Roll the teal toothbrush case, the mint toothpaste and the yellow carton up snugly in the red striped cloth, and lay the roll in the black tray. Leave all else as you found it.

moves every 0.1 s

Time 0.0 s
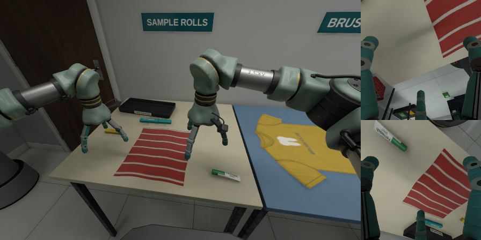C535 R514585340500600500400500510142t500418647i571541647m429541647e577534310 L421597358500600500600500491142t500582647i571459647m429459647e380547301 E506535

R501499499 L501498499
B502503499
B507512498
B514525495
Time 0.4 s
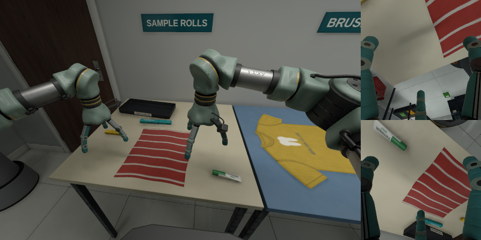C535 R513585341500600500400500510142t500418647i571541647m429541647e576534311 L420596358500600500600500491142t500582647i571459647m429459647e379547301 E506535

B522537493
B528547491
L496502501 B531553491
B532555490
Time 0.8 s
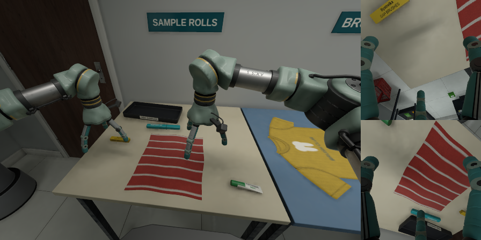C535 R513585341500600500400500510142t500418647i571541647m429541647e579534309 L421598358500600499600500491142t500582647i571459647m429459647e382547299 E506535

B532554490
B530551490
B526544492
B521535494
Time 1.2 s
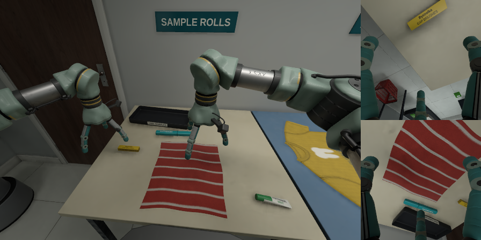C535 R514585340500600500400501510142t500418647i571541647m429541647e580534308 L422598357500600500600500491142t500582647i571459647m429459647e382546299 E506535

B514523496
B506511498
hold
hold
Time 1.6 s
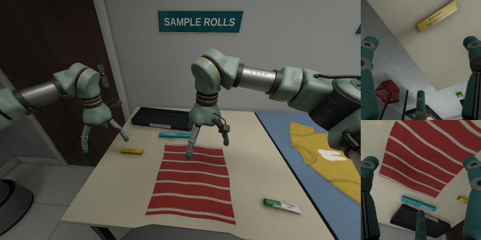C535 R515585340500600500400500510142t500418647i571541647m429541647e578534310 L422597357500600500600500490142t500582647i571459647m429459647e380546301 E506535

hold
hold
hold
hold
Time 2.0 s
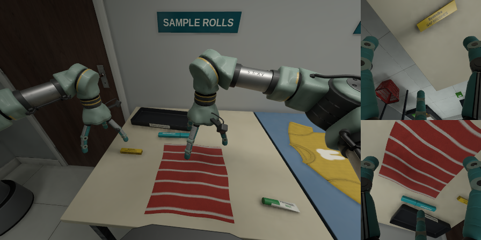C535 R513585341500600500400500510142t500418647i571541647m429541647e577534311 L421597358500600500600500491142t500582647i571459647m429459647e380547301 E506535

hold
hold
hold
hold
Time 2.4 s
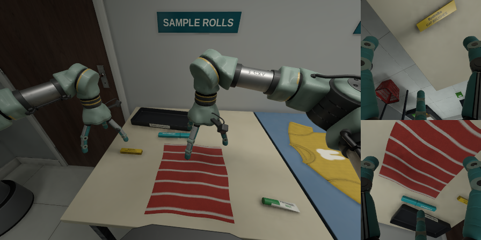C535 R514585340500600500400500510142t500418647i571541647m429541647e577534311 L421597358500600500600500491142t500582647i571459647m429459647e379547301 E506535

hold
R505501496500497500500t500503500i497499500m503498500 L502500500500496500500t500497500i497502500m503502500
R512503492500492500500t500512500i490494500m510494500 L504501500500492500500t500488500i490506500m510506500
R525508486500484500500i490494500m510494500 L508503501500483500500t500488500i490506500m510506500
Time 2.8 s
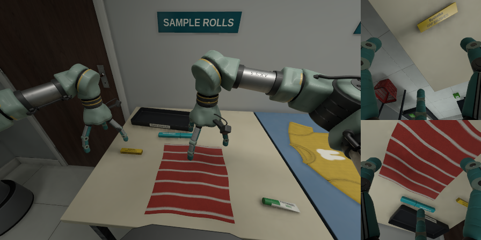C535 R516586339500600500400500505133t500425647i564537647m436537647e578534310 L422598358500600500600500496134t500575647i565463647m435463647e380547301 E506535

R536513481500476500500t500510500i491494500m509495500 L511505502500475500500t500490500i490505500m510505500
R546517475500469500500t500507499i491495499m509495499 L513507504500467500500t500493500i491505500m509505500
R551520471500464500500t500506500i491495500m509495500 L514509505500463501500t500494500i490506500m510506500
R554521469500461500500t500505500i490495500m509495500 L515509505500460501500t500495500i491506500m509506500
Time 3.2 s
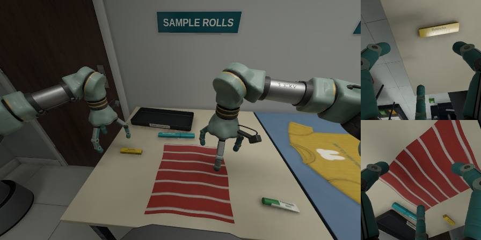C535 R530592332500600500405500470110t500435647i554531647m446531647e592537305 L425601360500600500595500532109t500565647i553469647m447469647e382550304 E506535

R555521469500461500500t500506500i490494500m510494500 L516510505500460501500t500494500i491506500m509506500
R555521469500461500500t500507500i490494500m510494500 L515510505501459500500t500493500i490506500m510506500
R555521469499461500500t500508500i490494500m510494500 L515511505501460500500t500492500i490505500m510505500
R555521469499460500500t500508500i490494500m510494500 L515510505501459500500t500492500i490505500m510505500
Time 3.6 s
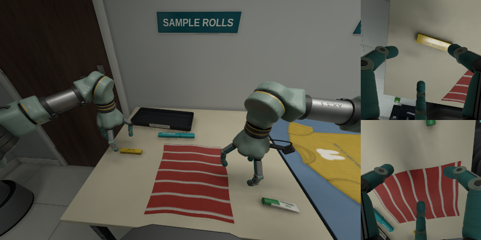C535 R548599322500600500428500431087t500443647i542524647m457524647e610540293 L430604362500600500570500571087t500557647i542476647m458476647e385554307 E506535

R555521469499460500500t500508500i490494500m510494500 L515510505500459500500t500492500i490505500m510505500
R555521469500460500500t500508500i496497500m504498500 L516510505500459500500t500492500i496503500m504503500
R554522469500461500500t500508500i495497500m505497500 L515511505500460500500t500492500i496503500m504503500
R548526473500466500500t500511500 L514516504500464500500t500489500e514522509
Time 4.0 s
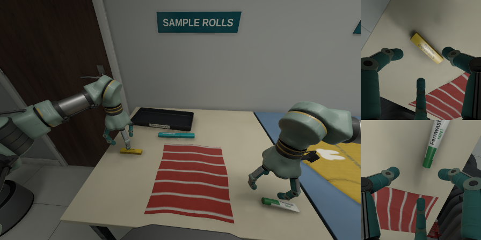C535 R564606313500600500460500408072t500452647i536520647m464521647e625544277 L435608364500600500536500593072t500548647i536479647m464479647e389558310 E506535

R538530478500472500500t500502500i496498499m504498499 L511522503500470500500t500498499i494503499m506503499
R524529486500482500500t500505499i491495498m510495498 L507525502500480500500t500498500i498501500m502501500
R511524493t500501500i499500500m501500500 L503523501t500498499i497501499m503501499
R503515497t500507499i495497499m505497499 L500515500t500491499i493504498m507504498
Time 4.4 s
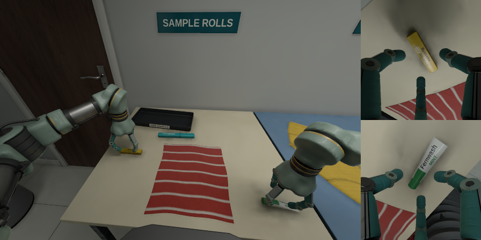C535 R574617308499600500485500401058t500458646i530517646m470517646e632549267 L437617365500600499508501600062t500542646i532481646m468481646e392566312 E506535

Rt500504500i504503501m496502501 Lt500499500i500500499m500500499
Lt500498501i503499501m497499501
Rm496502501 Lm495497501
Ri502501500 Lt500499500i503498501
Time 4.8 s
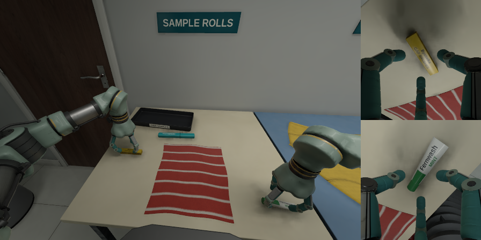C535 R574618307499600500485500401060t500462646i533519647m467519647e632550267 L437618365500600500508500600062t500539647i534481647m466481646e392567312 E506535

hold
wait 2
R499497499 L499498498
L499497498
hold
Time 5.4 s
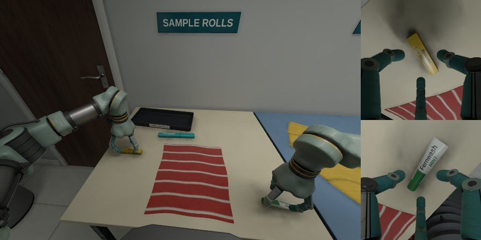C535 R574618307499600500485500401061t500462646i533519646m467519647e632550267 L437618365500600500508500600063t500539647i534480647m466480646e392567312 E506535

hold
hold
R497505498500501499500 L499506500
R496512498 L499513501501501500500
R496519497500502499500 L499520501
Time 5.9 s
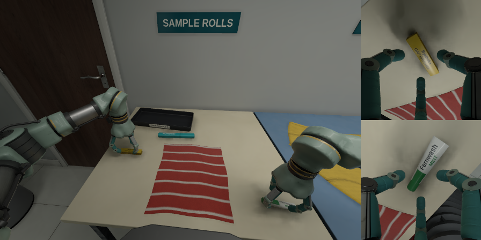C535 R574618307500600500485500401061t500462646i533519646m467519647e631550268 L437618365500600500508500600063t500539647i534480647m466480646e391568312 E506535

R497521498 L499521501
R499518498 L500517499
R499513499 L500512499
hold
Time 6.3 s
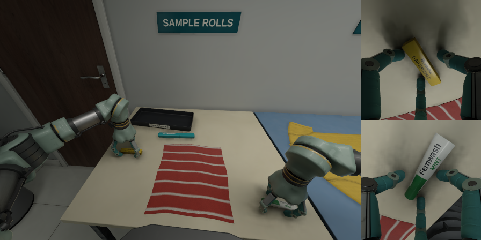C535 R573625307500600500483500401061t500462646i533519646m467519647e631554269 L437625365500600500509500600063t500539647i534480647m466480646e392571311 E506535

hold
hold
R501500500t500503501i497499501m503498501 L500500499t500496500i497502500m503501500
R501498500t500511500i490495500m510494500 L500498499t500488500i490506500m510505500
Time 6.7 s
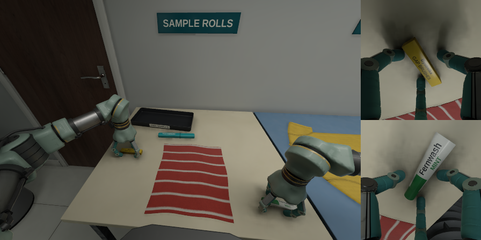C535 R573625307500600500483500401060t500462646i533519646m468519646e631554270 L437626366500600500509500600062t500539647i534481646m466481646e392572312 E506535

Rt500512500 L500497500t500488500
R500498500t500513500i489494500m511494500 Lt500488500i490506500m510506500
Rt500512500i490494500m510494500 Lt500488500i490506500m509506500
Rt500507500i490494500m509495500 Lt500495500i490505500m509506500
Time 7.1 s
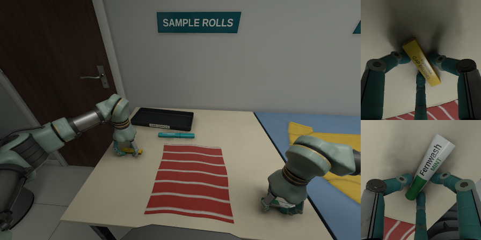C535 R573625307500600500483500401033t500477647i522513647m479512647e631554269 L437625365500600500509500600035t500524647i523487646m477487646e392571311 E506535

Rt500504498i495497498m505497498 Lt500498500i496502500m505503500
Rt500507496i492494495m509494495 Lt500501499i502499500m504503500
Rt500511494i489492492m512492492 Lt500496499i498502499m502502499
Ri490493494m510493494 Lt500490497i491506496m507505497
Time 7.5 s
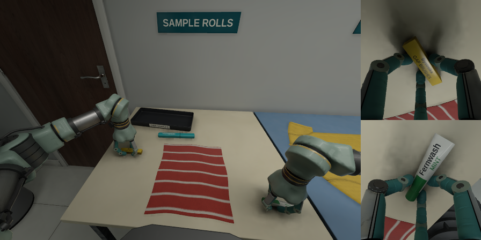C535 R573625307500600500483500401023t500478646i515511644m486510644e631554270 L437625365500600500509500600031t500524647i520488647m481489647e392571311 E506535

Rt500513495i490493495m509492495 Lt500486495i485510493m512508494
Ri493493497 Lt500485494i485510493m514509493
R500499500i495494498m506493497 Lt500485494i490510495m510510494
Ri497494498 Li497509497m504509496
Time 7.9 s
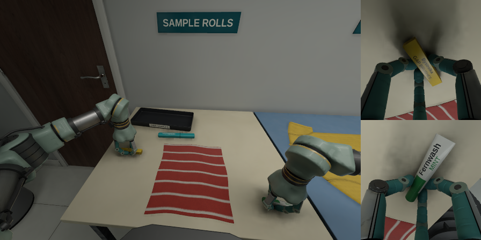C535 R573625307500600500483500401017t500479646i510510643m490509643e631554270 L437625365500600500509500600017t500522647i508490643m491490643e392571311 E506535

L500499500i501510499m500510498
R500497499 L500498500m499510498
R500493499 L500493499i501511498
R500487499 L500487499t500485493i502511498m499511498
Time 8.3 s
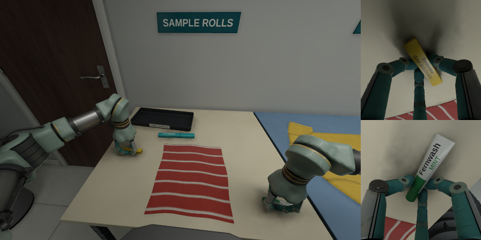C535 R573625307500600500483500401016t500479646i510510643m491509643e631553270 L437625366500600500509500600017t500523647i508490644m491491643e392571311 E506535

R500478499 L500478499
R499472498 L499472499i503511498m497511498
R499472499i497493497m503493497 L499472499
R499477499 L499477498
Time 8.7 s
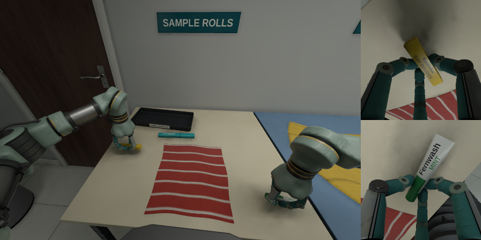C535 R573618307500600500483500401016t500479646i510510643m491509643e631550269 L437618366500600501509499600017t500524647i509491644m490491643e392566312 E506535

R500485499i496494497m504494497 L500486498t500483492i504511499m496510499
hold
R500497499
hold
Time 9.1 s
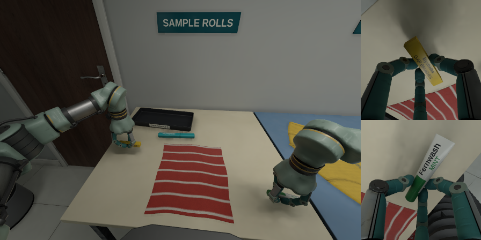C535 R573614307500600500483500401016t500479646i510510643m491509643e631548268 L437614365500600500509500600018t500524647i510492644m489492644e392564312 E506535

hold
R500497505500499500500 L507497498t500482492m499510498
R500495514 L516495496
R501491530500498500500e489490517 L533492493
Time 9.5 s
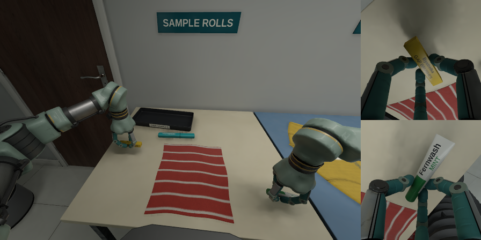C535 R573613308500600500484500401016t500479646i510510643m491509643e631548269 L438614365500600500509500600019t500524647i511492645m488492644e393564313 E506535

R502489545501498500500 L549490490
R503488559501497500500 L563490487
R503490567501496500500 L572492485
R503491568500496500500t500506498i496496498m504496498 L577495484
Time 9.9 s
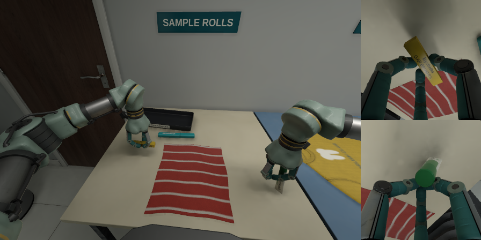C535 R574610323500600500486500401003t500489642i508505641m493505641e625544278 L454611362500600500509500600019t500524647i511492645m488492644e403563319 E506535

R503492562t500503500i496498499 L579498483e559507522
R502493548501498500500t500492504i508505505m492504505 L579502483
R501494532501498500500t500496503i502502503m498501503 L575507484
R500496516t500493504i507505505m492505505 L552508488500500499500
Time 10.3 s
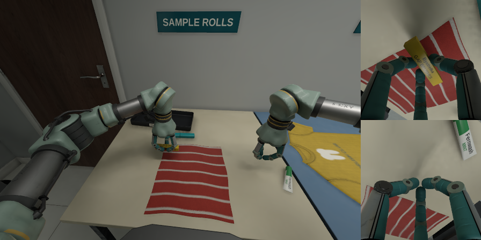C535 R575608344500600499490499400009t500486644i511506644m490505644e616542287 L484611356499600500509500600019t500524647i511492645m488492644e422565325 E506535

hold
L506502497
Ri502501501
Rt500499500
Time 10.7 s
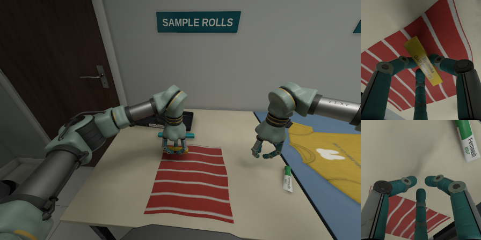C535 R575608346500600500491500400018t500483647i514509646m485508646e615542288 L490613355500600500509500600019t500524647i511492645m488492644e427567326 E506535

L499498499
R500499499500501500500t500495500i505502500m496503500 L501498499
R502499498500504500500t500487500i512506500m488507500 L505498498
R504499498500509500500t500479500i518510500m482510500 L508502497
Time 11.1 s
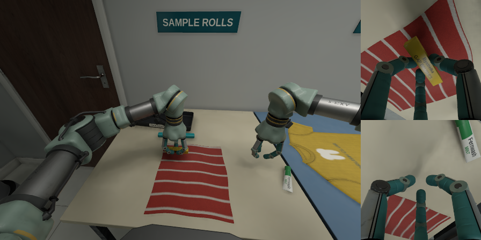C535 R575608346500600500490500401026t500478647i518510646m482511646e615542288 L491613355500600500509500600019t500524647i511492645m488492644e428567326 E506535

R508499496500517500500 L507515497
R511499495500525500500i510506500 L504529498
R514500494500532500500 L501532499e502518498
R516500494500537500500m498501500 L499526499e500513498
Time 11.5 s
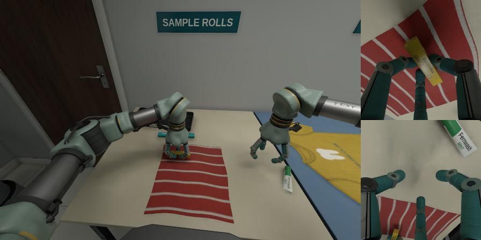C535 R578608345500600500466500406060t500461646i533519647m467519646e617543286 L493620355500600500509500600019t500524647i511492645m488492644e429571326 E506535

R518500493500539500500 L499513499e499504499
R518499493500540499500
R518500493500540499500
R518500493500540499500 L499499499
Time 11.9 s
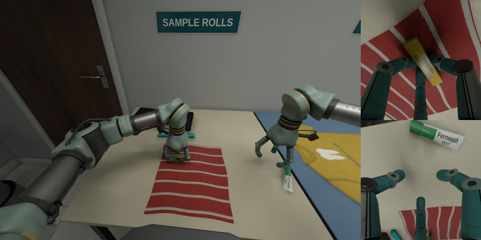C535 R585608343500600500428500431061t500461646i533519647m467519646e621545283 L493624355500600500509500600019t500524647i511492645m488492644e429572326 E506535

R518500493500539500500
R518499493500539500500
R518500493500540500500
R518500493500540500500
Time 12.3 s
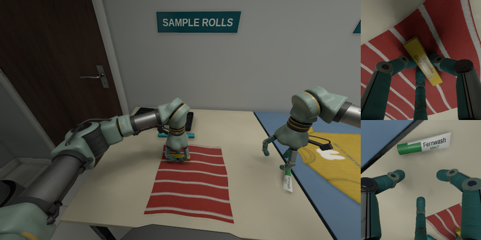C535 R591609341500600500405500470061t500461646i533519647m467519646e624548279 L493624355500600500509500600019t500524647i511492645m488492644e429572326 E506535

R518500493500540500500
R518500493500540500500
R518499493500540500500
R518502493500538499500
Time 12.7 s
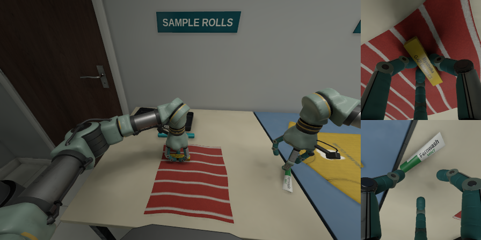C535 R596609339500600500400500510061t500461646i533519647m467519646e627550275 L493624355500600500509500600019t500524647i511492645m488492644e429572326 E506535

R515508494500534500500
R512515495500528500500
R507519497500518500500
R503519498
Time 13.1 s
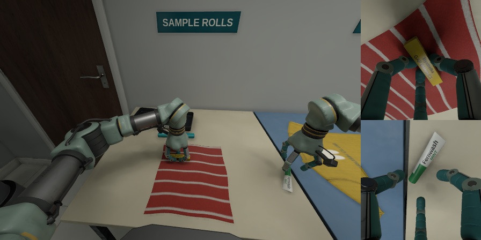C535 R602614338500600500412500548061t500461646i533519647m467519646e629553272 L493624355500600500509500600019t500524647i511492645m488492644e429572326 E506535

R500512499
hold
R499500499
hold
hold
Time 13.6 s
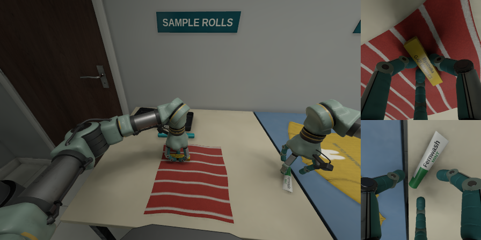C535 R602617338500600500414500550061t500461646i533519647m467519646e629555272 L493624355500600500509500600019t500524647i511492645m488492644e429572326 E506535

R497504497 Lt500487495i500507499m501505499
R496509496500499500500 Lt500496499i500502500m500502500
R495515496 Lt500501500i501500500m499500500
R497517497 Lt500502500i502499500m497499500
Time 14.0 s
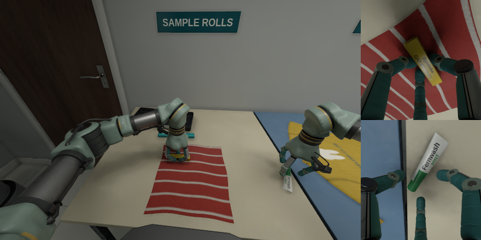C535 R602620337500600500413500550061t500461646i533519647m467519646e629557272 L493624355500600500509500600021t500525648i511491645m488491644e429572326 E506535

R498515498 Lt500503499i504499500m496499500
R499511499 L499498499t500504499i506497500m494498500
L499492499t500512499i517492501m485493502
L499484500t500517500i521489502m480490502
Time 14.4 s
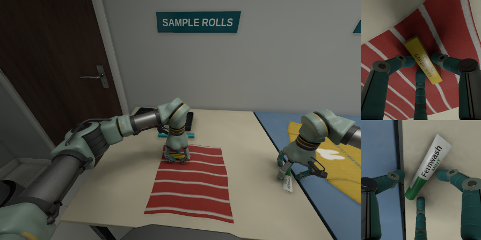C535 R601625337500600499413500549061t500461646i533519647m467519646e629559272 L493624355500600500509500600033t500531647i518488645m482488645e429572326 E506535

L498471508t500512500i518491502
L497462519502500500500i511495501m489494501
L496464539504499500500
L495473556505498500500
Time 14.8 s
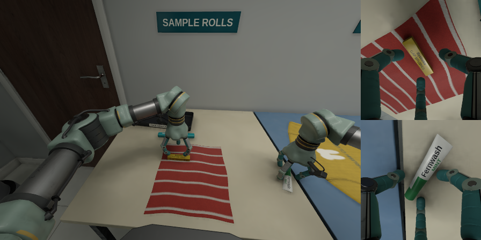C535 R601625337500600500413500549061t500461646i533519647m467519646e629559272 L492613360500600502509498600066t500543647i535480647m465480647e430564327 E506535

L494485570507497499500m498499500
L493493573507497499500i501499500
L493503566507497499500
L494511553506498500500
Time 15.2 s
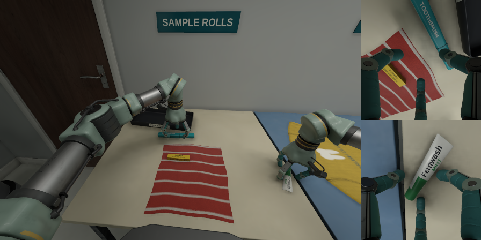C535 R601625337500600500413500549061t500461646i533519647m467519646e629559272 L491610384501600508506492600068t500543647i536479647m463479647e442558328 E506535

L496518533
L497520515
L498514503502500500500
L498507499
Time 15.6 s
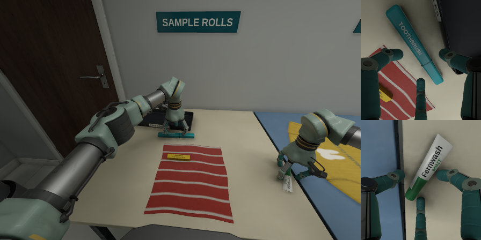C535 R601625337500600500413500549061t500461646i533519647m467519646e629559272 L490616393500599511505489599069t500543647i536479647m463479647e449561327 E506535

hold
hold
hold
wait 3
L498499497
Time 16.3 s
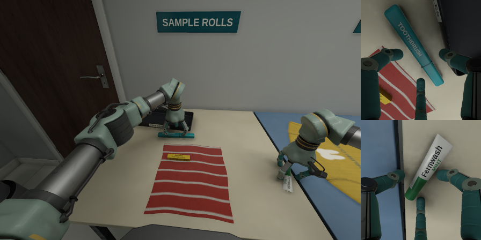C535 R601625337500600500413500549061t500461646i533519647m467519646e629559272 L490617393501599512505488599069t500543647i536479647m463479647e448561327 E506535

hold
hold
hold
Rt500504500i496498500m504498500 L497503498
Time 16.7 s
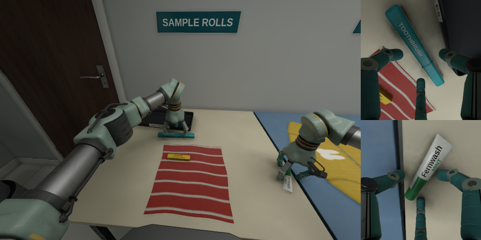C535 R601625337500600500413500549061t500461646i533519647m467519646e629559272 L490617392501599512505488599069t500543647i536479647m463479647e448561327 E506535

Rt500512500i490494500m510494500 L495508498
Ri490494500m510494500 L495514498
Rt500512500i490494500m510494500 L496517499
Rt500512500i489494500m511494500 L498515499
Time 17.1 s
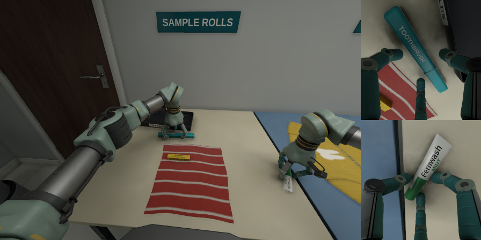C535 R601625337500600500413500549039t500473647i524514647m476514647e629559272 L489621392501599512505488599069t500543647i536479647m463479647e447564327 E506535

Rt500502499i498499499m502499499 L499511498
Rt500505498i493496497m507496497
Rt500508496i489493494m511493494 L499501498
Rt500512495i486491493m513492493
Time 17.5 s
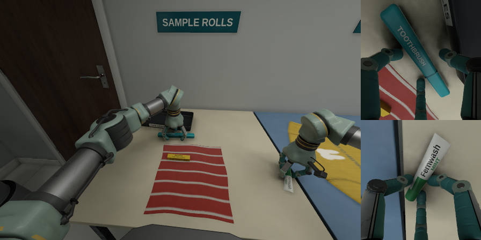C535 R601625337500600500413500549024t500477646i515511644m485510644e629559272 L488624392501599512505488599069t500543647i536479647m463479647e447566327 E506535

R500498498
Rt500512496m508493496
hold
Li501500500
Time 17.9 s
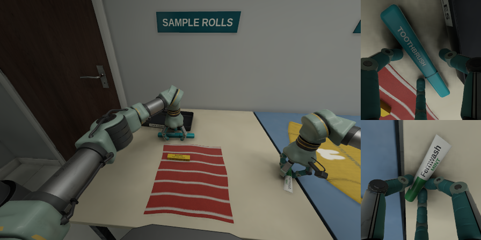C535 R602625337500600500413500549017t500478646i510510643m490509642e629559272 L488624392501599512505488599069t500543647i536479647m463479647e447566327 E506535

hold
hold
hold
R499493499
R499487499
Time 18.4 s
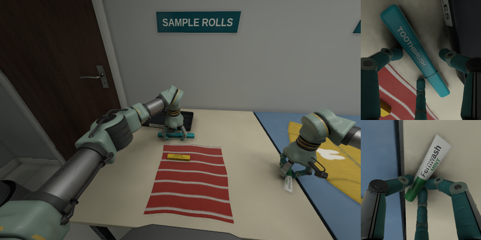C535 R602624336500600500413500549016t500478646i510510642m491509642e629559272 L488624392501599512505488599069t500543647i537479647m463479647e447566327 E506535

R499477499
R499472499
R499472499
R499476499
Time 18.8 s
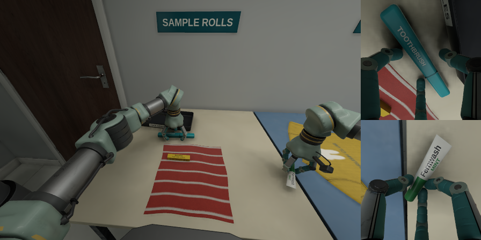C535 R602617337500600500413500549016t500478646i510510642m491509642e629555271 L488624392501599512505488599069t500543647i537479647m463479647e447566327 E506535

R499485499
hold
hold
Rt500512495i496493498m502494498
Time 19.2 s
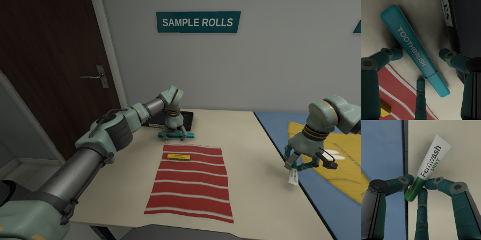C535 R602614337500600500413500549016t500478646i510510642m491509642e629554271 L488624392501599512505488599069t500543647i537479647m463479647e447566327 E506535

hold
hold
R493497500500496499500 Lt500491500i493504500m507504500
R486496502500491499500 Lt500487500i490506500m510506500
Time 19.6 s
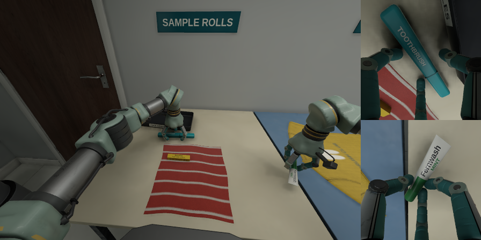C535 R601614337500600500413500549016t500478646i510509643m491509642e629554272 L488624392501599512505488599067t500541647i536479647m464479647e447566327 E506535

R472494504500482500500e489493517 Lt500487500i489506500m510506500
R460493507500474500500 Lt500487500i489506500m511506500
R449492509501467500500 L499499499t500494500i489506500m511506500
R443492510501462500500 Lt500494500i495503500m505503500
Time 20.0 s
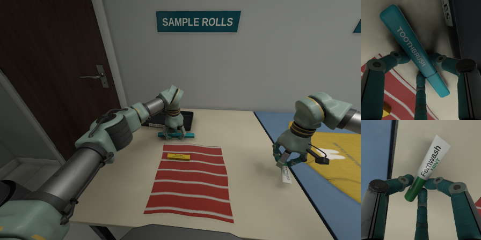C535 R590611339500600500403500525016t500478646i510509643m491509642e625551278 L488624393501599512505488599038t500526647i523486647m476486647e447565327 E506535

R440492510500460500500 Lt500499499i495504499m500501499
R438494510500459500500 Lt500494498i496503498m504503498
R438495510500459500500 Lt500490496i490506495m510507495
R438496510500459500500 Lt500485494i486509492m515510493
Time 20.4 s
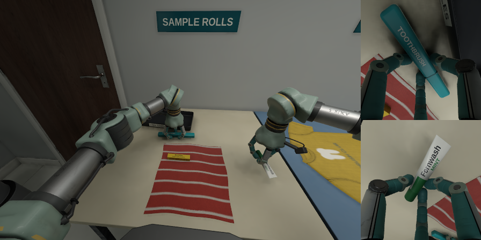C535 R570610343500600500402500479016t500478646i510509643m491509642e616548289 L489624393501599512505488599033t500525647i519487646m480487646e448565327 E506535

R438497510500459501500 Li486510493m514509493
R439498511500459501500 Lt500486494i491509495m510509495
R439499510500459500500 Li495509497m506509497
R438500510501459500500 Li494509496m506508496
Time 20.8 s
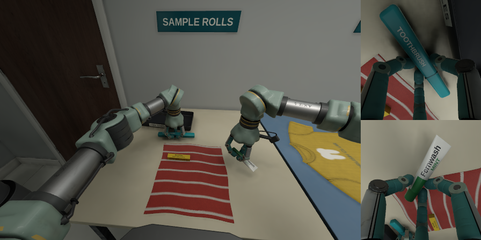C535 R550610346500600500423500436016t500478646i510509643m491509642e603546300 L489624393501599512505488599024t500525647i513488644m487488644e448565327 E506535

R438500510501459500500 Lt500486495
R438501510500459500500i496492496m502493498
R439502511500459500500 L499493498
R441506510500461500500 L499487498
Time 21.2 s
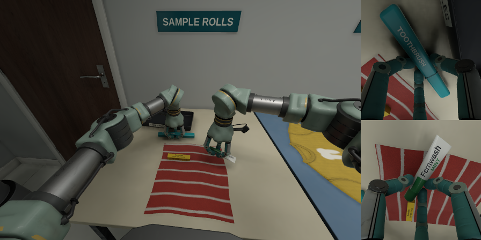C535 R530610350500600500461500408016t500478646i510509643m490508643e587545309 L489624392501599512505488599024t500525647i513488644m487488644e448565327 E506535

R453519507500469501500 L499478498
R468533504501479501500 L499472498
R485536502501489501500 L500472498
R494529500 L500476498
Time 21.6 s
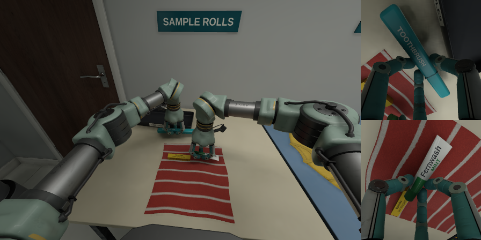C535 R517619352500600500489500401016t500478646i509509643m490508643e576550313 L489616393501599512505488599024t500525647i512488644m487488644e448560327 E506535

R499516499 L500485498
R500507498500500500500
R500500499
hold
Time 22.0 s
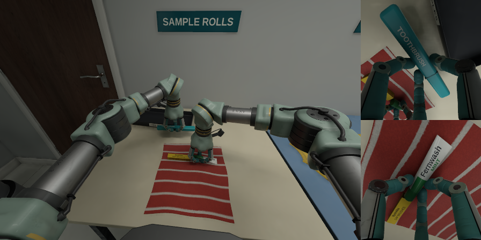C535 R517623352500600500491500400016t500478646i509509643m490508643e575552314 L489613393501599512504488599024t500525647i512488644m487488644e448558327 E506535

hold
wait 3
Ri498492497 L501499497
hold
hold
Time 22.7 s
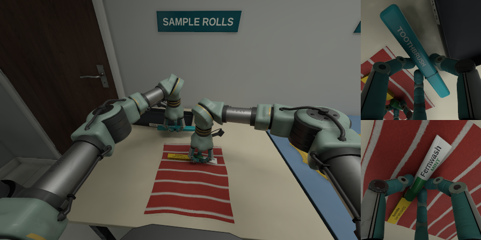C535 R517623352500600500491500400016t500478646i510509643m491508643e575552314 L489613392501599512505488599024t500525647i512488644m487488644e448558327 E506535

L500498498
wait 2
Rt500509496i497495498m502495498
Rt500503499i499498500m501498500
Rt500499500i501500500m499500500
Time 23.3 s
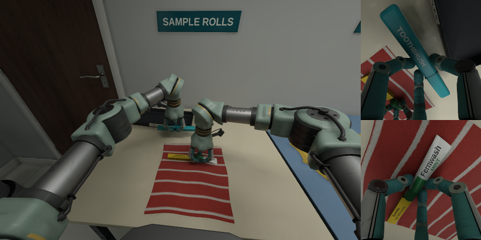C535 R517623352500600500491500400017t500478647i510509643m490508643e575552314 L489613393501599512505488599024t500525647i512488644m487488644e448558327 E506535

Rt500498500i502501500m498501500
Rt500497500i503501500m497502500
Rt500497499i504502500m496502500
Rt500494499i511504502m489505502
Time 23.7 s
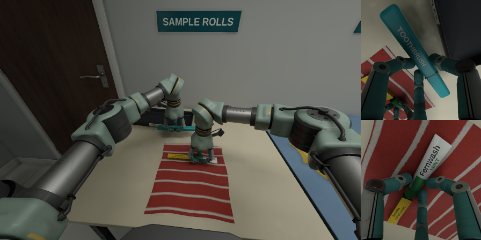C535 R517623352500600500491500400025t500473647i513511643m487511643e575552314 L489613393501599512505488599024t500525647i512488644m487488644e448558327 E506535

Rt500496500i511504503m488504503
Rt500498500i510503503
Ri506502502m494502502
Rm497501501
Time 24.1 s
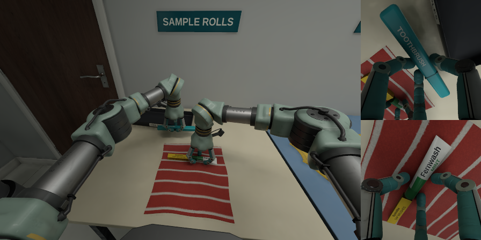C535 R517623352500600500491500400042t500470646i524515646m476514646e575552314 L489613393501599512505488599024t500525647i512488644m487488644e448558327 E506535

Ri502500500m498501501
hold
Ri501500500
R500498498m499500500 L500498497
R500492498e499501501 L501497491e497506500
R502484498e501491499 L504496482
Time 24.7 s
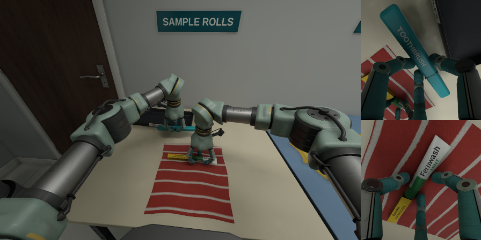C535 R517622352500600500491500400043t500470646i525515646m475515646e575552313 L489613391501599512505488599024t500525647i512488644m487488644e447559327 E506535

R511472498500502501500 L509493466500501500500
R523463496500506502500 L514490451
R543465494500511504500 L519490436
R560473492500516506500 L522492427500501500500
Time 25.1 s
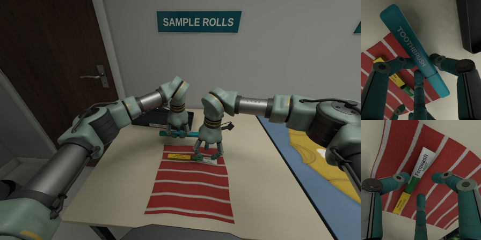C535 R523613352498600500485500401043t500470646i525515646m474515646e582546311 L493611379501599513505487599024t500525647i512488644m487488644e439561327 E506535

R573485491499519508500 L524496422
R578491490499520508500 L524498421499502500500
R579494490499520508500 L524502421
R577494490499520508500 L522507425499502500500e507508500
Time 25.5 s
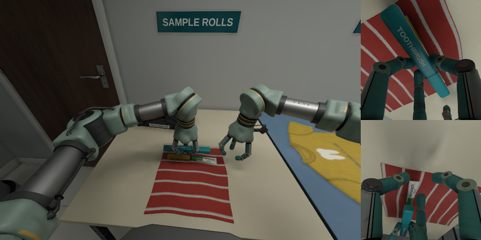C535 R551609349488599501461496408043t500470646i525515646m474515646e604547299 L502610350501599513507487599024t500525647i512488644m488488644e434563327 E506535

R573494491498519508500 L517521441
R565493491498517507500 L510534461
R550494493498513505500 L504537480e502521498
R533495495498509503500 L501529492e500515498
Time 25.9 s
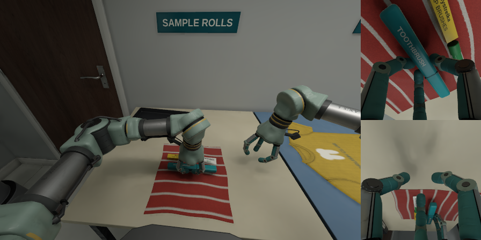C535 R571608347480598502445491417043t500470646i525515646m474515646e619549286 L506621338501599513508487599024t500525647i512488644m488488644e435569327 E506535

R517497498 L499516497e499506499
hold
L499501499
hold
hold
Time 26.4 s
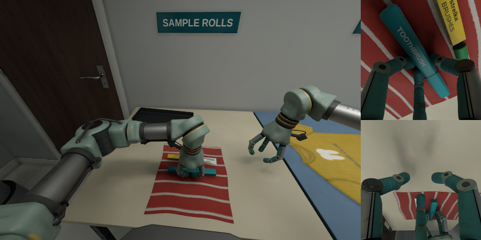C535 R575608346479598502443489418043t500470646i525515646m474515646e621550283 L506624337501599512508488599024t500525647i512488644m488488644e435571327 E506535

R499498499
hold
R498498499 L499498500
L499498501
R498498499
hold
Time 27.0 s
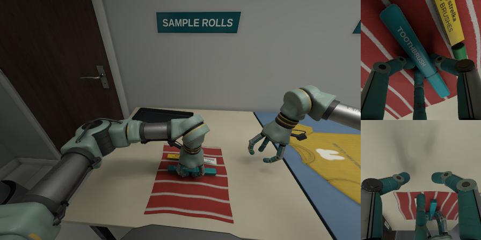C535 R574608346479598502443490418043t500470646i525515646m474515646e621549283 L506624338501599512508488599024t500525647i512488644m488488644e435571327 E506535

hold
Rt500497500i503502500m497502500 Li494507496m506507496
Lt500491496i499505498m501504498
Lt500501498i508499501m492499501
Lt500508500i515495503m485495503
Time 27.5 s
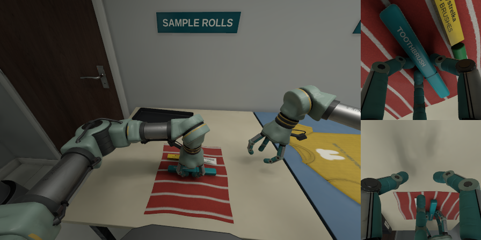C535 R574608346479598502443490418049t500468646i528516646m472516647e621549283 L506624338501599512508488599026t500525647i513487644m487487643e435571327 E506535

Ri501500500 Lt500509500i516495503m484495503
Lt500508500i514496502m486496502
Lt500503500i506499501m494499501
Li502500500
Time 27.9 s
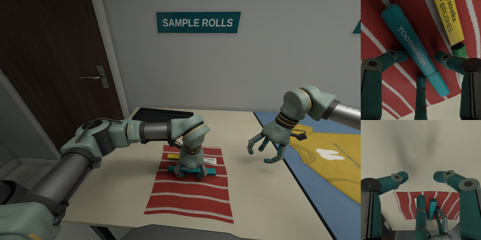C535 R574608346479598502443490418050t500467646i528516646m472517647e621549283 L506624338501599512508488599052t500534646i530483647m470483647e435571327 E506535

Lm501500500
Lt500499500i499500500
R498498499 Lm501500500
R493499502
R485501506 L499498499
R470503514500500501500 L499493499
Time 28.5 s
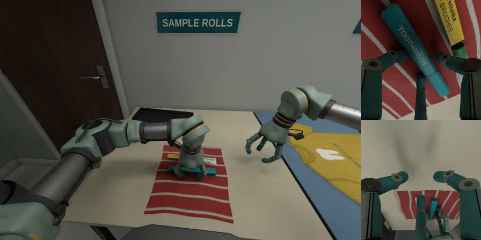C535 R572608348479598502443489418050t500467646i529516646m472517647e620550285 L506624338501599512508488599051t500533646i529483647m471483647e435571327 E506535

R456505521 L498486500
R443506528 L496473506499497498500
R435506532501500501500 L492465515498494496500
R430506534 L485467533496487493500
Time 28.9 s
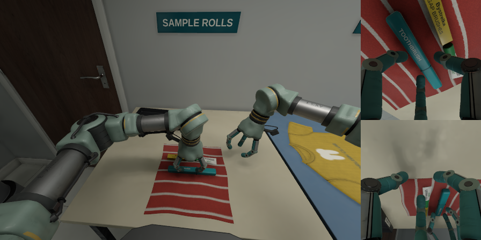C535 R554610357478598502444489418050t500467646i529516646m472517647e608551296 L505616341503599511504489599051t500533646i529483647m471483647e434566327 E506535

R430507534501500502500 L479477549493481490500
R434508532 L474488562491476487500
R441510528 L472497566490474486500
R455509521501500501500 L474504562490476488500
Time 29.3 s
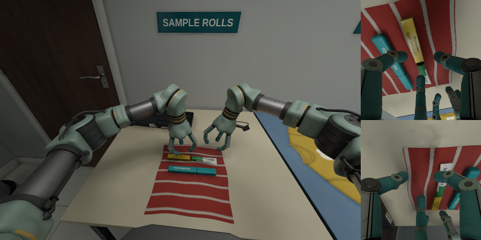C535 R533614368477597502444488418050t500467646i529516646m472517647e590554308 L498612360515599503477501597051t500533646i529483647m471483647e428566326 E506535

R469506514 L477508554491479490500
R484502507 L484508540493484493500
R493500502 L489506526496489495500
L494504513498494497500
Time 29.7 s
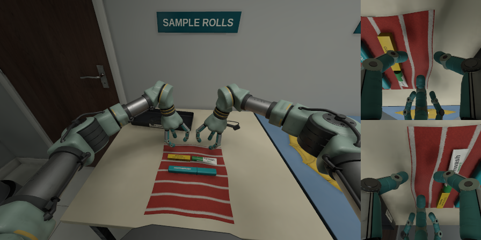C535 R527615371476597502444488418050t500467646i529516646m472517647e582555311 L492615374523597498460511591051t500533646i529483647m471483647e429568326 E506535

hold
hold
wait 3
R501499498
L501499498
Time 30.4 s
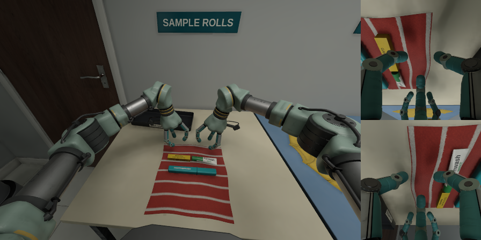C535 R527615371476597503444488418050t500467646i529516646m472517647e582555311 L492615375524597498459512591051t500533646i529483647m471483647e429569326 E506535

R501499498
hold
hold
hold
R500505499 L500504498
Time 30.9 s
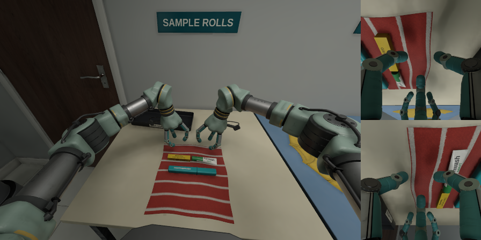C535 R527615371476597503444488418050t500467646i529516646m472517647e582555311 L492615375524597498459512591051t500533646i529483647m471483647e429569326 E506535

R500512499 L500511498
R501520499499501500500 L500520498
R500524499 L499524499
R500521499 L499521499
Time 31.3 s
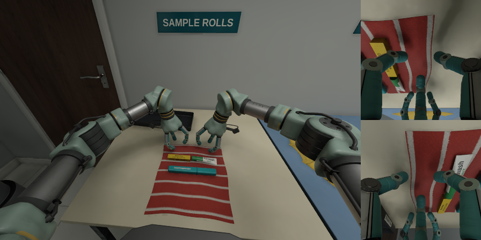C535 R527621371476597502443488419050t500467646i529516646m472517647e582559312 L492621374524597498459512591051t500533646i529483647m471483647e429572325 E506535

R500514499 L500514499
R500506499
hold
hold
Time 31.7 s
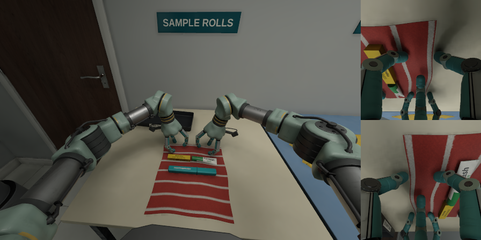C535 R527624371476597502443488419050t500467646i528516646m472517647e581561312 L492624375524597498459512591050t500533646i528483646m471483647e429575325 E506535

L500501499500501500500
Rt500499501
hold
Ri500500501 Lt500500501
R501502498t500504500i496498500m504497500 L500501498t500496500i497503500m504503500
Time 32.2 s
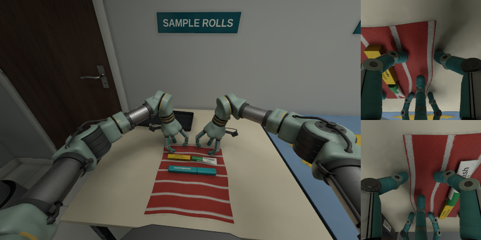C535 R527624371476597502443488419050t500468646i528516646m472517647e581561312 L492624375524597498460512591050t500533646i528483646m471483647e429574325 E506535

R501502497t500505500 L499501497
R502502496 L498501496t500495500i496503500m504503500
R502502495t500505500i496497500m504498500 L498501496t500496500i496502500m504503500
R502502494t500504500m504498500 L498501496t500496500i497502500m504502500e500506499
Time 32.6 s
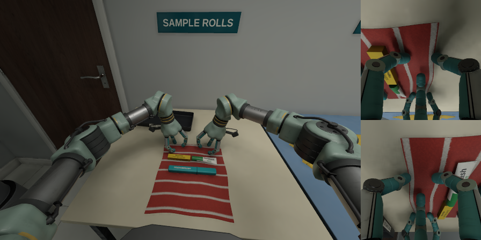C535 R527624371476597502443488419041t500472646i525515646m475514647e582561312 L492625374524597498460512591041t500529646i525485646m475486647e428575325 E506535

R501502494t500504500i497497500m504498500 L498501496t500496500i497502500m504502500
R501501494t500504500i497497500m504498500 L497501495t500496500i497502500m505502500
R501501494t500503501i497498501m504498500 L497501495t500496501i497502501m504502500
R502501494t500503501i497498501m504498500 L497501495t500496501i497502501m504503500
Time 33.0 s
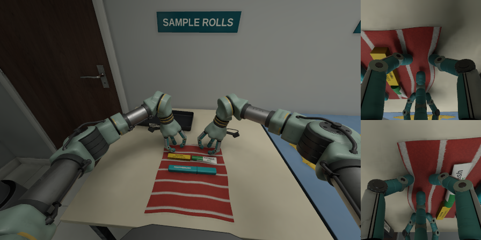C535 R528624369476597502443488419030t500478646i520512646m480512647e584561311 L491624373524597498460512591030t500523646i520488646m480489647e427576325 E506535

Rt500504501i497498501m504497500 L497501495t500496501i497502501m504503500
R502502495t500504500i496497500m504497500 L497501495t500495500i496503500m504503500
R502502495t500505500i496497500m504497500 L498501495t500495500i496503500m505502500
R502502494t500505500i496497500m505498500 L498501495t500495500i496503500m505502500
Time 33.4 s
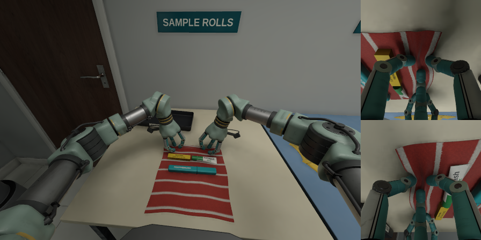C535 R528624368476597502443488419019t500483646i515509646m484509647e585561311 L490624372524597498460512591019t500517646i515490646m485492647e426576324 E506535

R501502494t500504500i496497500m505498500 L498501496t500495500i496503500m505503500
R501502494t500504500i496497500m505498500 L497501496t500496500i496503500m505503500
R501501495t500504501m505497500 L497501496t500496500i496503500m505503499
R502501495i497498501m505497500 L497501495t500496500i496503500m505503499
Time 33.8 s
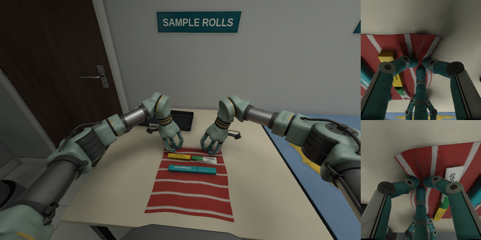C535 R529624367476597502443488419009t500489646i511507646m489507647e586561310 L490625371524597498460512591009t500512646i511493646m489494647e425576324 E506535

R502501495t500504501i497498501m505497500 Lt500496500i496503500m505503499
R502502494t500505500i496497500m506497499 L497501496t500496500i496503500
R502502494t500506500i495496500m506496499 L497501496t500496500i496503500m506503499
R502503495500500500500t500506499i499498499m507496499 L497502496t500495500i495504500m507503499
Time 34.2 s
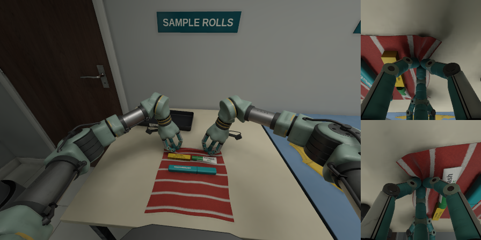C535 R529624366476597502443488419003t500492647i508507648m492504648e587561310 L489624370524597498460512591003t500508647i508494647m491495648e423577324 E506535

R501503496t500501499m507496499 Lt500498499i498502498m504502498
Rt500508496i491492495m510495495 Lt500488493i485510490m517509489
Rt500518490i478485486m521488484 Lt500478486i473517478m529516477
Rt500527482i469479474m531483471 Lt500472481i466521470m535520468
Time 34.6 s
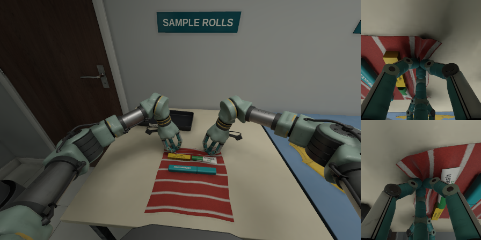C535 R529624366476597503443488418000t500494648i507508648m495503648e588561310 L489624370525597498460512591000t500506646i507494647m493496648e423577324 E506535

Rt500529480i466478470m533481468 Lm535520469
hold
hold
R501500498 L498499499
R501496498i473479473 L498496498
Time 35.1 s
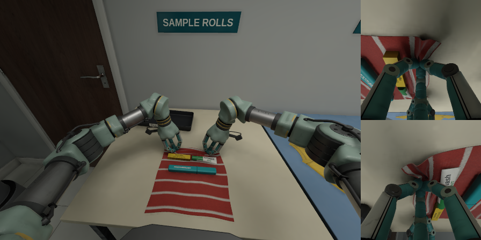C535 R529624366476597503443488418000t500495647i502507646m494502648e588561309 L489624370525597498460512591000t500506646i507494647m493496648e423577324 E506535

R501491497i473479472 L498490497
R501485496 L498484496m534519469
R499482494t500525483i475480476m532483472 L499481494
R499482493t500519488i482484484m526487480 L499482493i472519473m532517471
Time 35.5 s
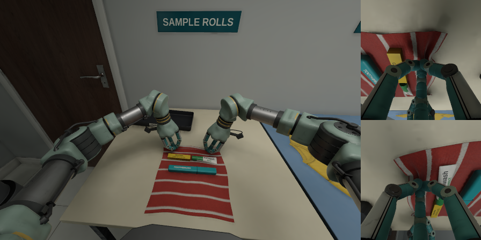C535 R530622365476597502443488419000t500495647i501506646m493502648e589559308 L488622369524597498460512591000t500505646i502495646m494498647e422575323 E506535

R499487494
Rt500521486i479482481m528486477 L500493497
Rt500524484i476481478m531484474
Rt500520487i480483482m527486478
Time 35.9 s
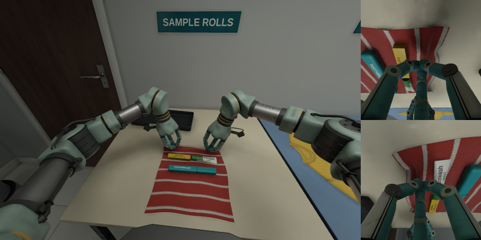C535 R529618364476597502443488419000t500495647i502507646m493502648e590557308 L488618368524597498460512591000t500505646i502494646m493498647e421573324 E506535

Rt500521486i479482481m528486477
Ri480483481 Lt500475482m533517470
Rt500517489i485485485m523489482 Lt500481488i479517481m527513479
Rt500512493i490488491m518493488 Lt500488492i487513488m519508487
Rt500507495i496491495m512496493 Lt500495496i495508494m511503493
Rt500503497i500495498m507499496 Lt500499498i500505498m505500497
R500499500500500501500t500498498i505498499m502502498 L500499500500500499500t500503499i504502499m501497499
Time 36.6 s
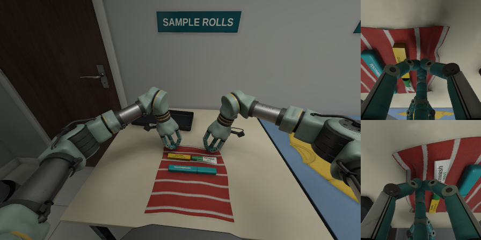C535 R529618364476597502443488419000t500494647i504506646m493503648e590557308 L488618368524597498460512591000t500507646i504495646m493498647e421573324 E506535

R500499501500500502500t500487499i514503500m491508499 L500498501500500498500t500513500i513497500m491491500
R499498502500500504500t500480500i520507501m484511500 L501498502500500496500t500520500i519492500m484488500
R499498503501500505500t500481500m483510500 L501498503500499495500i518491501m484489500
R499498504501500506500 L502498504499499494500i511493501m489494500
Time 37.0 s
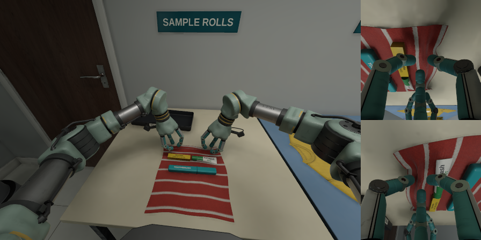C535 R529618364473596502444486419030t500476646i520511646m481512647e590558308 L489618368528596498461514591030t500524646i520490646m481488647e421574323 E506535

R499498504501500507500t500496500i504503500m495503500 L502498505499500494500
R499498505501500507500t500500501m499500500 L502498506499500493500i501499500
R499498505501500507500i499500500 L502498506500500493500t500499500m500501500
R499498505501500506500i499500500 L502498505500500493500i499500500
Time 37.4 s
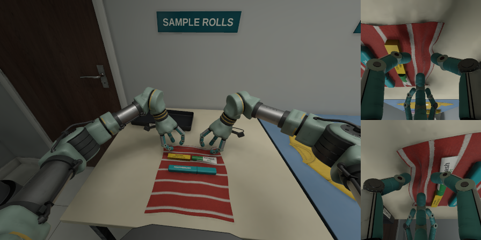C535 R529618366465594503445482418039t500473647i524513646m477514647e591561307 L490618371535594497461518591040t500528646i524487646m476485647e421576323 E506535

R499498504501500506500t500501500 L501498504500500494500
R499498503501500505500 L501498503500500495500
R499499502501500505500t500501500i499500500m501499500 L501498503500500496500t500499501i499500500m501501500
R500502501 L501502502500500497500
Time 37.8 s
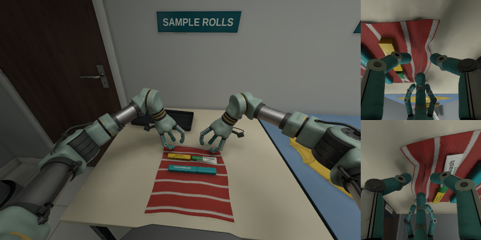C535 R528617368459591504446480418038t500473647i523513646m477514647e592563307 L490617372541591496463520591038t500527646i523487646m477486647e420577323 E506535

R500506500 L501506500
R500511499 L500512499
R500515499 L500515499
R500515498 L500514499
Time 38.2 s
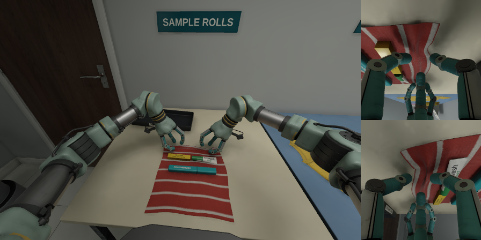C535 R528621368458591504447479418036t500474647i523513646m478513647e592565307 L490621373542591496463521590036t500526647i523487646m478487646e420580322 E506535

R500512498 L500511499
L500506498
hold
R499502498 L500501498
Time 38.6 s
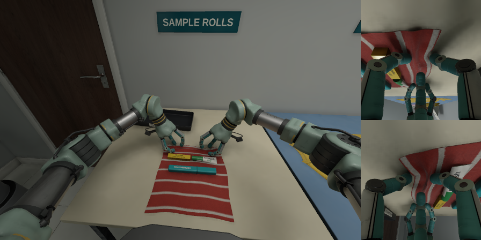C535 R528623369458591505447480418036t500475646i522513646m478513647e592567307 L491624373542591497463521591036t500525647i523487646m478487646e421581322 E506535

R499502499499500500500 L500501499t500501500
hold
hold
Rt500498501
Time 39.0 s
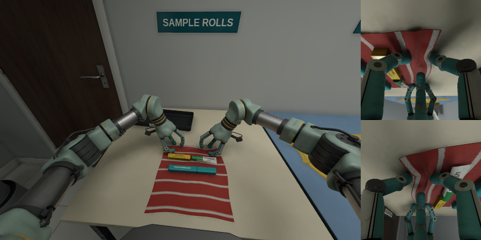C535 R528624369458591504447479418035t500475646i522513646m478513647e592567307 L490624373542591497463520591036t500525646i523487646m478487646e421581322 E506535

R500502498498500500500t500504501i497497501m505497500 L499501499498500500500t500496500i497502500m504503500
R500502497496500500500i496497500 L499502498496500500500
R500503496494500501500t500504500 L498502497494500500500i497502500
R501502495t500505500i495497500m505497500 L498502496t500497501i497502500m504502500
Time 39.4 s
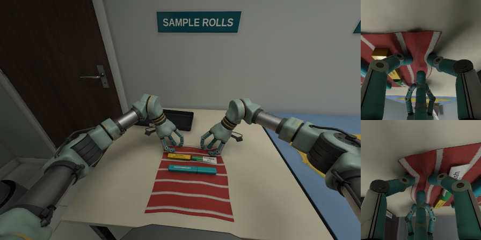C535 R528624369458591501447476419026t500480646i519511647m482510647e591567308 L490624373542591493463524590027t500520646i520488646m481489647e422581322 E506535

R501502494496499501500t500504500i496497500m505497500 L498501495496500501500t500497501i497502500m504502500
R501502494t500503501i496497500m505497500 L498502494t500497501i497502500m504502500
R501502494498500500500t500503501i495497500m505497500 L498502494t500497501i496502500m504502500
R501502495t500503501m505497500 L497502495498500500500t500497501i496502500m504502500
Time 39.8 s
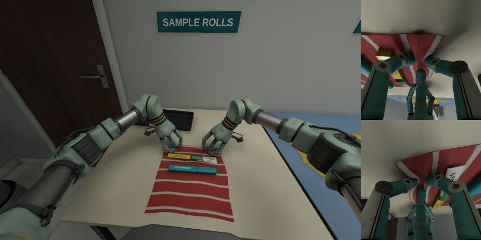C535 R529624367457590499447474419015t500486646i515508647m487508647e591567307 L490624372541591491463525589019t500515646i517490646m485491647e422580322 E506535

R501502494498500500500t500503501i495498500m505497500 L497502495t500497501i496502500m504502500
R501502495t500503501i495497500m505497500 L497502495t500497501i496502500m505503500
R501502495t500503501i495497500m505497500 L498502495498500500500t500497501i496502500
R501502495498500500500t500503501i495497500m505497500 L498502495t500497501i496503500m505503500
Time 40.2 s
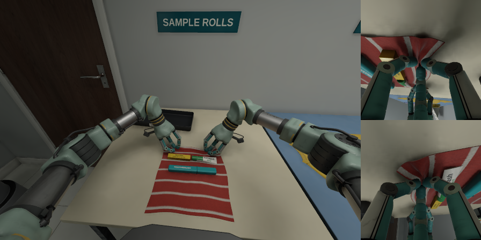C535 R529624366457590498447473420003t500491646i509506647m492505647e591567307 L489624371542590490463527589008t500509646i512492646m490494647e421581322 E506535

R501502494t500504500i495497499m506497499 L498502495t500497501i496503500m505503500
R501503494t500505500i494496499m507496499 L498501494t500496501i496503500m505503500
R501503494t500504498i494495496m507496496 L498502495499500501500t500496500i496503500m505503499
Rt500514492i481487487m520488486 L498502496t500495500i495504500m506504499
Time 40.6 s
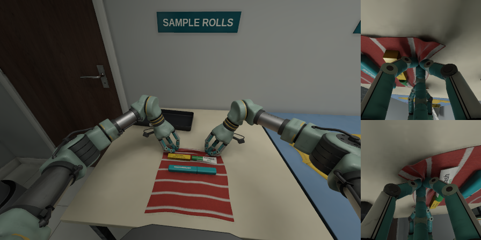C535 R530624365457590497447472420000t500493647i508506649m494504649e592567307 L488624370542590489463527589002t500506647i510493648m493495648e420581322 E506535

Rt500524484i470481474m531482473 Lt500500499i496503499m507505498
Rt500527481i466478469m534480468 Lt500494497i493506496m508505495
Lt500483490i480513486m521513485
R500502498t500526482i470479472m533481469 Lt500474484i470519475m531518473
Lt500471481i466521470m534520468
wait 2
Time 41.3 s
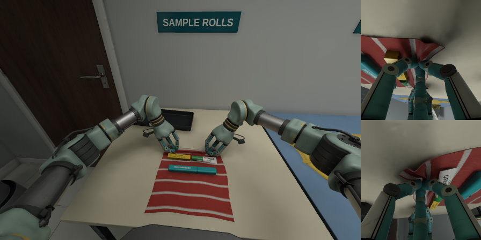C535 R530624365457590497447472420000t500494646i504506646m495502648e592567307 L488624370541590489463528589000t500504647i509493648m494496648e420581322 E506535

R500500498 L500499498
R500496498501500499500 L499496498501500500500t500473480
R500491496503500499500 L499490496503500500500
R500485495505500499500 L499485495505500499500
R499482493506500500500t500522486i475482478m530484475 L499481493506500499500t500477485i471519477m529518475
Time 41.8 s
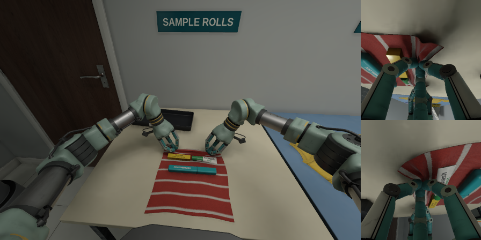C535 R530623364458591499447474419000t500494646i503506646m494502648e594566305 L488622369541591491463526589000t500504647i508493648m494496648e418580321 E506535

R499481492506500500500t500516491i482486486m523488484 L499482492506500499500t500483490i478515485m522514483
R499487493t500513493i486488489m519490487 L499487493t500486492i482513488m519512487e496502498
hold
R500497498501500500500t500516491i482487487m523488484 L500497498
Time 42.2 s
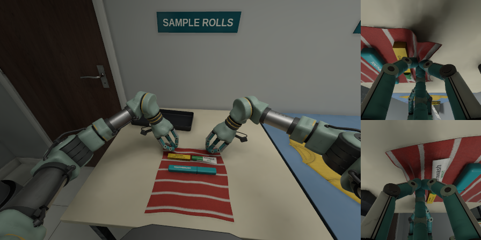C535 R530618363458591504447478418000t500494647i504504646m494502648e597564304 L488618367542591496463521590000t500505647i509493648m494496648e415581320 E506535

Rt500519489i479486483m526486480
Rt500521487i476484480m529485477
Rt500523485i474482477m530484474
Rt500525483i472481474m532483471
Rt500526482i472481472m533483469
Rt500520486i477484479m528486476
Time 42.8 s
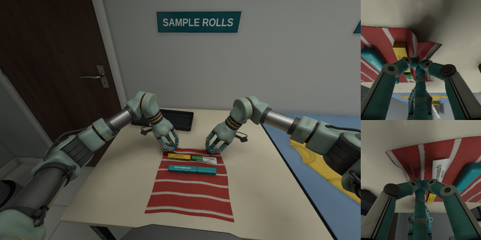C535 R530618362458591504447479418000t500494646i503505646m494502648e598564304 L488618367542591496463521590000t500505647i509493648m494496648e415581320 E506535

Rt500514491i485488487m521491485
Rt500510493i489490490m517493488
R499498500500498498500t500497497i502497496m504501494
R499498500500497497500t500480500i519506500m486511499
R498498501500495496500t500474500i527511501m477516500
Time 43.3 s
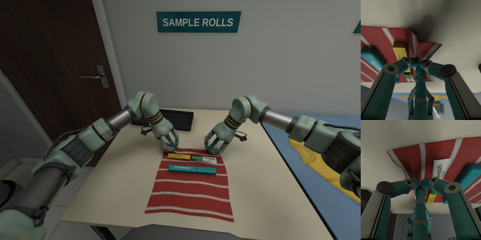C535 R529618363459591503448480417012t500484645i511506644m490506645e597563304 L488618367542591496463521590000t500505647i509493648m494496648e415581320 E506535

R498499500500494495500t500476501i524512502m478515502
R498498500501493494500t500488500i514508501
R498498500501493494500m494503500
R498498500501493494500i501501501m499500500
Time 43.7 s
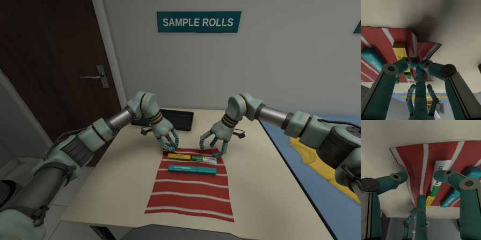C535 R529618363465594501454483413052t500466646i530516646m471518647e594561306 L488618367542591496463521590000t500505647i509493648m494496648e415581320 E506535

R498498501500493495500i499501500
R497498501500493495500t500501500
R498499501500494495500t500501501
R497498500501494494500i499500500
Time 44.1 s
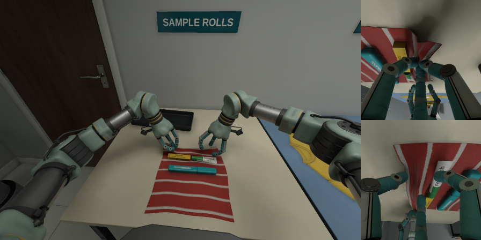C535 R528618364471596498460486410051t500467646i529516646m472517647e589558308 L488618367542591496463521590000t500505647i509493648m494496648e415581320 E506535

R498498500501493494500
R498498500501493494500t500501500i499500500m501499499
R498499500500493495500
R498499501500493494500
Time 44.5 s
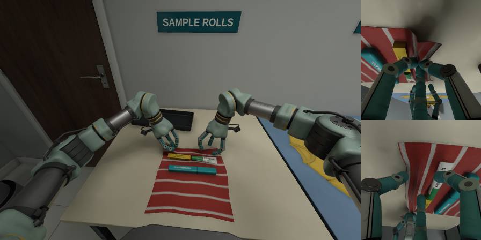C535 R528618364476597497465489407049t500468647i528516646m472517647e586556310 L488618367542591496463521590000t500505647i509493648m494496648e415581320 E506535

R498498500500493494500
R498498500501493494500
R499498500501494495500
R498498500501493495500
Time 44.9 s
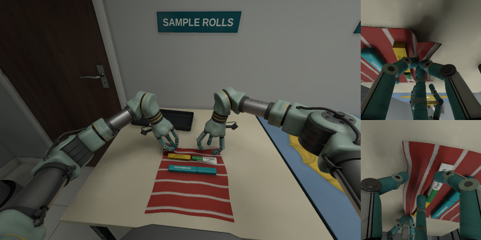C535 R528618364483598496472491404049t500468647i528517646m473516646e582554312 L488618367542591496463521590000t500505647i509493648m494496648e415581320 E506535

R498498501501493495500
R498499500500493494500
R498499500500493494500
R498499500500494494500
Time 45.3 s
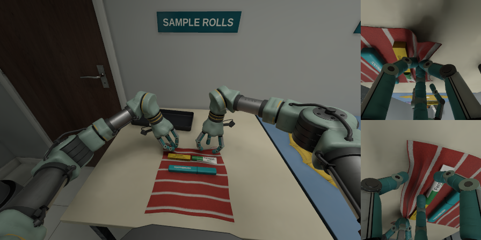C535 R527618365491599495481493402049t500468647i528517646m473516646e577552313 L488618367542591496463521590000t500505647i509493648m494496648e415581320 E506535

R498498500501493495500
R498498500501493495500
R498498500501493495500
R498499500500494495500
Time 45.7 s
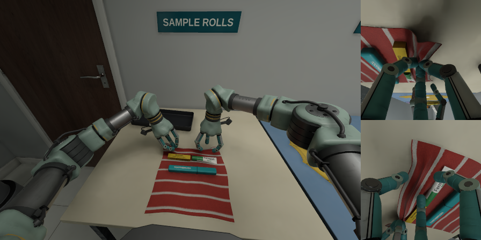C535 R526618366497600495488495401049t500468647i528517646m473516646e573550314 L488618367542591496463521590000t500505647i509493648m494496648e415581320 E506535

R499500500500496496500
R500505499
R500510498
R500515498
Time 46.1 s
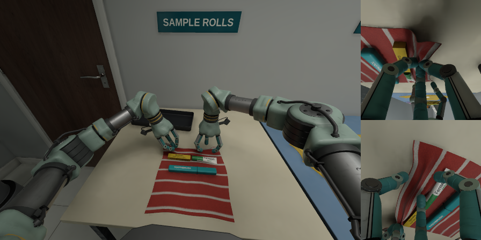C535 R526619366500600495491495401049t500468647i528517646m473516646e571550315 L488618367542591496463521590000t500505647i509493648m494496648e416581320 E506535

R500517498
R500514499
R501510499
hold
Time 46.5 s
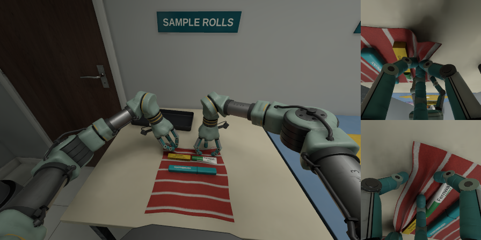C535 R526625366500600495490495401048t500468646i528517646m473516646e571553315 L488618367542591496463521590000t500505647i509493648m494496648e416581320 E506535

hold
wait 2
Rt500504500i496498500m503498500
hold
Rt500504500i496498500m503498500
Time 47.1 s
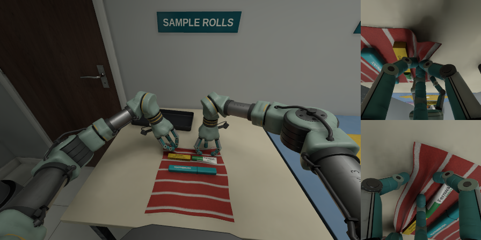C535 R526625366500600496491496401044t500471646i526515646m474515646e571553315 L488618367542591496463521590000t500505647i509493648m494496648e416581320 E506535

Rt500504500i496498500m503498500
R500500497499500500500t500504500i496498500m503498500
Rt500504500i496498500m503498500
Rt500504500i496497500m503498500
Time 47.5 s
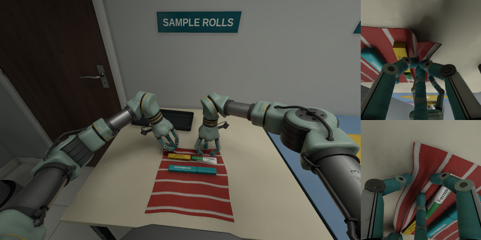C535 R526625366500600495490495401035t500475646i522513646m478513646e571553315 L488618367542591496463521590000t500505647i509493648m494496648e416581320 E506535

R501501497499500500500t500504500i496497500m503498500
Rt500504500i496497500m503498500
Rt500504500i496498500m504498500
R501501497499500500500i496498500m504498500
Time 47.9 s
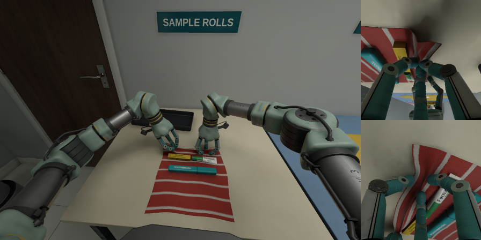C535 R526625366500600495490495401027t500479646i518510646m480511646e571554315 L488618367542591496463521590000t500505647i509493648m494496648e416581320 E506535

Rt500504500i496498500m504498500
R500500498498500500500t500503501i496498500m504498500
Rt500503501i496497500m504498500
R500501498t500503501i496497500m504498500
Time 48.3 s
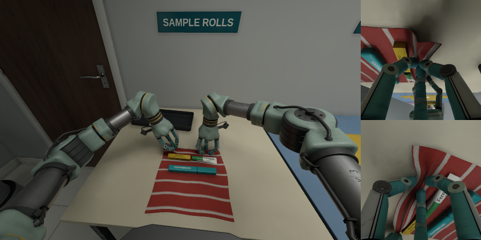C535 R526625366500600494490494401017t500484646i513508647m485509646e570554315 L488618367542591496463521590000t500505647i509493648m494496648e416581320 E506535

R500501497t500504500i496497500m504497500
Rt500505500i495498500m504497500
Rt500505500i495498500m504497500
R501501497499500501500t500504500i495497500m504497500
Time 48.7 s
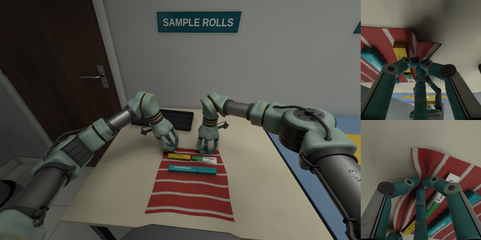C535 R526625366500600494490494401007t500488647i509506647m489506647e570554315 L488618367542591496463521590000t500505647i509493648m494496648e416581320 E506535

Rt500505500i495497500m505497500
Rt500505499i494496499
Rt500504499i498498499m506497499
Rt500503499i496497498m504498498
Rt500513493i484490489m516491490
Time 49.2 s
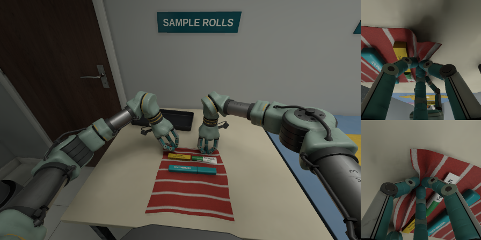C535 R526624366499600493491493401005t500489648i508505648m490505648e570554315 L488618367542591496463521590000t500505647i509493648m494496648e416581320 E506535

Rt500522487i472484479m527485480
Rt500529480i465479468m534481470
Rt500528481m531481471
Ri467479469
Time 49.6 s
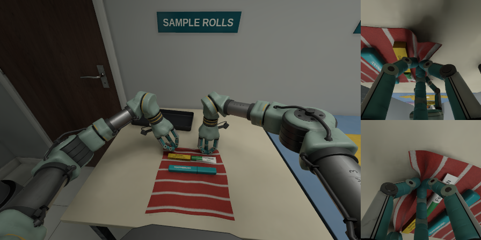C535 R526625366499600493491493401000t500490647i506505647m497504645e570554315 L488618367542591496463521590000t500505647i509493648m494496648e416581320 E506535

Rm526482475
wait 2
R501499498501500500500
R501496497502500499500
R500490496503500499500
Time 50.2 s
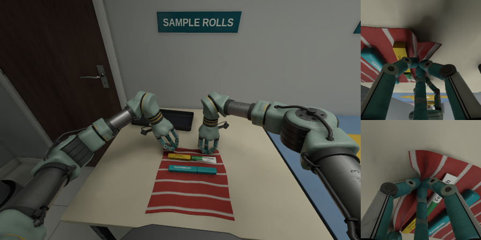C535 R526624366499600494491494401000t500490647i506505648m497504645e571553315 L488618367542591496463521590000t500505647i509493648m494496648e416581320 E506535

R500485495504500499500
R500482493505500500500
R500483492505500500500
R500488494
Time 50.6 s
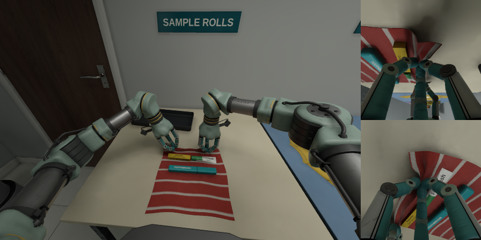C535 R526619364500600499491500400000t500490647i506505648m497504645e574550314 L488618367542591496463521590000t500505647i509493648m494496648e415581320 E506535

hold
R500497498
hold
hold
hold
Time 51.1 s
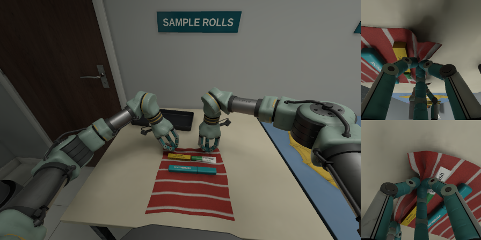C535 R526619363500600500491500400000t500490647i506505648m497504645e575549313 L488618367542591496463521590000t500505647i509493648m494496648e416581320 E506535

R501492496502503501500 L501492496503500502500
R501485492503507503500 L500485493505499504500
R500477484506511505500 L500477484508499506500
R500474476507514506500 L499474475509499507500
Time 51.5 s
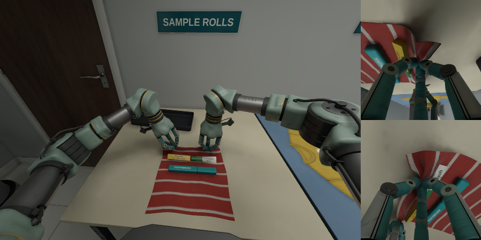C535 R526614361497600504482504402000t500490647i506505648m497504645e579547312 L488614365538592501462514591000t500505647i509493648m494496648e414579320 E506535

R499476468508516507500 L499475467510500508500
R498479463509517508500 L498479463510499508500
R498486460509516508500 L498486460510499508500
R498492459509516509500 L497493458510499508500
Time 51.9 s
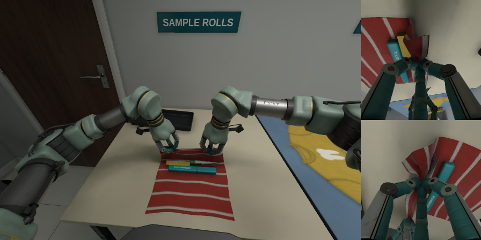C535 R525608350490598516464512407000t500490647i506505648m497504645e591546307 L487607353529595513460500592000t500505647i509493648m494496648e409575320 E506535

R497501459508516509500 L497501458510499507500
R498509460508515509500 L497509460510499506500
R497518464508513509500 L498518463510499503500
R498524469508511507500 L498524468509499501500
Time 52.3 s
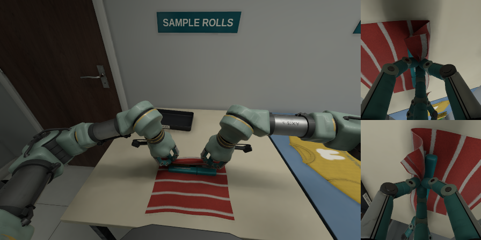C535 R524611338484595528448516416000t500490647i506505648m497504645e600551303 L486611341523594525459486590000t500505647i509493648m494496648e406575318 E506535

R498525476507507505500 L498526476508500500500
R498522483506504503500 L498523483506500500500
R499515490 L499515491
hold
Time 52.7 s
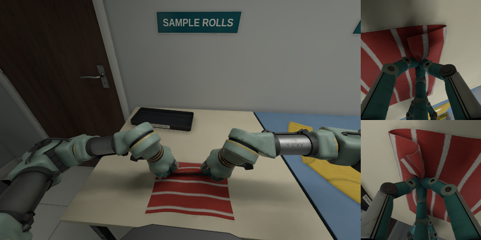C535 R524618332482592534443519420000t500490647i506505648m497504645e603558301 L485618336523592531459480589000t500505647i509493648m494496648e404581316 E506535

R500502498501500500500 L500501498
hold
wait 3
Rt500525484i470481474m523484479 Lt500488493i484511489m516510488
Rt500512492i485490487m509492491 Lt500499497i493506494m505504494
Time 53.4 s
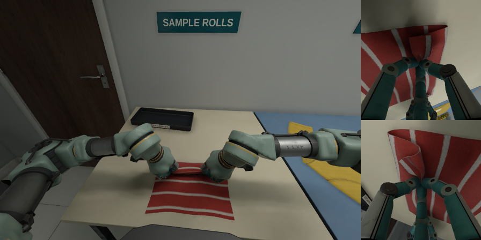C535 R524619332482592535443519420000t500490647i506505648m497504645e603559301 L485619336523592531459480589000t500505647i509493648m494496648e404581316 E506535

Rt500496498i504501497m492502500 Lt500511499i504500498m493497498
Rt500491499i511505499m485507502 Lt500515500i508497499m489494499
Rt500490500i512506500m484508503 Lt500515500i509496499m487493500
Lt500508500i507496500m492495500
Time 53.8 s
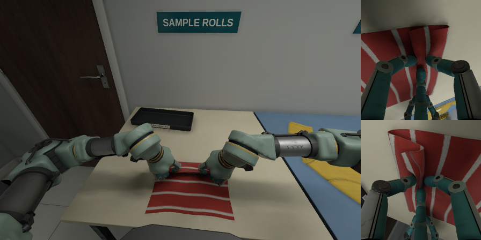C535 R524619332482592535443519420021t500481646i516509646m484509646e603559301 L485619336523592531459480589021t500520647i516491646m484491646e404581316 E506535

Rt500497501i504502501m496502501 Lt500502500m496498500
hold
Rt500501500i499500500
Rt500505498i494497498m506497498
R501495499t500508497i491495496m509495496 L500495499501500500500i499500500
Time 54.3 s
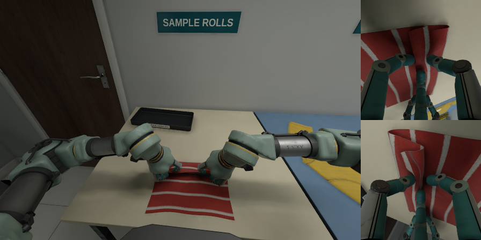C535 R524619332482592535443519420020t500482646i516509646m484509646e603559301 L485619336523592531459480589025t500520647i518490646m482490646e404581316 E506535

R502488499t500505498i494496497m506497497 L501488499
R504481503i498499499m502499499 L503481504
R505477511t500499501i501501501m498501501 L505477511m500500501
R505482521t500494502i506504503m494503503 L506482520
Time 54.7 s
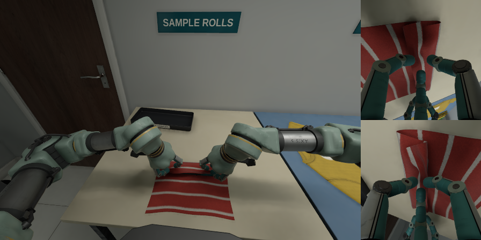C535 R525613334482592535443519420013t500485645i512507644m488507644e604556300 L486613338523592532459480589025t500520647i517490646m482490647e405578317 E506535

R504492529m494503503 L506492528
R502504524 L504504524
R500513510 L502513511
R499517493 L499517494
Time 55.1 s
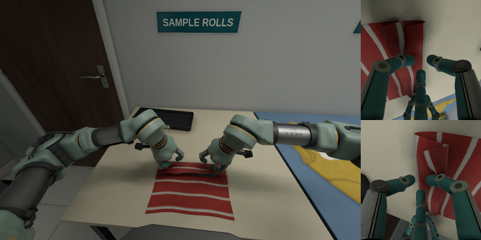C535 R526614341482592535443519420024t500480646i517510646m483510647e603556301 L488614345523592531459480589025t500520647i517490646m482490647e407577318 E506535

R498516480 L498516480
R498513474 L497513473
R497511470 L497510470
R497507468499500500500 L497507469499500499500
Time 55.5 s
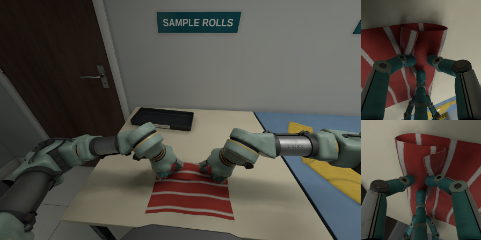C535 R525619333482592535443520420023t500480646i515509646m483510647e604559300 L487619337523592532459479589023t500520647i516491645m482490647e405581317 E506535

R497504465498500501500i503502501 L497504466497500498500i502499501
R496498462494499505500e507503494 L497498461492501496500
R495491456488498510500i501500500 L497491456486502493500i501500501
R494487452482498514500 L497486452480502490500
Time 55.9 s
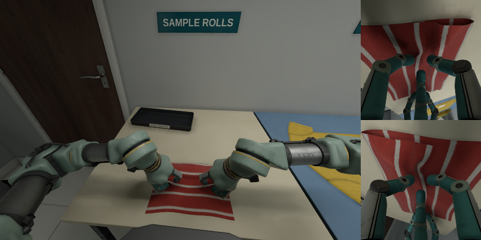C535 R524619322478593530443512419025t500480647i518510646m483510647e606561298 L486619325527593525459488590025t500520647i517490646m482490647e403584315 E506535

R493485450480498516500 L497485451477502489500
R494486454481498515500 L497486455479502489500
R495488463484498512500 L498489464483502491500
R497492475489498508500 L498492475488502494500
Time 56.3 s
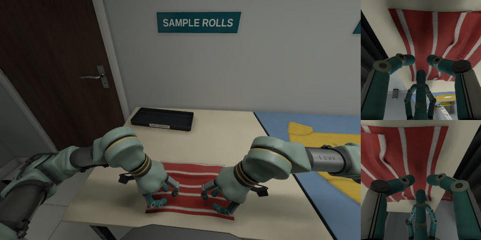C535 R521615305461592507445483418025t500480647i518510646m483510647e613565293 L486615309540592501461516591025t500520647i518490647m482490647e399590310 E506535

R498495486 L499495486
R499498494
L500499498499500499500
hold
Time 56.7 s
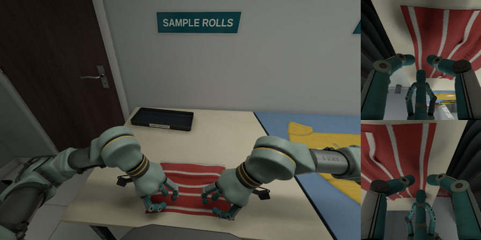C535 R521614303458591504447479418025t500480647i518510646m483510647e614566291 L485614307542591496463521590025t500520647i518490647m482490647e398591309 E506535

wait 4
R499499499
hold
hold
hold
Rt500496500i504502500m496503500 Lt500504500i503498500m497498500
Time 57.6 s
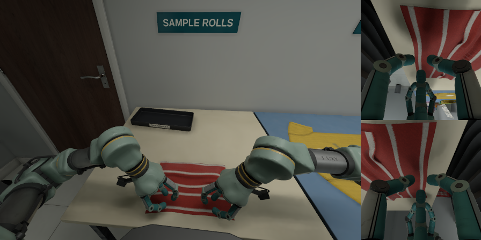C535 R520614303458591504447479418025t500480647i518510646m483510647e614566292 L485614307542591496463521590025t500520647i518490647m482490647e398591309 E506535

Rt500487500i511506500m489507500 Lt500512500i510494500m490494500
Rt500484500i514508500m486508500 Lt500516500i514492500m486492500
hold
Rm493504500
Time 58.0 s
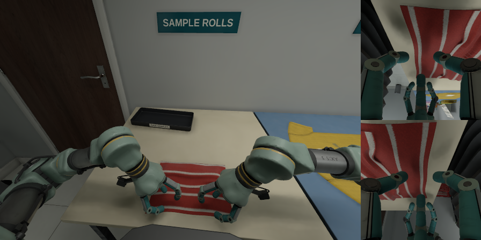C535 R520614303458591504447479418052t500465647i529517646m471517647e614566292 L485614307542591496463521590052t500535647i529483647m471483647e398591309 E506535

hold
Ri501501500
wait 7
R500500500 L500500499
R500505502 L500505500
R501512504500500501500 L501511501
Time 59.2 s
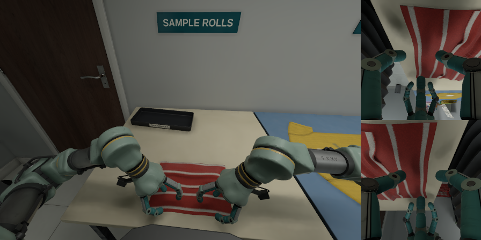C535 R520615303458591504447479418058t500463647i532518646m468519647e614567292 L485615307542591496463521590057t500537647i532482647m468482647e398592309 E506535

R501520504 L501519502
R501524504 L501524502
R501521502 L500522501
R500514501 L500515500501501500500
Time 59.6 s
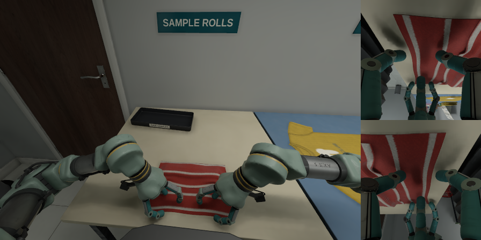C535 R521621305458591504447478418058t500463647i532518646m468519647e614572290 L486621308542591496463521590057t500537647i532482647m468482647e397596306 E506535

hold
R500502499
Lt500501500
hold
Rt500498501 Li502501500
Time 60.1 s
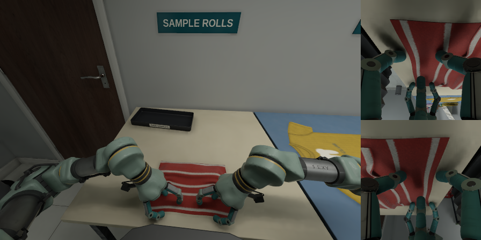C535 R521623306458591504447479418057t500464646i531519646m468519647e615573290 L486623308542591497464520591057t500536646i531481646m468482647e397596306 E506535

L500501499
R500502499t500504501i497497501m505497500 L499501500t500496500i497503500m505503499
R501502500 L499501501
R501502501t500504500i497497500 L499501502
R501502501t500505500i496497500m505497500 L499501502t500496500i497503500m504502500
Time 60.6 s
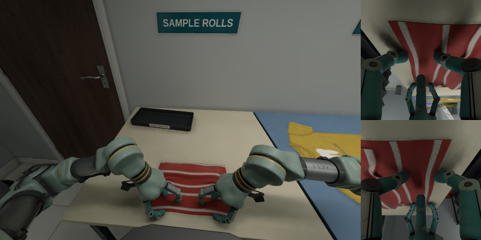C535 R521623306458591504447479418048t500468646i528517647m472516647e615572290 L485624309542591497463520591048t500532646i527483646m473484646e396596305 E506535

R501502501t500505500i496496500m505497500 L499501502t500496500i497503500m504502500
R502502501m505497500 L499501502
R502502501t500504500i496497500m505497500 L498501502t500497500i497503500m504502500
R502502501t500504500i496497500m505497500 L498501502t500497501i497503501m504502501
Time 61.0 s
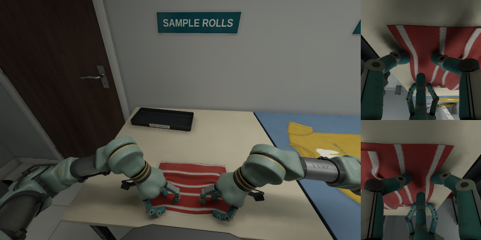C535 R522624307458590504447479418036t500474646i523514646m478513647e615573289 L485624310542591497463520591039t500527646i524485646m477486646e396596305 E506535

R502502502t500504500m505497499 L498501503t500497501m504502500
R502502502t500504501i497497501m505497500 L499501503t500497501i497503501m504502500
R502502502t500503501i497497500m505497500 L499501503t500496501i497503501m505503500
R502501502t500503501i497497500 L499501502t500496501i497504500
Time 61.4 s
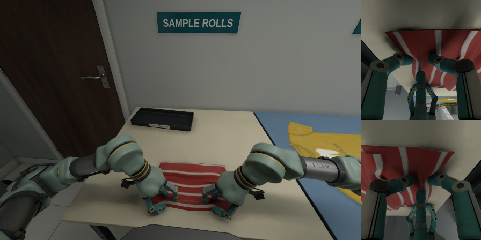C535 R523624308458591504447479418024t500480646i518512646m484509647e616573289 L485624311542591497463520591028t500522646i519488647m481489647e395596305 E506535

R502502501t500504501i496496500m505497500 L499501502t500496501i496504500m504503500
R502502501t500504501m505497500 L499502502t500496500i496504500m505503500
R501502501t500504501i497497501m505497500 L499502502t500495500i496503500m505503500
R501502501t500504500i496497500m505497499 L498501502t500496500i496503500m505503500
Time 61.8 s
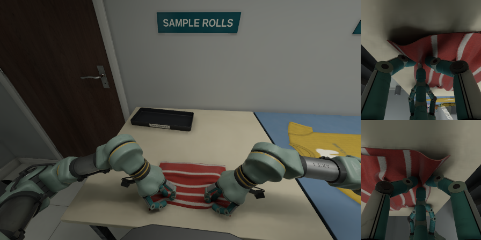C535 R523624309458590504447479418013t500486646i514509647m489506647e616573289 L484624312542591497463520591016t500515646i514491646m486492647e395596305 E506535

R501502501t500504500i496497500m505497499 L498501502t500496500i496503500m505503499
R502502502t500504500i496497500m505497500 L498501503t500496500i496503500m505503499
R502501502t500504501i497497500m504498500 L499501503t500497501i496503500m505503500
R502501502t500503501i497497500m505498500 L499501503t500497501i497503500m504502500
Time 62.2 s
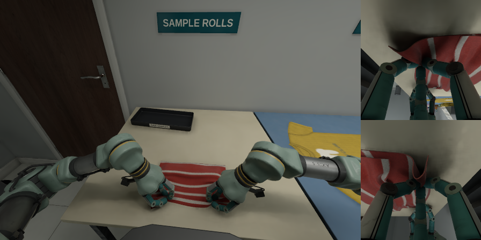C535 R524625310458590504447479418003t500492646i509507647m492504648e616573288 L484625313542591496464520591006t500510646i509493647m490494647e394596304 E506535

R502501502t500503501i497496500m506497499 L498501503t500497501i497503500m505503500
R502502502t500504500i496496500m507497499 L498501503t500496500i496504500m506504499
R502502502t500505500i496495499m508496498 Lt500501500i496505500m502502499
Rt500501499i499496498m505497497 L499502502i495506499
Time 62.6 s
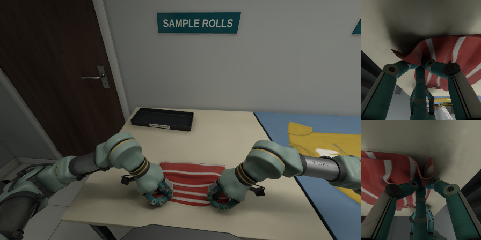C535 R525625311457590504447479418001t500495647i508509648m492504650e617573288 L483625314542591497464520591004t500509647i507493648m492494648e394596305 E506535

Rt500511493i486488490m518490488 Li494507499
Rt500521486i474481479m530483476 Li494507498
Rt500527481i467477470m537480466 Lt500495498i492508494m509507495
Ri467477471 Lt500485492i481515484m522514485
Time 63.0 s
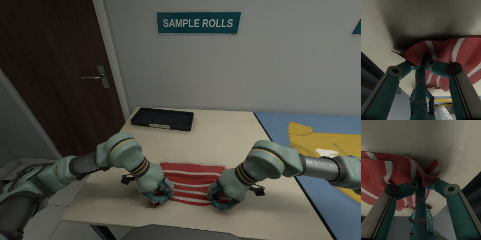C535 R525625311457590504447479418000t500496646i507508647m493503648e617573288 L483625315542591497464520591002t500509646i503494648m492494648e394596304 E506535

Rm536480467 Lt500476485i472520472m532519473
Rt500526482i468477471 Lt500475483i470522469m533520470
L499500499
R500498499 L499498499t500476484
R500495500e500494502 L499494499
R500489501 L499489500
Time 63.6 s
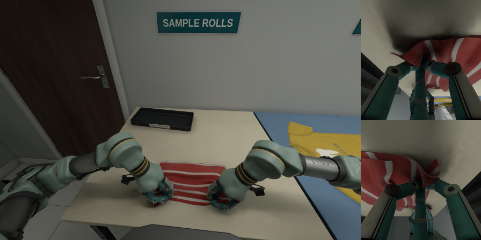C535 R525625311457590504447478418000t500496646i507508647m493503649e616572288 L483625315542591496464521591000t500508645i503493647m493494647e394596304 E506535

R501484502 L500484501
R501482503 L500481503
R501483503 L500482504
R501488503 L499487503
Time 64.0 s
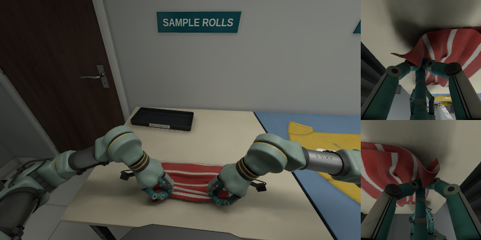C535 R525620312457590504447479418000t500496646i507508647m493503648e616569289 L483619315542591496464520591000t500508645i503493647m493494647e395592306 E506535

hold
hold
hold
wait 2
R500491500498500499500 L500491501498499502500
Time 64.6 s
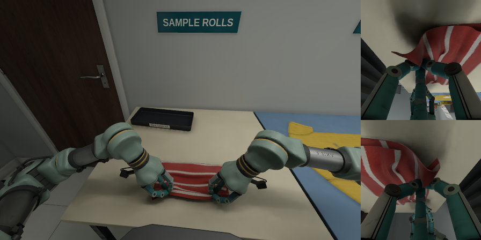C535 R525618313457590504447479418000t500496646i507508647m493503649e616568289 L483618316542591496464521591000t500508645i503493647m493494647e395592307 E506535

R500484504495500497500 L500483505495499504500
R501475513491500495500 L502474514492500506500
R502470523489499494500 L503469523490501508500
R503471532487499494500 L504469532488501509500
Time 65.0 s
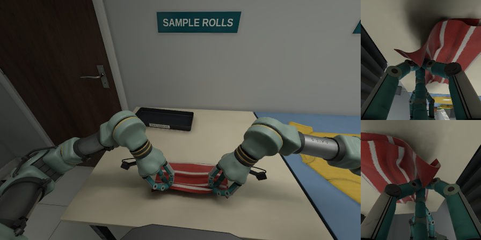C535 R525614315461592498446475420000t500496646i507508647m493503648e613562293 L484613318538592491462524589000t500508645i503493647m493494647e399585312 E506535

R503474537486499493500 L504472538488501509500
R503481541486499493500 L504479542488501509500
R503488543487498493500 L504487544488501509500
R503498543487498494500 L505496545488501509500
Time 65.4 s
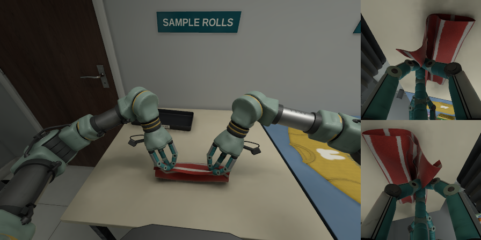C535 R526606329468593481445466424000t500496646i507508647m493503648e603554301 L485605332527593476461534586000t500508645i503493647m493494647e408573320 E506535

R503507542487498494500 L505505545488502509500
R503518539487498495500 L505515541489502508500
R503526534488498496500 L503524536489501506500
R503534527488499498500 L502533528488500504500
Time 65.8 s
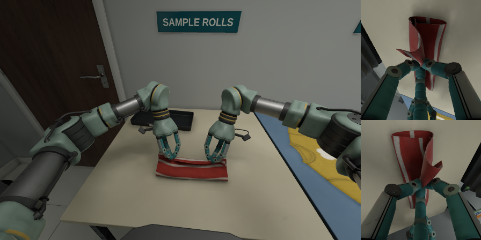C535 R527610342474590466445457428000t500496646i507508647m493503648e588553309 L487609346518591462459542581000t500508645i503493647m492495647e421566325 E506535

R503538521488500499500 L501537522488500503500
R503534516490500500500 L501534516490500502500
R503526512492500500500 L500526513493500501500
R502515507 L500515508496500501500
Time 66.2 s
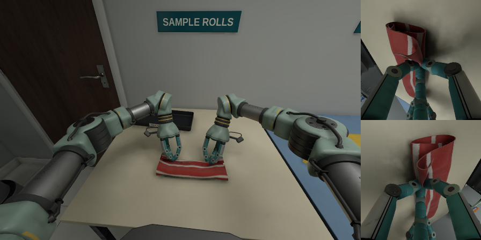C535 R527620348474586456445449434000t500496646i507508647m493503648e576559313 L487620352516586452458550576000t500508645i502493647m492495647e433568326 E506535

hold
hold
hold
hold
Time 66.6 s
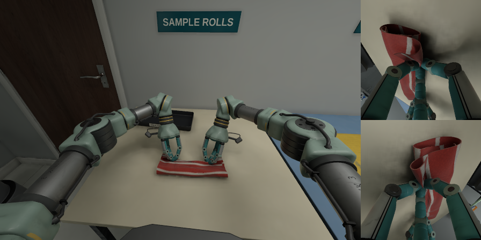C535 R527622350474584453445447435000t500496646i507508647m493503648e573560314 L487623354516585449458552574000t500508645i502493647m492495647e435569327 E506535

hold
R501500500t500523484i471479475m533482471 L500498500t500479486i473520473m530518474
R501500501t500509492i484486487m518490485 L500498501501500500500t500490494i487512487m517511487
R501500502502500499500t500493499i501496497m499501496 L501498502502500500500t500504500i505501497m499501497
R500500502503500499500t500488500i508500499m492506498 L501498502503500500500t500509501i511497499m493497499
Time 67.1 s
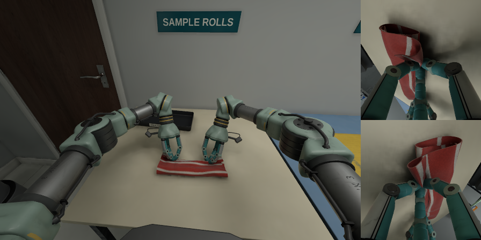C535 R528623351474585454445448435001t500493646i507507646m492502647e572560314 L487623354516585450458552575001t500509645i503493646m492495647e436568327 E506535

R499499503504499499500t500488501i509502500m492508499 L502497504503500500500t500510501i513497500m492496499
R499497505505500500500t500490501i509502501m492508500 L503496505504500499500i512497502m492496501
R499497508507500500500t500497501i504501501m496504501 L504497508507500499500t500502501i505499501m497498501
R500498511509500499500i500500501m499501501 L503498511510500499500
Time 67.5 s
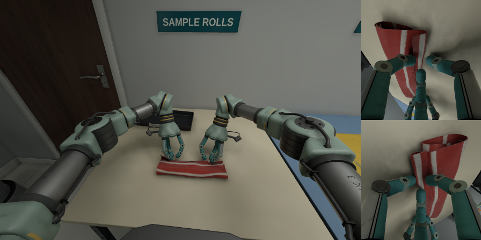C535 R527622353475587458445451432021t500481646i516508646m484509646e573560314 L488622357516587454458548577021t500518646i516491646m484491646e436568327 E506535

R500498514511500499500t500502500 L502498513512500499500t500499500
R501499515513500498500m501499500 L502498515513500499500
R502499515514500499500i499500500 L502498515513500498500
R503497514514500499500 L500497515514500498500
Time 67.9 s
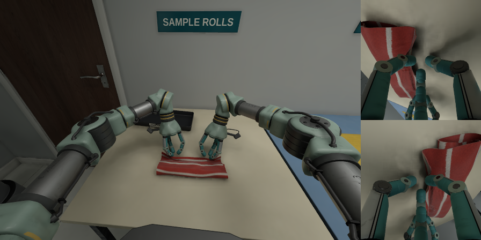C535 R528623358476592469444460427019t500483647i515508647m485509647e575558314 L489622361517592465459539582019t500517647i516491646m485491647e434567326 E506535

R508486511515500499500 L493487513515500498500i499500500
R516474506515500498500 L485474509516500499500
R525462496515500498500 L474462501515500499500
R533457484514500497500 L465457490514500500500
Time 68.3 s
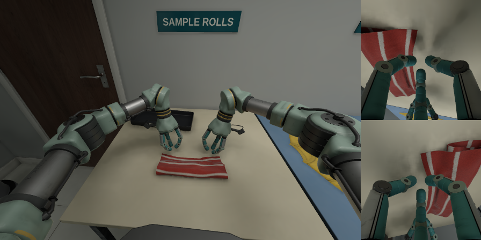C535 R532616362478597486444476421019t500483646i515508647m485509647e584554310 L485616366519597483460523589019t500517647i515491646m485491647e425565325 E506535

R540464465511500497500 L455464474511500501500e441490484
R544474450508500496500 L448474459508500503500e435497477
R546485438505500495500 L443485447505500504500
R546490433503500495500 L442490443504500505500
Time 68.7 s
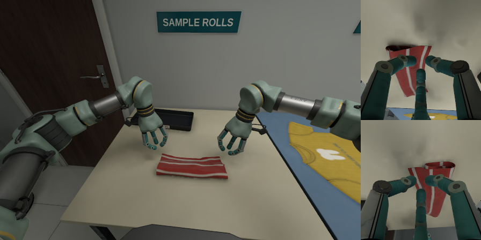C535 R546607349482598498443488419019t500483646i515508647m485509647e605547299 L469607356517598495459512590019t500517647i515491646m485491647e404563319 E506535

R544493434502499494500 L444493444503500505500
R540494439502499495500 L449494448503500505500
R531495453501499496500 L460495459
R522496467500500497500 L472496472501501503500
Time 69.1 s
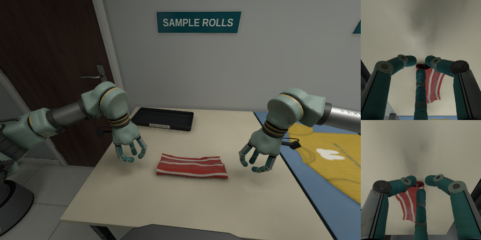C535 R560605330488599501443494418019t500483646i515508647m485509647e621545283 L452605340512599499458506591019t500517647i515491646m485491647e385562307 E506535

R512497482 L485498485
L493499493
R502499497
L499499498500500500500
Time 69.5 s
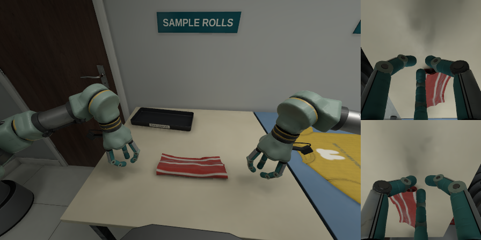C535 R563604326489599501442494419019t500483646i515508647m485509647e624545280 L448604336510599499459505591019t500517647i515491646m485491647e381561304 E506535

R500499498
hold
Lt500513500i508496500m492496500
Lt500520503i509495500m486492503
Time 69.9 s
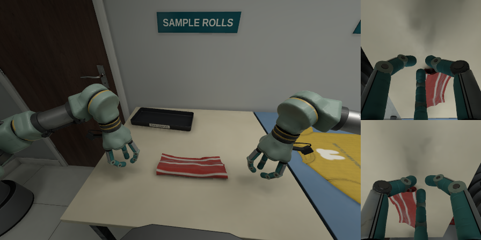C535 R563604325489599501442494419019t500483646i515508647m485509647e624545280 L448604336510599499459505591019t500518647i515491646m485491647e381561304 E506535

Lt500524504i509495500m484491504
Lt500524502i511494500m484490503
Lt500524500i511494501m483490502
Lt500521498i512493501m483490501
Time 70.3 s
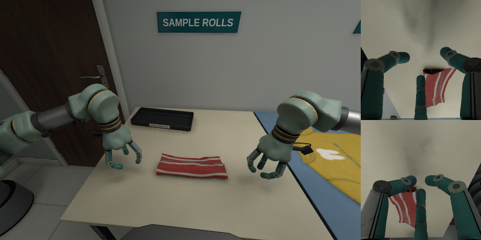C535 R563605325489599500442494419019t500483646i515508647m485509647e624545280 L448604336510599499459505591065t500549650i528484647m465480650e381561304 E506535

Lt500519497i512493500m483490500
Li509495499m483490498
Lm483490497
Li503498500m486492497
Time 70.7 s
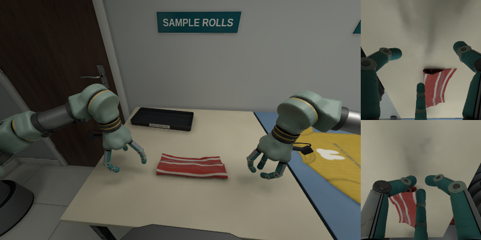C535 R563605325489599500442494418019t500483646i515508647m485509647e624545280 L448604336510599499459505591099t500567647i538478647m448470650e381561304 E506535

Lm490494498
Lm493496499
Lm494497499
Lt500499500m494497499
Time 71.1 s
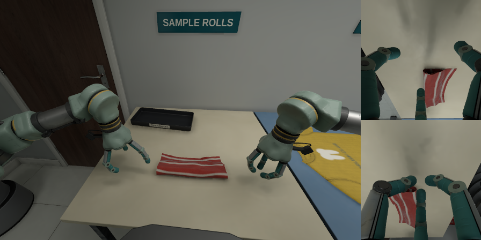C535 R563605325489599500442494418019t500483646i515508647m485509647e624545280 L448604336510599499459505591111t500568647i541476647m435462648e381561304 E506535

Lm495497499
Lm497498499 B500501495
B499502485
B498504473
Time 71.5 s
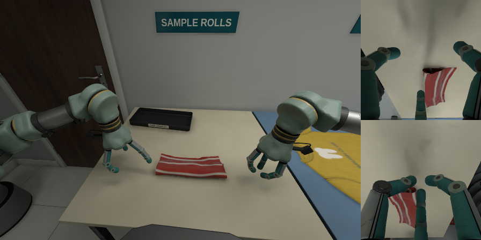C535 R563605325489599500442494418019t500483646i515508647m485509647e624545280 L448605336510599499459505591115t500567647i541476647m429459647e381561304 E506535

B498506462
B498507453
B497509444
L500499500 B497510436
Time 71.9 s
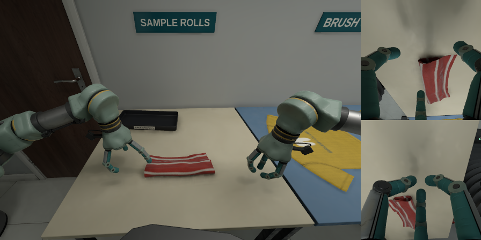C535 R563604325489599500442494418019t500483646i515508647m485509647e624545277 L448604336510599499459505591115t500567647i541476647m429459647e383561306 E506535

B497511428
B497511423
B496512419
B496513417
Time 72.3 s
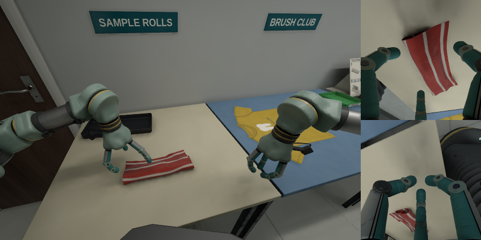C535 R563605325489599500442494418019t500483646i515508647m485509647e624545279 L448605336510599499459505591115t500567647i541476647m429459647e381561304 E506535

B496513416
B496513418
L500499499 B496512420
B496512424
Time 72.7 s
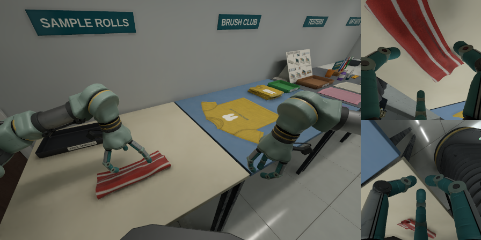C535 R563605325489599501442494418019t500483646i515508647m485509647e624545280 L448604336510599499459505591115t500567647i541476647m429459647e381561304 E506535

B497511429
B497510436
B497508444
B497507453
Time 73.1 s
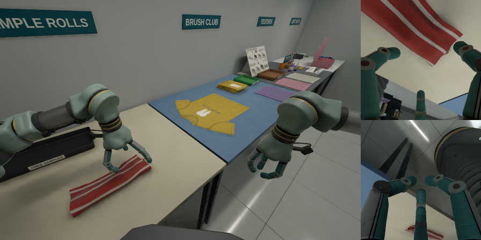C535 R563605325489599500442494419019t500483646i515508647m485509647e624545280 L448605336510599499459505591115t500567647i541476647m429459647e381561304 E506535

B498505463
B499504474
B500502486
hold
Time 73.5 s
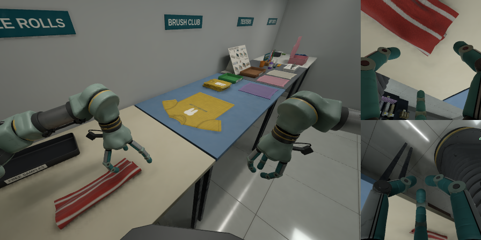C535 R563605325489599501442494419019t500483646i515508647m485509647e624545280 L448604336510599499459505591115t500567647i541476647m429459647e381561304 E506535

hold
hold
hold
E506500
E528500
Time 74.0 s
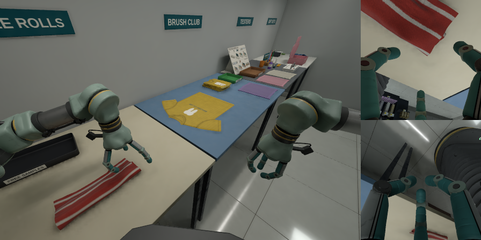C535 R564605325489599501442494419019t500483646i515508647m485509647e624545279 L448604336510599499459505591115t500567647i541476647m429459647e382561305 E506535

E561500
E595500
E620500
E629500
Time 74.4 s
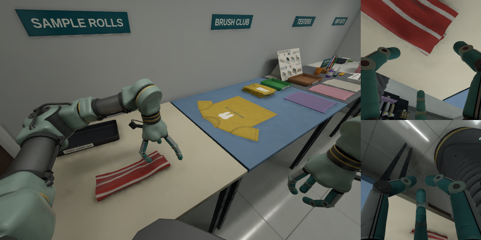C535 R591605299490599504420494441019t500483646i515508647m485509647e634545237 L484604346509599496490505599115t500567647i541476647m429459647e411561336 E524535

E622500
E597500
E562500
hold
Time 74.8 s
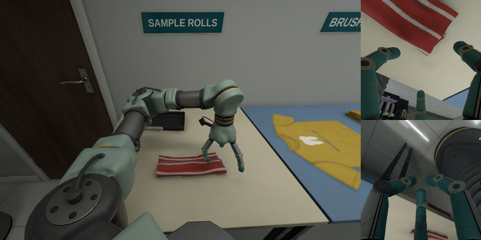C535 R612605252493599508402494481019t500483646i515508647m485509647e624545177 L536604339507599492533505594115t500567647i541476647m429459647e466561362 E549535

hold
hold
hold
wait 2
L493499500500497501500
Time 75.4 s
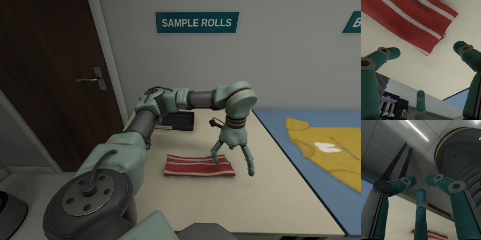C535 R613605247493599508401494485019t500483646i515508647m485509647e622545171 L541604337506599492537505593115t500567647i541476647m429459647e472561364 E552535

L485500500501494501500
L469502500502487502500
L455504501502480503500
L440506501503473505500
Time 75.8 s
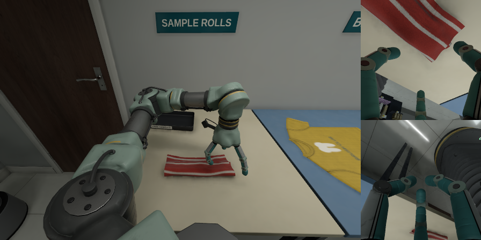C535 R613605247493599508401494485019t500483646i515508647m485509647e622545171 L533605338505600495526504596115t500567647i541476647m429459647e465562364 E552535

L433507502503470505500
L436512501503472505500
L446516501503476504500
L465519500502485503500
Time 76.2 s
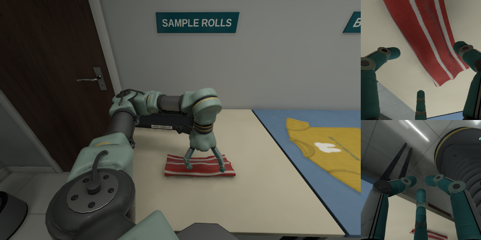C535 R613604247493599508401494485019t500483646i515508647m485509647e622545171 L515608339502600498497502600115t500567647i541476647m429459647e447563362 E552535

L483518500
L495512499
L499506499
L500501499
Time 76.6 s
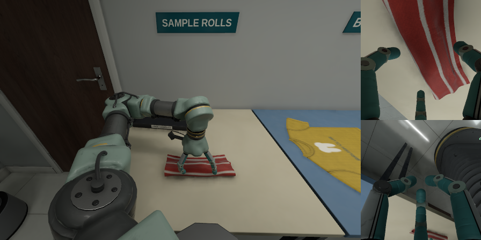C535 R613605247493599508401494485019t500483646i515508647m485509647e622545172 L508614339500600500487500599115t500567647i541476647m429459647e442565361 E552535

hold
hold
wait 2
L501499500
hold
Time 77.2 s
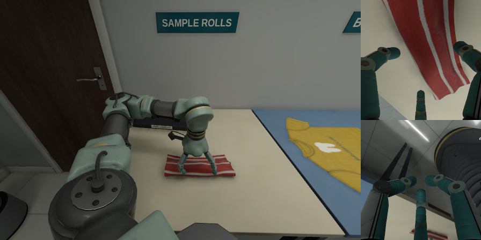C535 R613605247493599508401494485019t500483646i515508647m485509647e622545172 L508614339500600500487500599115t500567647i541476647m429459647e442565361 E552535

hold
L500498499
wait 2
L499504499500499499500
L499509499
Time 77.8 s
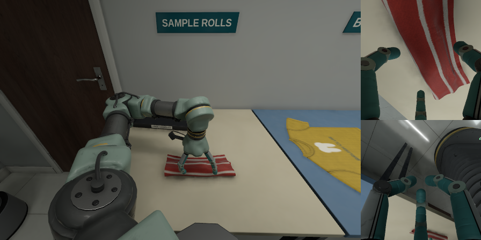C535 R613605247493599508401494485019t500483646i515508647m485509647e622545172 L509615339500600500487500599115t500567647i541476647m429459647e443565361 E552535

L499517500
L499520499
L499519499
L499515499
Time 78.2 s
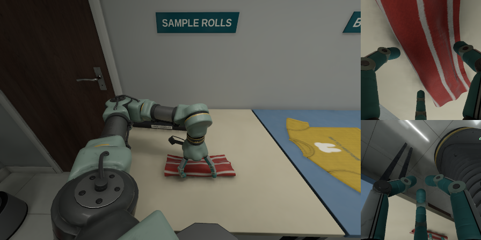C535 R613605247493599508401494485019t500483646i515508647m485509647e622545171 L509621339500600500487500599115t500567647i541476647m429459647e442567360 E552535

L499511499
L499507499501500500500
hold
L500501499
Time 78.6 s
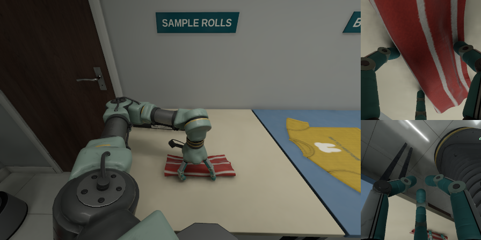C535 R613605247493599508401494485019t500483646i515508647m485509647e622545171 L509624339500600500487500599115t500567647i541476647m429459647e441569360 E552535

hold
hold
hold
Lt500492501
Lt500488502
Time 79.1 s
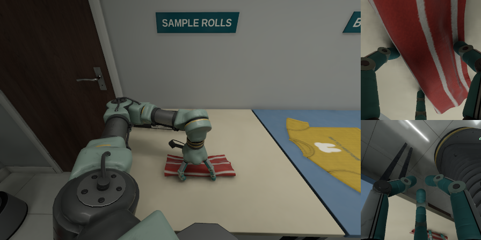C535 R613605247493599508401494485019t500483646i515508647m485509647e622545172 L509624339500600501487500599114t500566647i541476647m429459647e442569360 E552535

hold
Lt500485500
Lt500485499
Lt500485499
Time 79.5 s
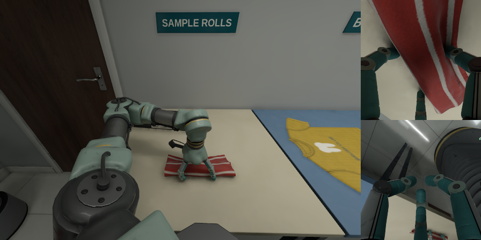C535 R613605247493599508401494485019t500483646i515508647m485509647e622545172 L509624339500600500487500599104t500551648i541476647m429459647e442569360 E552535

Lt500486498
Lt500487498
Lt500488498
Lt500490499
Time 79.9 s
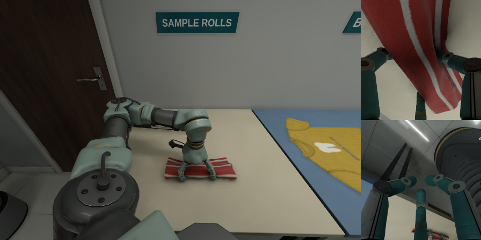C535 R613605247493599508401494485019t500483646i515508647m485509647e622545172 L509624339500600500486500599095t500536647i541474647m429458646e442569360 E552535

Lt500491499
Lt500491499
Lt500490499
hold
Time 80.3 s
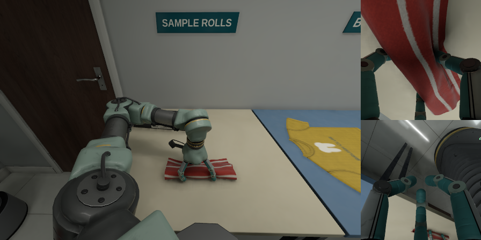C535 R613605247493599508401494485019t500483646i515508647m485509647e622545172 L509624339500600500486500599094t500533648i541472647m429457646e442569360 E552535

Lt500489498
L499499499t500489498
Lt500488498
hold
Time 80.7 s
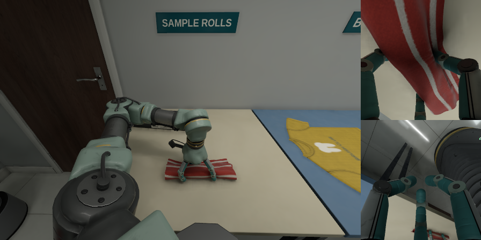C535 R613605247493599508401494485019t500483646i515508647m485509647e622545172 L509624339500600501487500599094t500530648i542470647m429456646e442569360 E552535

Lt500488497
Lt500489497
Lt500489497
Lt500490497
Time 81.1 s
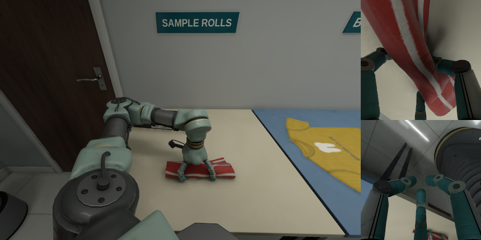C535 R613605247493599508401494485019t500483646i515508647m485509647e622545172 L509624339500600500487500599083t500517646i541474647m429458646e442569360 E552535

Lt500490497
Lt500490497
Lt500490496
Lt500490496
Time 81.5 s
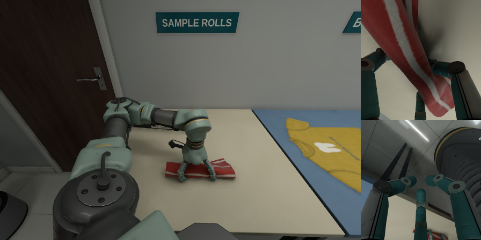C535 R613605247493599508401494485019t500483646i515508647m485509647e622545172 L509624339500600500487500599077t500508643i541474647m429458646e441569360 E552535

Lt500490496
Lt500491496
Lt500490495
Lt500490495
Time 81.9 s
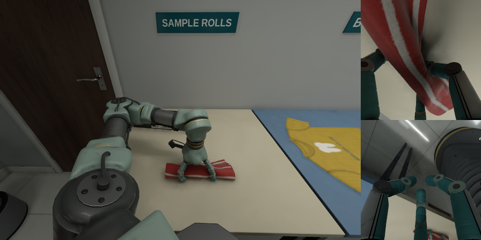C535 R613605247493599508401494485019t500483646i515508647m485509647e622545172 L509624339500600500486500599076t500504642i541472647m429457646e441569360 E552535

hold
Lt500490494
Lt500489494
hold
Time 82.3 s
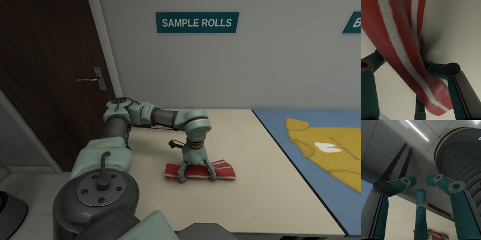C535 R613605247493599508401494485019t500483646i515508647m485509647e622545172 L509624339500600501486500599076t500503642i541470647m428456646e441569360 E552535

Lt500489493
Lt500489493
hold
hold
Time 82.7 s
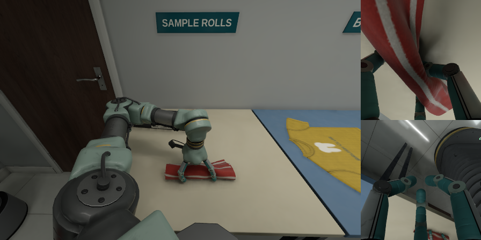C535 R613605247493599508401494485019t500483646i515508647m485509647e622545172 L509624339500600501486500599076t500502642i541469647m428455645e441569360 E552535

Lt500489493
L499497499
L499493499
L499487499
L500480499
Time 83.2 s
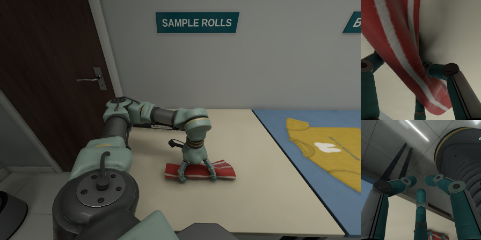C535 R613605247493599508401494485019t500483646i515508647m485509647e622545171 L508623339500600500486500599076t500501642i541468647m428455645e441568360 E552535

L500476500
L500475500
L500479499
Lt500489493
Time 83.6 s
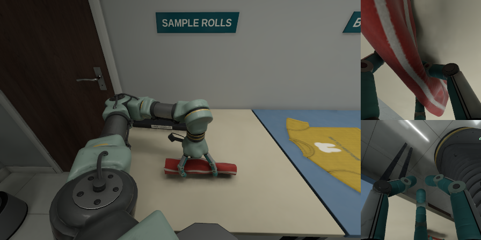C535 R613605247493599508401494485019t500483646i515508647m485509647e622545172 L509616339500600501486500599076t500501642i541468647m428455645e442565360 E552535

L499493499
L499497499
hold
hold
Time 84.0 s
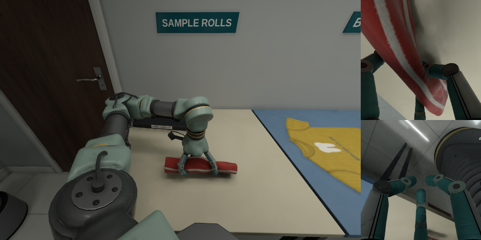C535 R613605247493599508401494485019t500483646i515508647m485509647e622545171 L508614339500600501487500599076t500501642i541468647m428455645e442565361 E552535

Li499508500
Li496510500
Li495511500
hold
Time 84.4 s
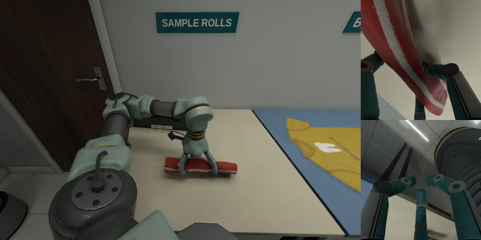C535 R613605247493599508401494485019t500483646i515508647m485509647e622545171 L508614339500600501486500599075t500501642i540468647m428455645e442565361 E552535

Li495511500
hold
hold
hold
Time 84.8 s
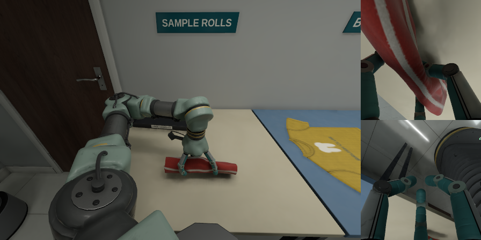C535 R613605247493599508401494485019t500483646i515508647m485509647e622545171 L508614339500600501486500599075t500501642i540468647m428455645e442565361 E552535

Li495511500
L500497499
L500491499
L499483500
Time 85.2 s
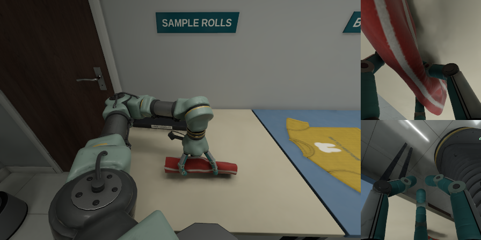C535 R613605247493599508401494485019t500483646i515508647m485509647e622545171 L509614339500600500487500599075t500501642i539468647m428455645e443565361 E552535

L495472503
L489467509
L479471518500501499500
L470479527
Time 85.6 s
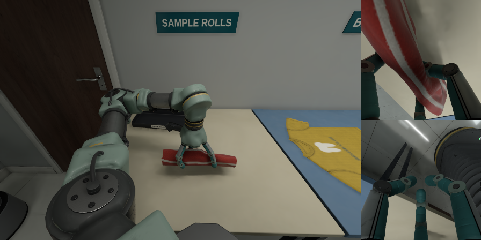C535 R613605247493599508401494485019t500483646i515508647m485509647e622545171 L507606341500600501487499599075t500501642i539468647m428455645e439560360 E552535

L463488534500502499500
L460493537500502499500
L459495538500502499500
L459496538500502499500
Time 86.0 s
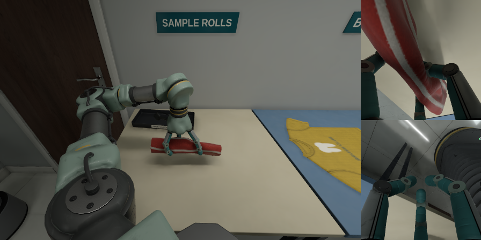C535 R613604247493599508401494485019t500483646i515508647m485509647e622545171 L494602354502600500489500599075t500501642i539468647m428455645e424557353 E552535

L459495538500502498500
L459495538
L459495538500502499500
L459495538501502499500
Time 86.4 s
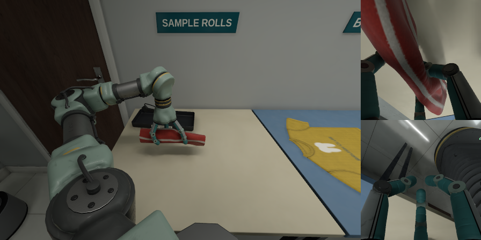C535 R614604247493599508401494485019t500483646i515508647m485509647e622545172 L480601367504600499491501600075t500501642i539468647m428455645e412555346 E552535

L460496538501502499500
L463495540501502498500
L467496543
L473496547500501498500
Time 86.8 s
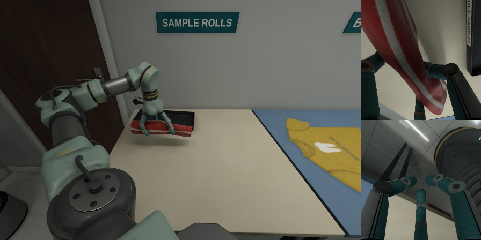C535 R614604247493599508401494485019t500483646i515508647m485509647e623545172 L468600381506600499493501600075t500501642i539468647m428454645e407554342 E552535

L481498550500501498500
L489499552500501497500
L497499554
L502499554501500497500
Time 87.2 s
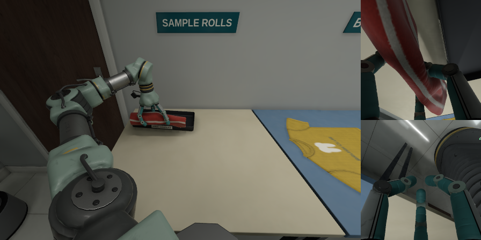C535 R614605247493599508401494485019t500483646i515508647m485509647e623545171 L463600398508600499494502600075t500501642i539468647m428454645e412555346 E552535

L505500553501500497500
Re500500500 L505500550501500497500e545505525
L504499540
L503498528500500499500
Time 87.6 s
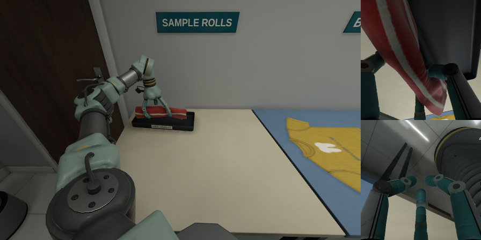C535 R614605247493599508401494485019t500483646i515508647m485509647e622545171 L464601415512599498495502600075t500501642i539468647m429454645e426557354 E552535

L502497515
hold
hold
L500498499501500500500
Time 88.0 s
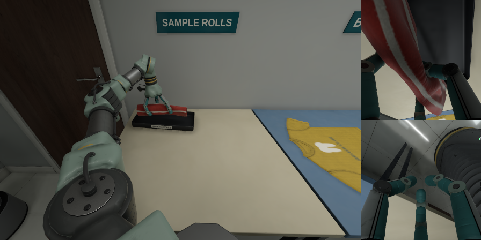C535 R613605246493599508401494485019t500483646i515508647m485509647e622545171 L464601419512599498495503600075t500501642i539468647m428454645e431557357 E552535

hold
hold
L500498498
hold
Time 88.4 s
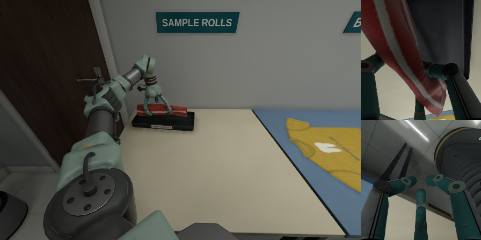C535 R614604246493599508401494485019t500483646i515508647m485509647e622545171 L465601419512599499495502600075t500501642i538468647m428454645e431557356 E552535

L500502499
L500508501i496510500
L500517503
L501526506
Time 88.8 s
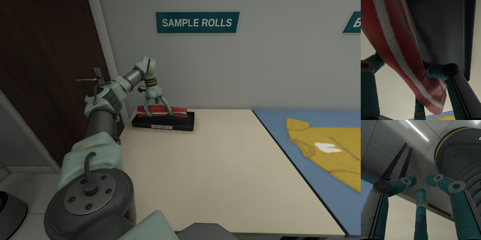C535 R614605247493599508401494485019t500483646i515508647m485509647e622545171 L465603420512599499495502600075t500501642i538468647m428454645e431558357 E552535

L501530509
L501528511
L501523511
L501519511
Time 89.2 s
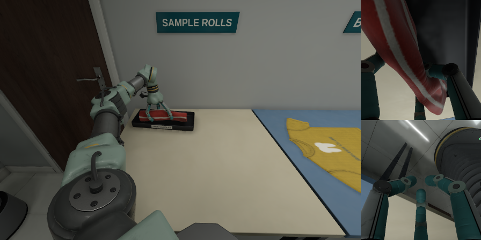C535 R614605247493599508401494485019t500483646i515508647m485509647e622545171 L465613424512599498495502600075t500501642i538468647m428455645e435561358 E552535

L501515510
L501512508
L501509506
L501506504
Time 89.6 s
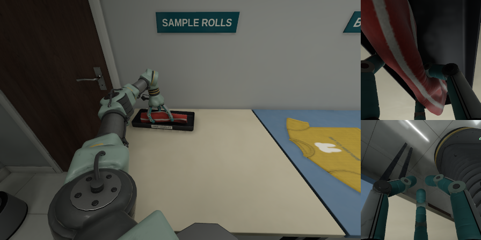C535 R613605246493599508401494485019t500483646i515508647m485509647e622545171 L465619427512599499495502600075t500501642i538468647m429455645e440563360 E552535

L500503502
hold
hold
hold
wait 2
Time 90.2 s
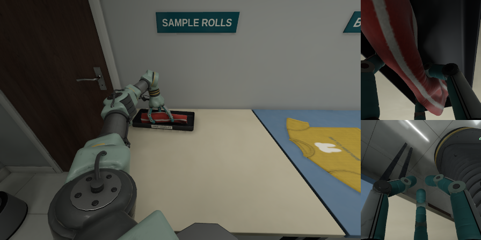C535 R613604246493599508401494485019t500483646i515508647m485509647e622545171 L465620428512599499495502600074t500501642i538468647m428454645e442563360 E552535

hold
hold
L500497498
hold
Li497510500
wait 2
L500499498i498509500
L500500498501500501500
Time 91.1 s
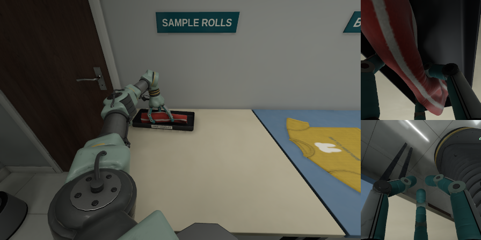C535 R613605246493599508401494485019t500483646i515508647m485509647e622545171 L465620428512599499495502600074t500501642i538468647m428455645e442563360 E552535

L501501499501500502500
L501501499501500503500
L501502499500500503500
L500501499500500503500
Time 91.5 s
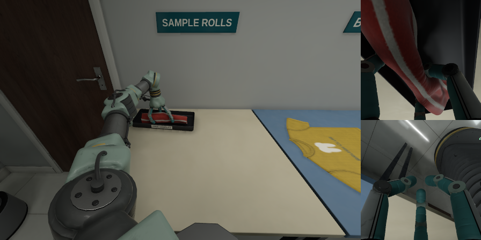C535 R613604246493599508401494485019t500483646i515508647m485509647e622545171 L466621429510600499495501600074t500501642i538468647m429454645e442564360 E552535

Li499509500
L500499498
hold
hold
hold
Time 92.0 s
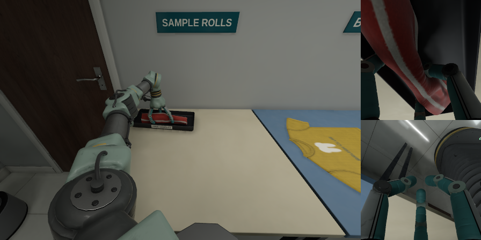C535 R613604246493599508401494485019t500483646i515508647m485509647e622545171 L465622429507600499495501600075t500501642i538467647m429455645e443564361 E552535

Lt500509504
Lt500504499
Lt500507501i499508499
Lt500507501i501506499
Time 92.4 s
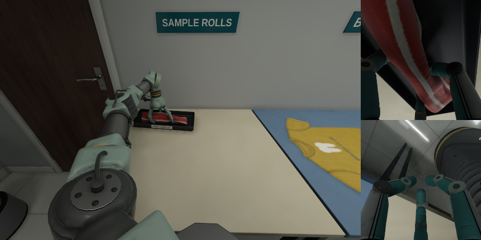C535 R613605246493599508401494485019t500483646i515508647m485509647e622545171 L466622429507600499495501600075t500508643i539474647m429458646e443564361 E552535

Lt500509503i502503499
Lt500510503
Lt500509502i501500500
Lt500509501
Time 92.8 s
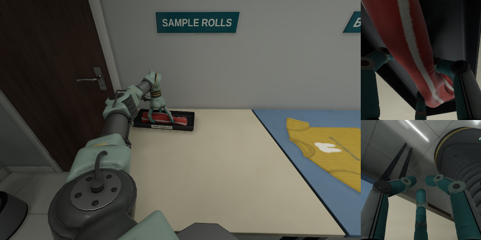C535 R613605246493599508401494485019t500483646i515508647m485509647e622545171 L466622429508600499495501600082t500519646i540477646m429458646e443564361 E552535

Lt500509501
Lt500509501
Lt500510501
Lt500510501
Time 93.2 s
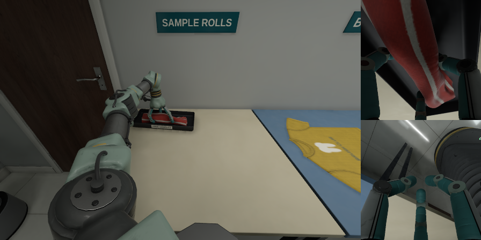C535 R613605246493599508401494485019t500483646i515508647m485509647e622545171 L465622429508600499495501600090t500530648i540477646m429458646e443564361 E552535

Lt500510501
Lt500510500
Lt500509500
L500497498t500509499
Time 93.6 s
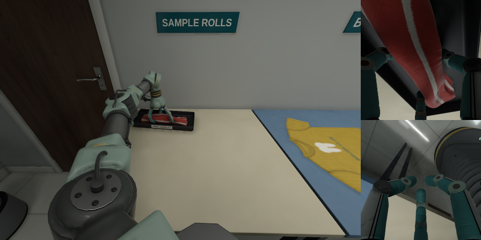C535 R613605247493599508401494485019t500483646i515508647m485509647e622545171 L466622429508600499495501600098t500542648i540477646m429458646e443564361 E552535

L500492498t500509499
L500485497t500509499
L499474496t500509499
L499464493
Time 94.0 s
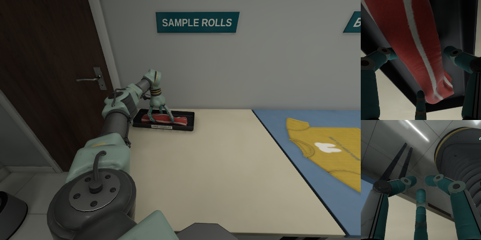C535 R613605246493599508401494485019t500483646i515508647m485509647e622545171 L466619428508600499495501600104t500551647i540477646m429458646e442562360 E552535

L499457483
L499455470
L498458454
L497461442
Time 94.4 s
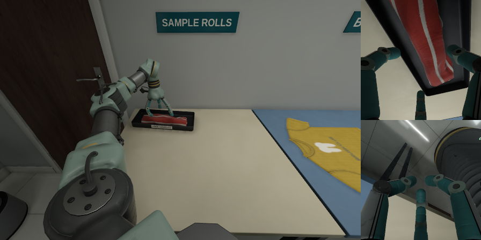C535 R613605246493599508401494485019t500483646i515508647m485509647e622545171 L465604421507600500495501600107t500556647i540477646m429459646e432558357 E552535

L497466437
L498469438
L499475449
L499482463
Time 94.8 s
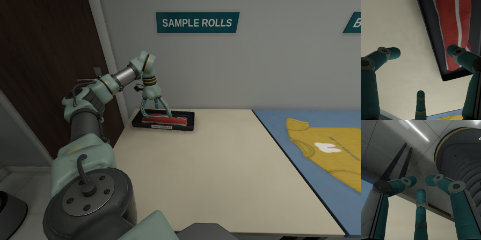C535 R614604247493599508401494485019t500483646i515508647m485509647e623545171 L465594402507600500495500600107t500556647i540477646m429459646e417555350 E552535

L499489478
hold
hold
hold
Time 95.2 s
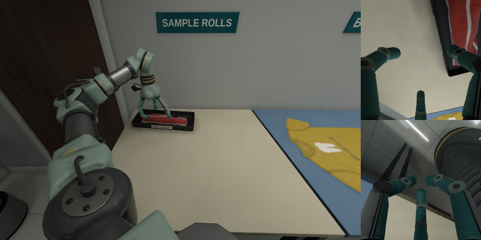C535 R614605247493599508401494485019t500483646i515508647m485509647e622545172 L465592396507600500495501600107t500556647i540477646m429459646e414555348 E552535

hold
hold
hold
hold
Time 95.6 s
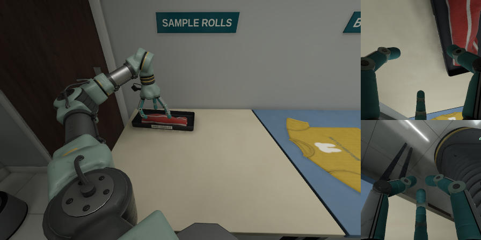C535 R614605247493599508401494485019t500483646i515508647m485509647e622545171 L465591396508600499495501600107t500556647i540477646m429459646e414555348 E552535

hold
hold
hold
hold
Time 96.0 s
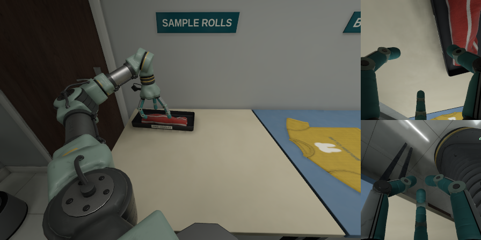C535 R614605247493599508401494485019t500483646i515508647m485509647e622545171 L465592396508600499495501600107t500556647i540477646m429459646e414555348 E552535

done
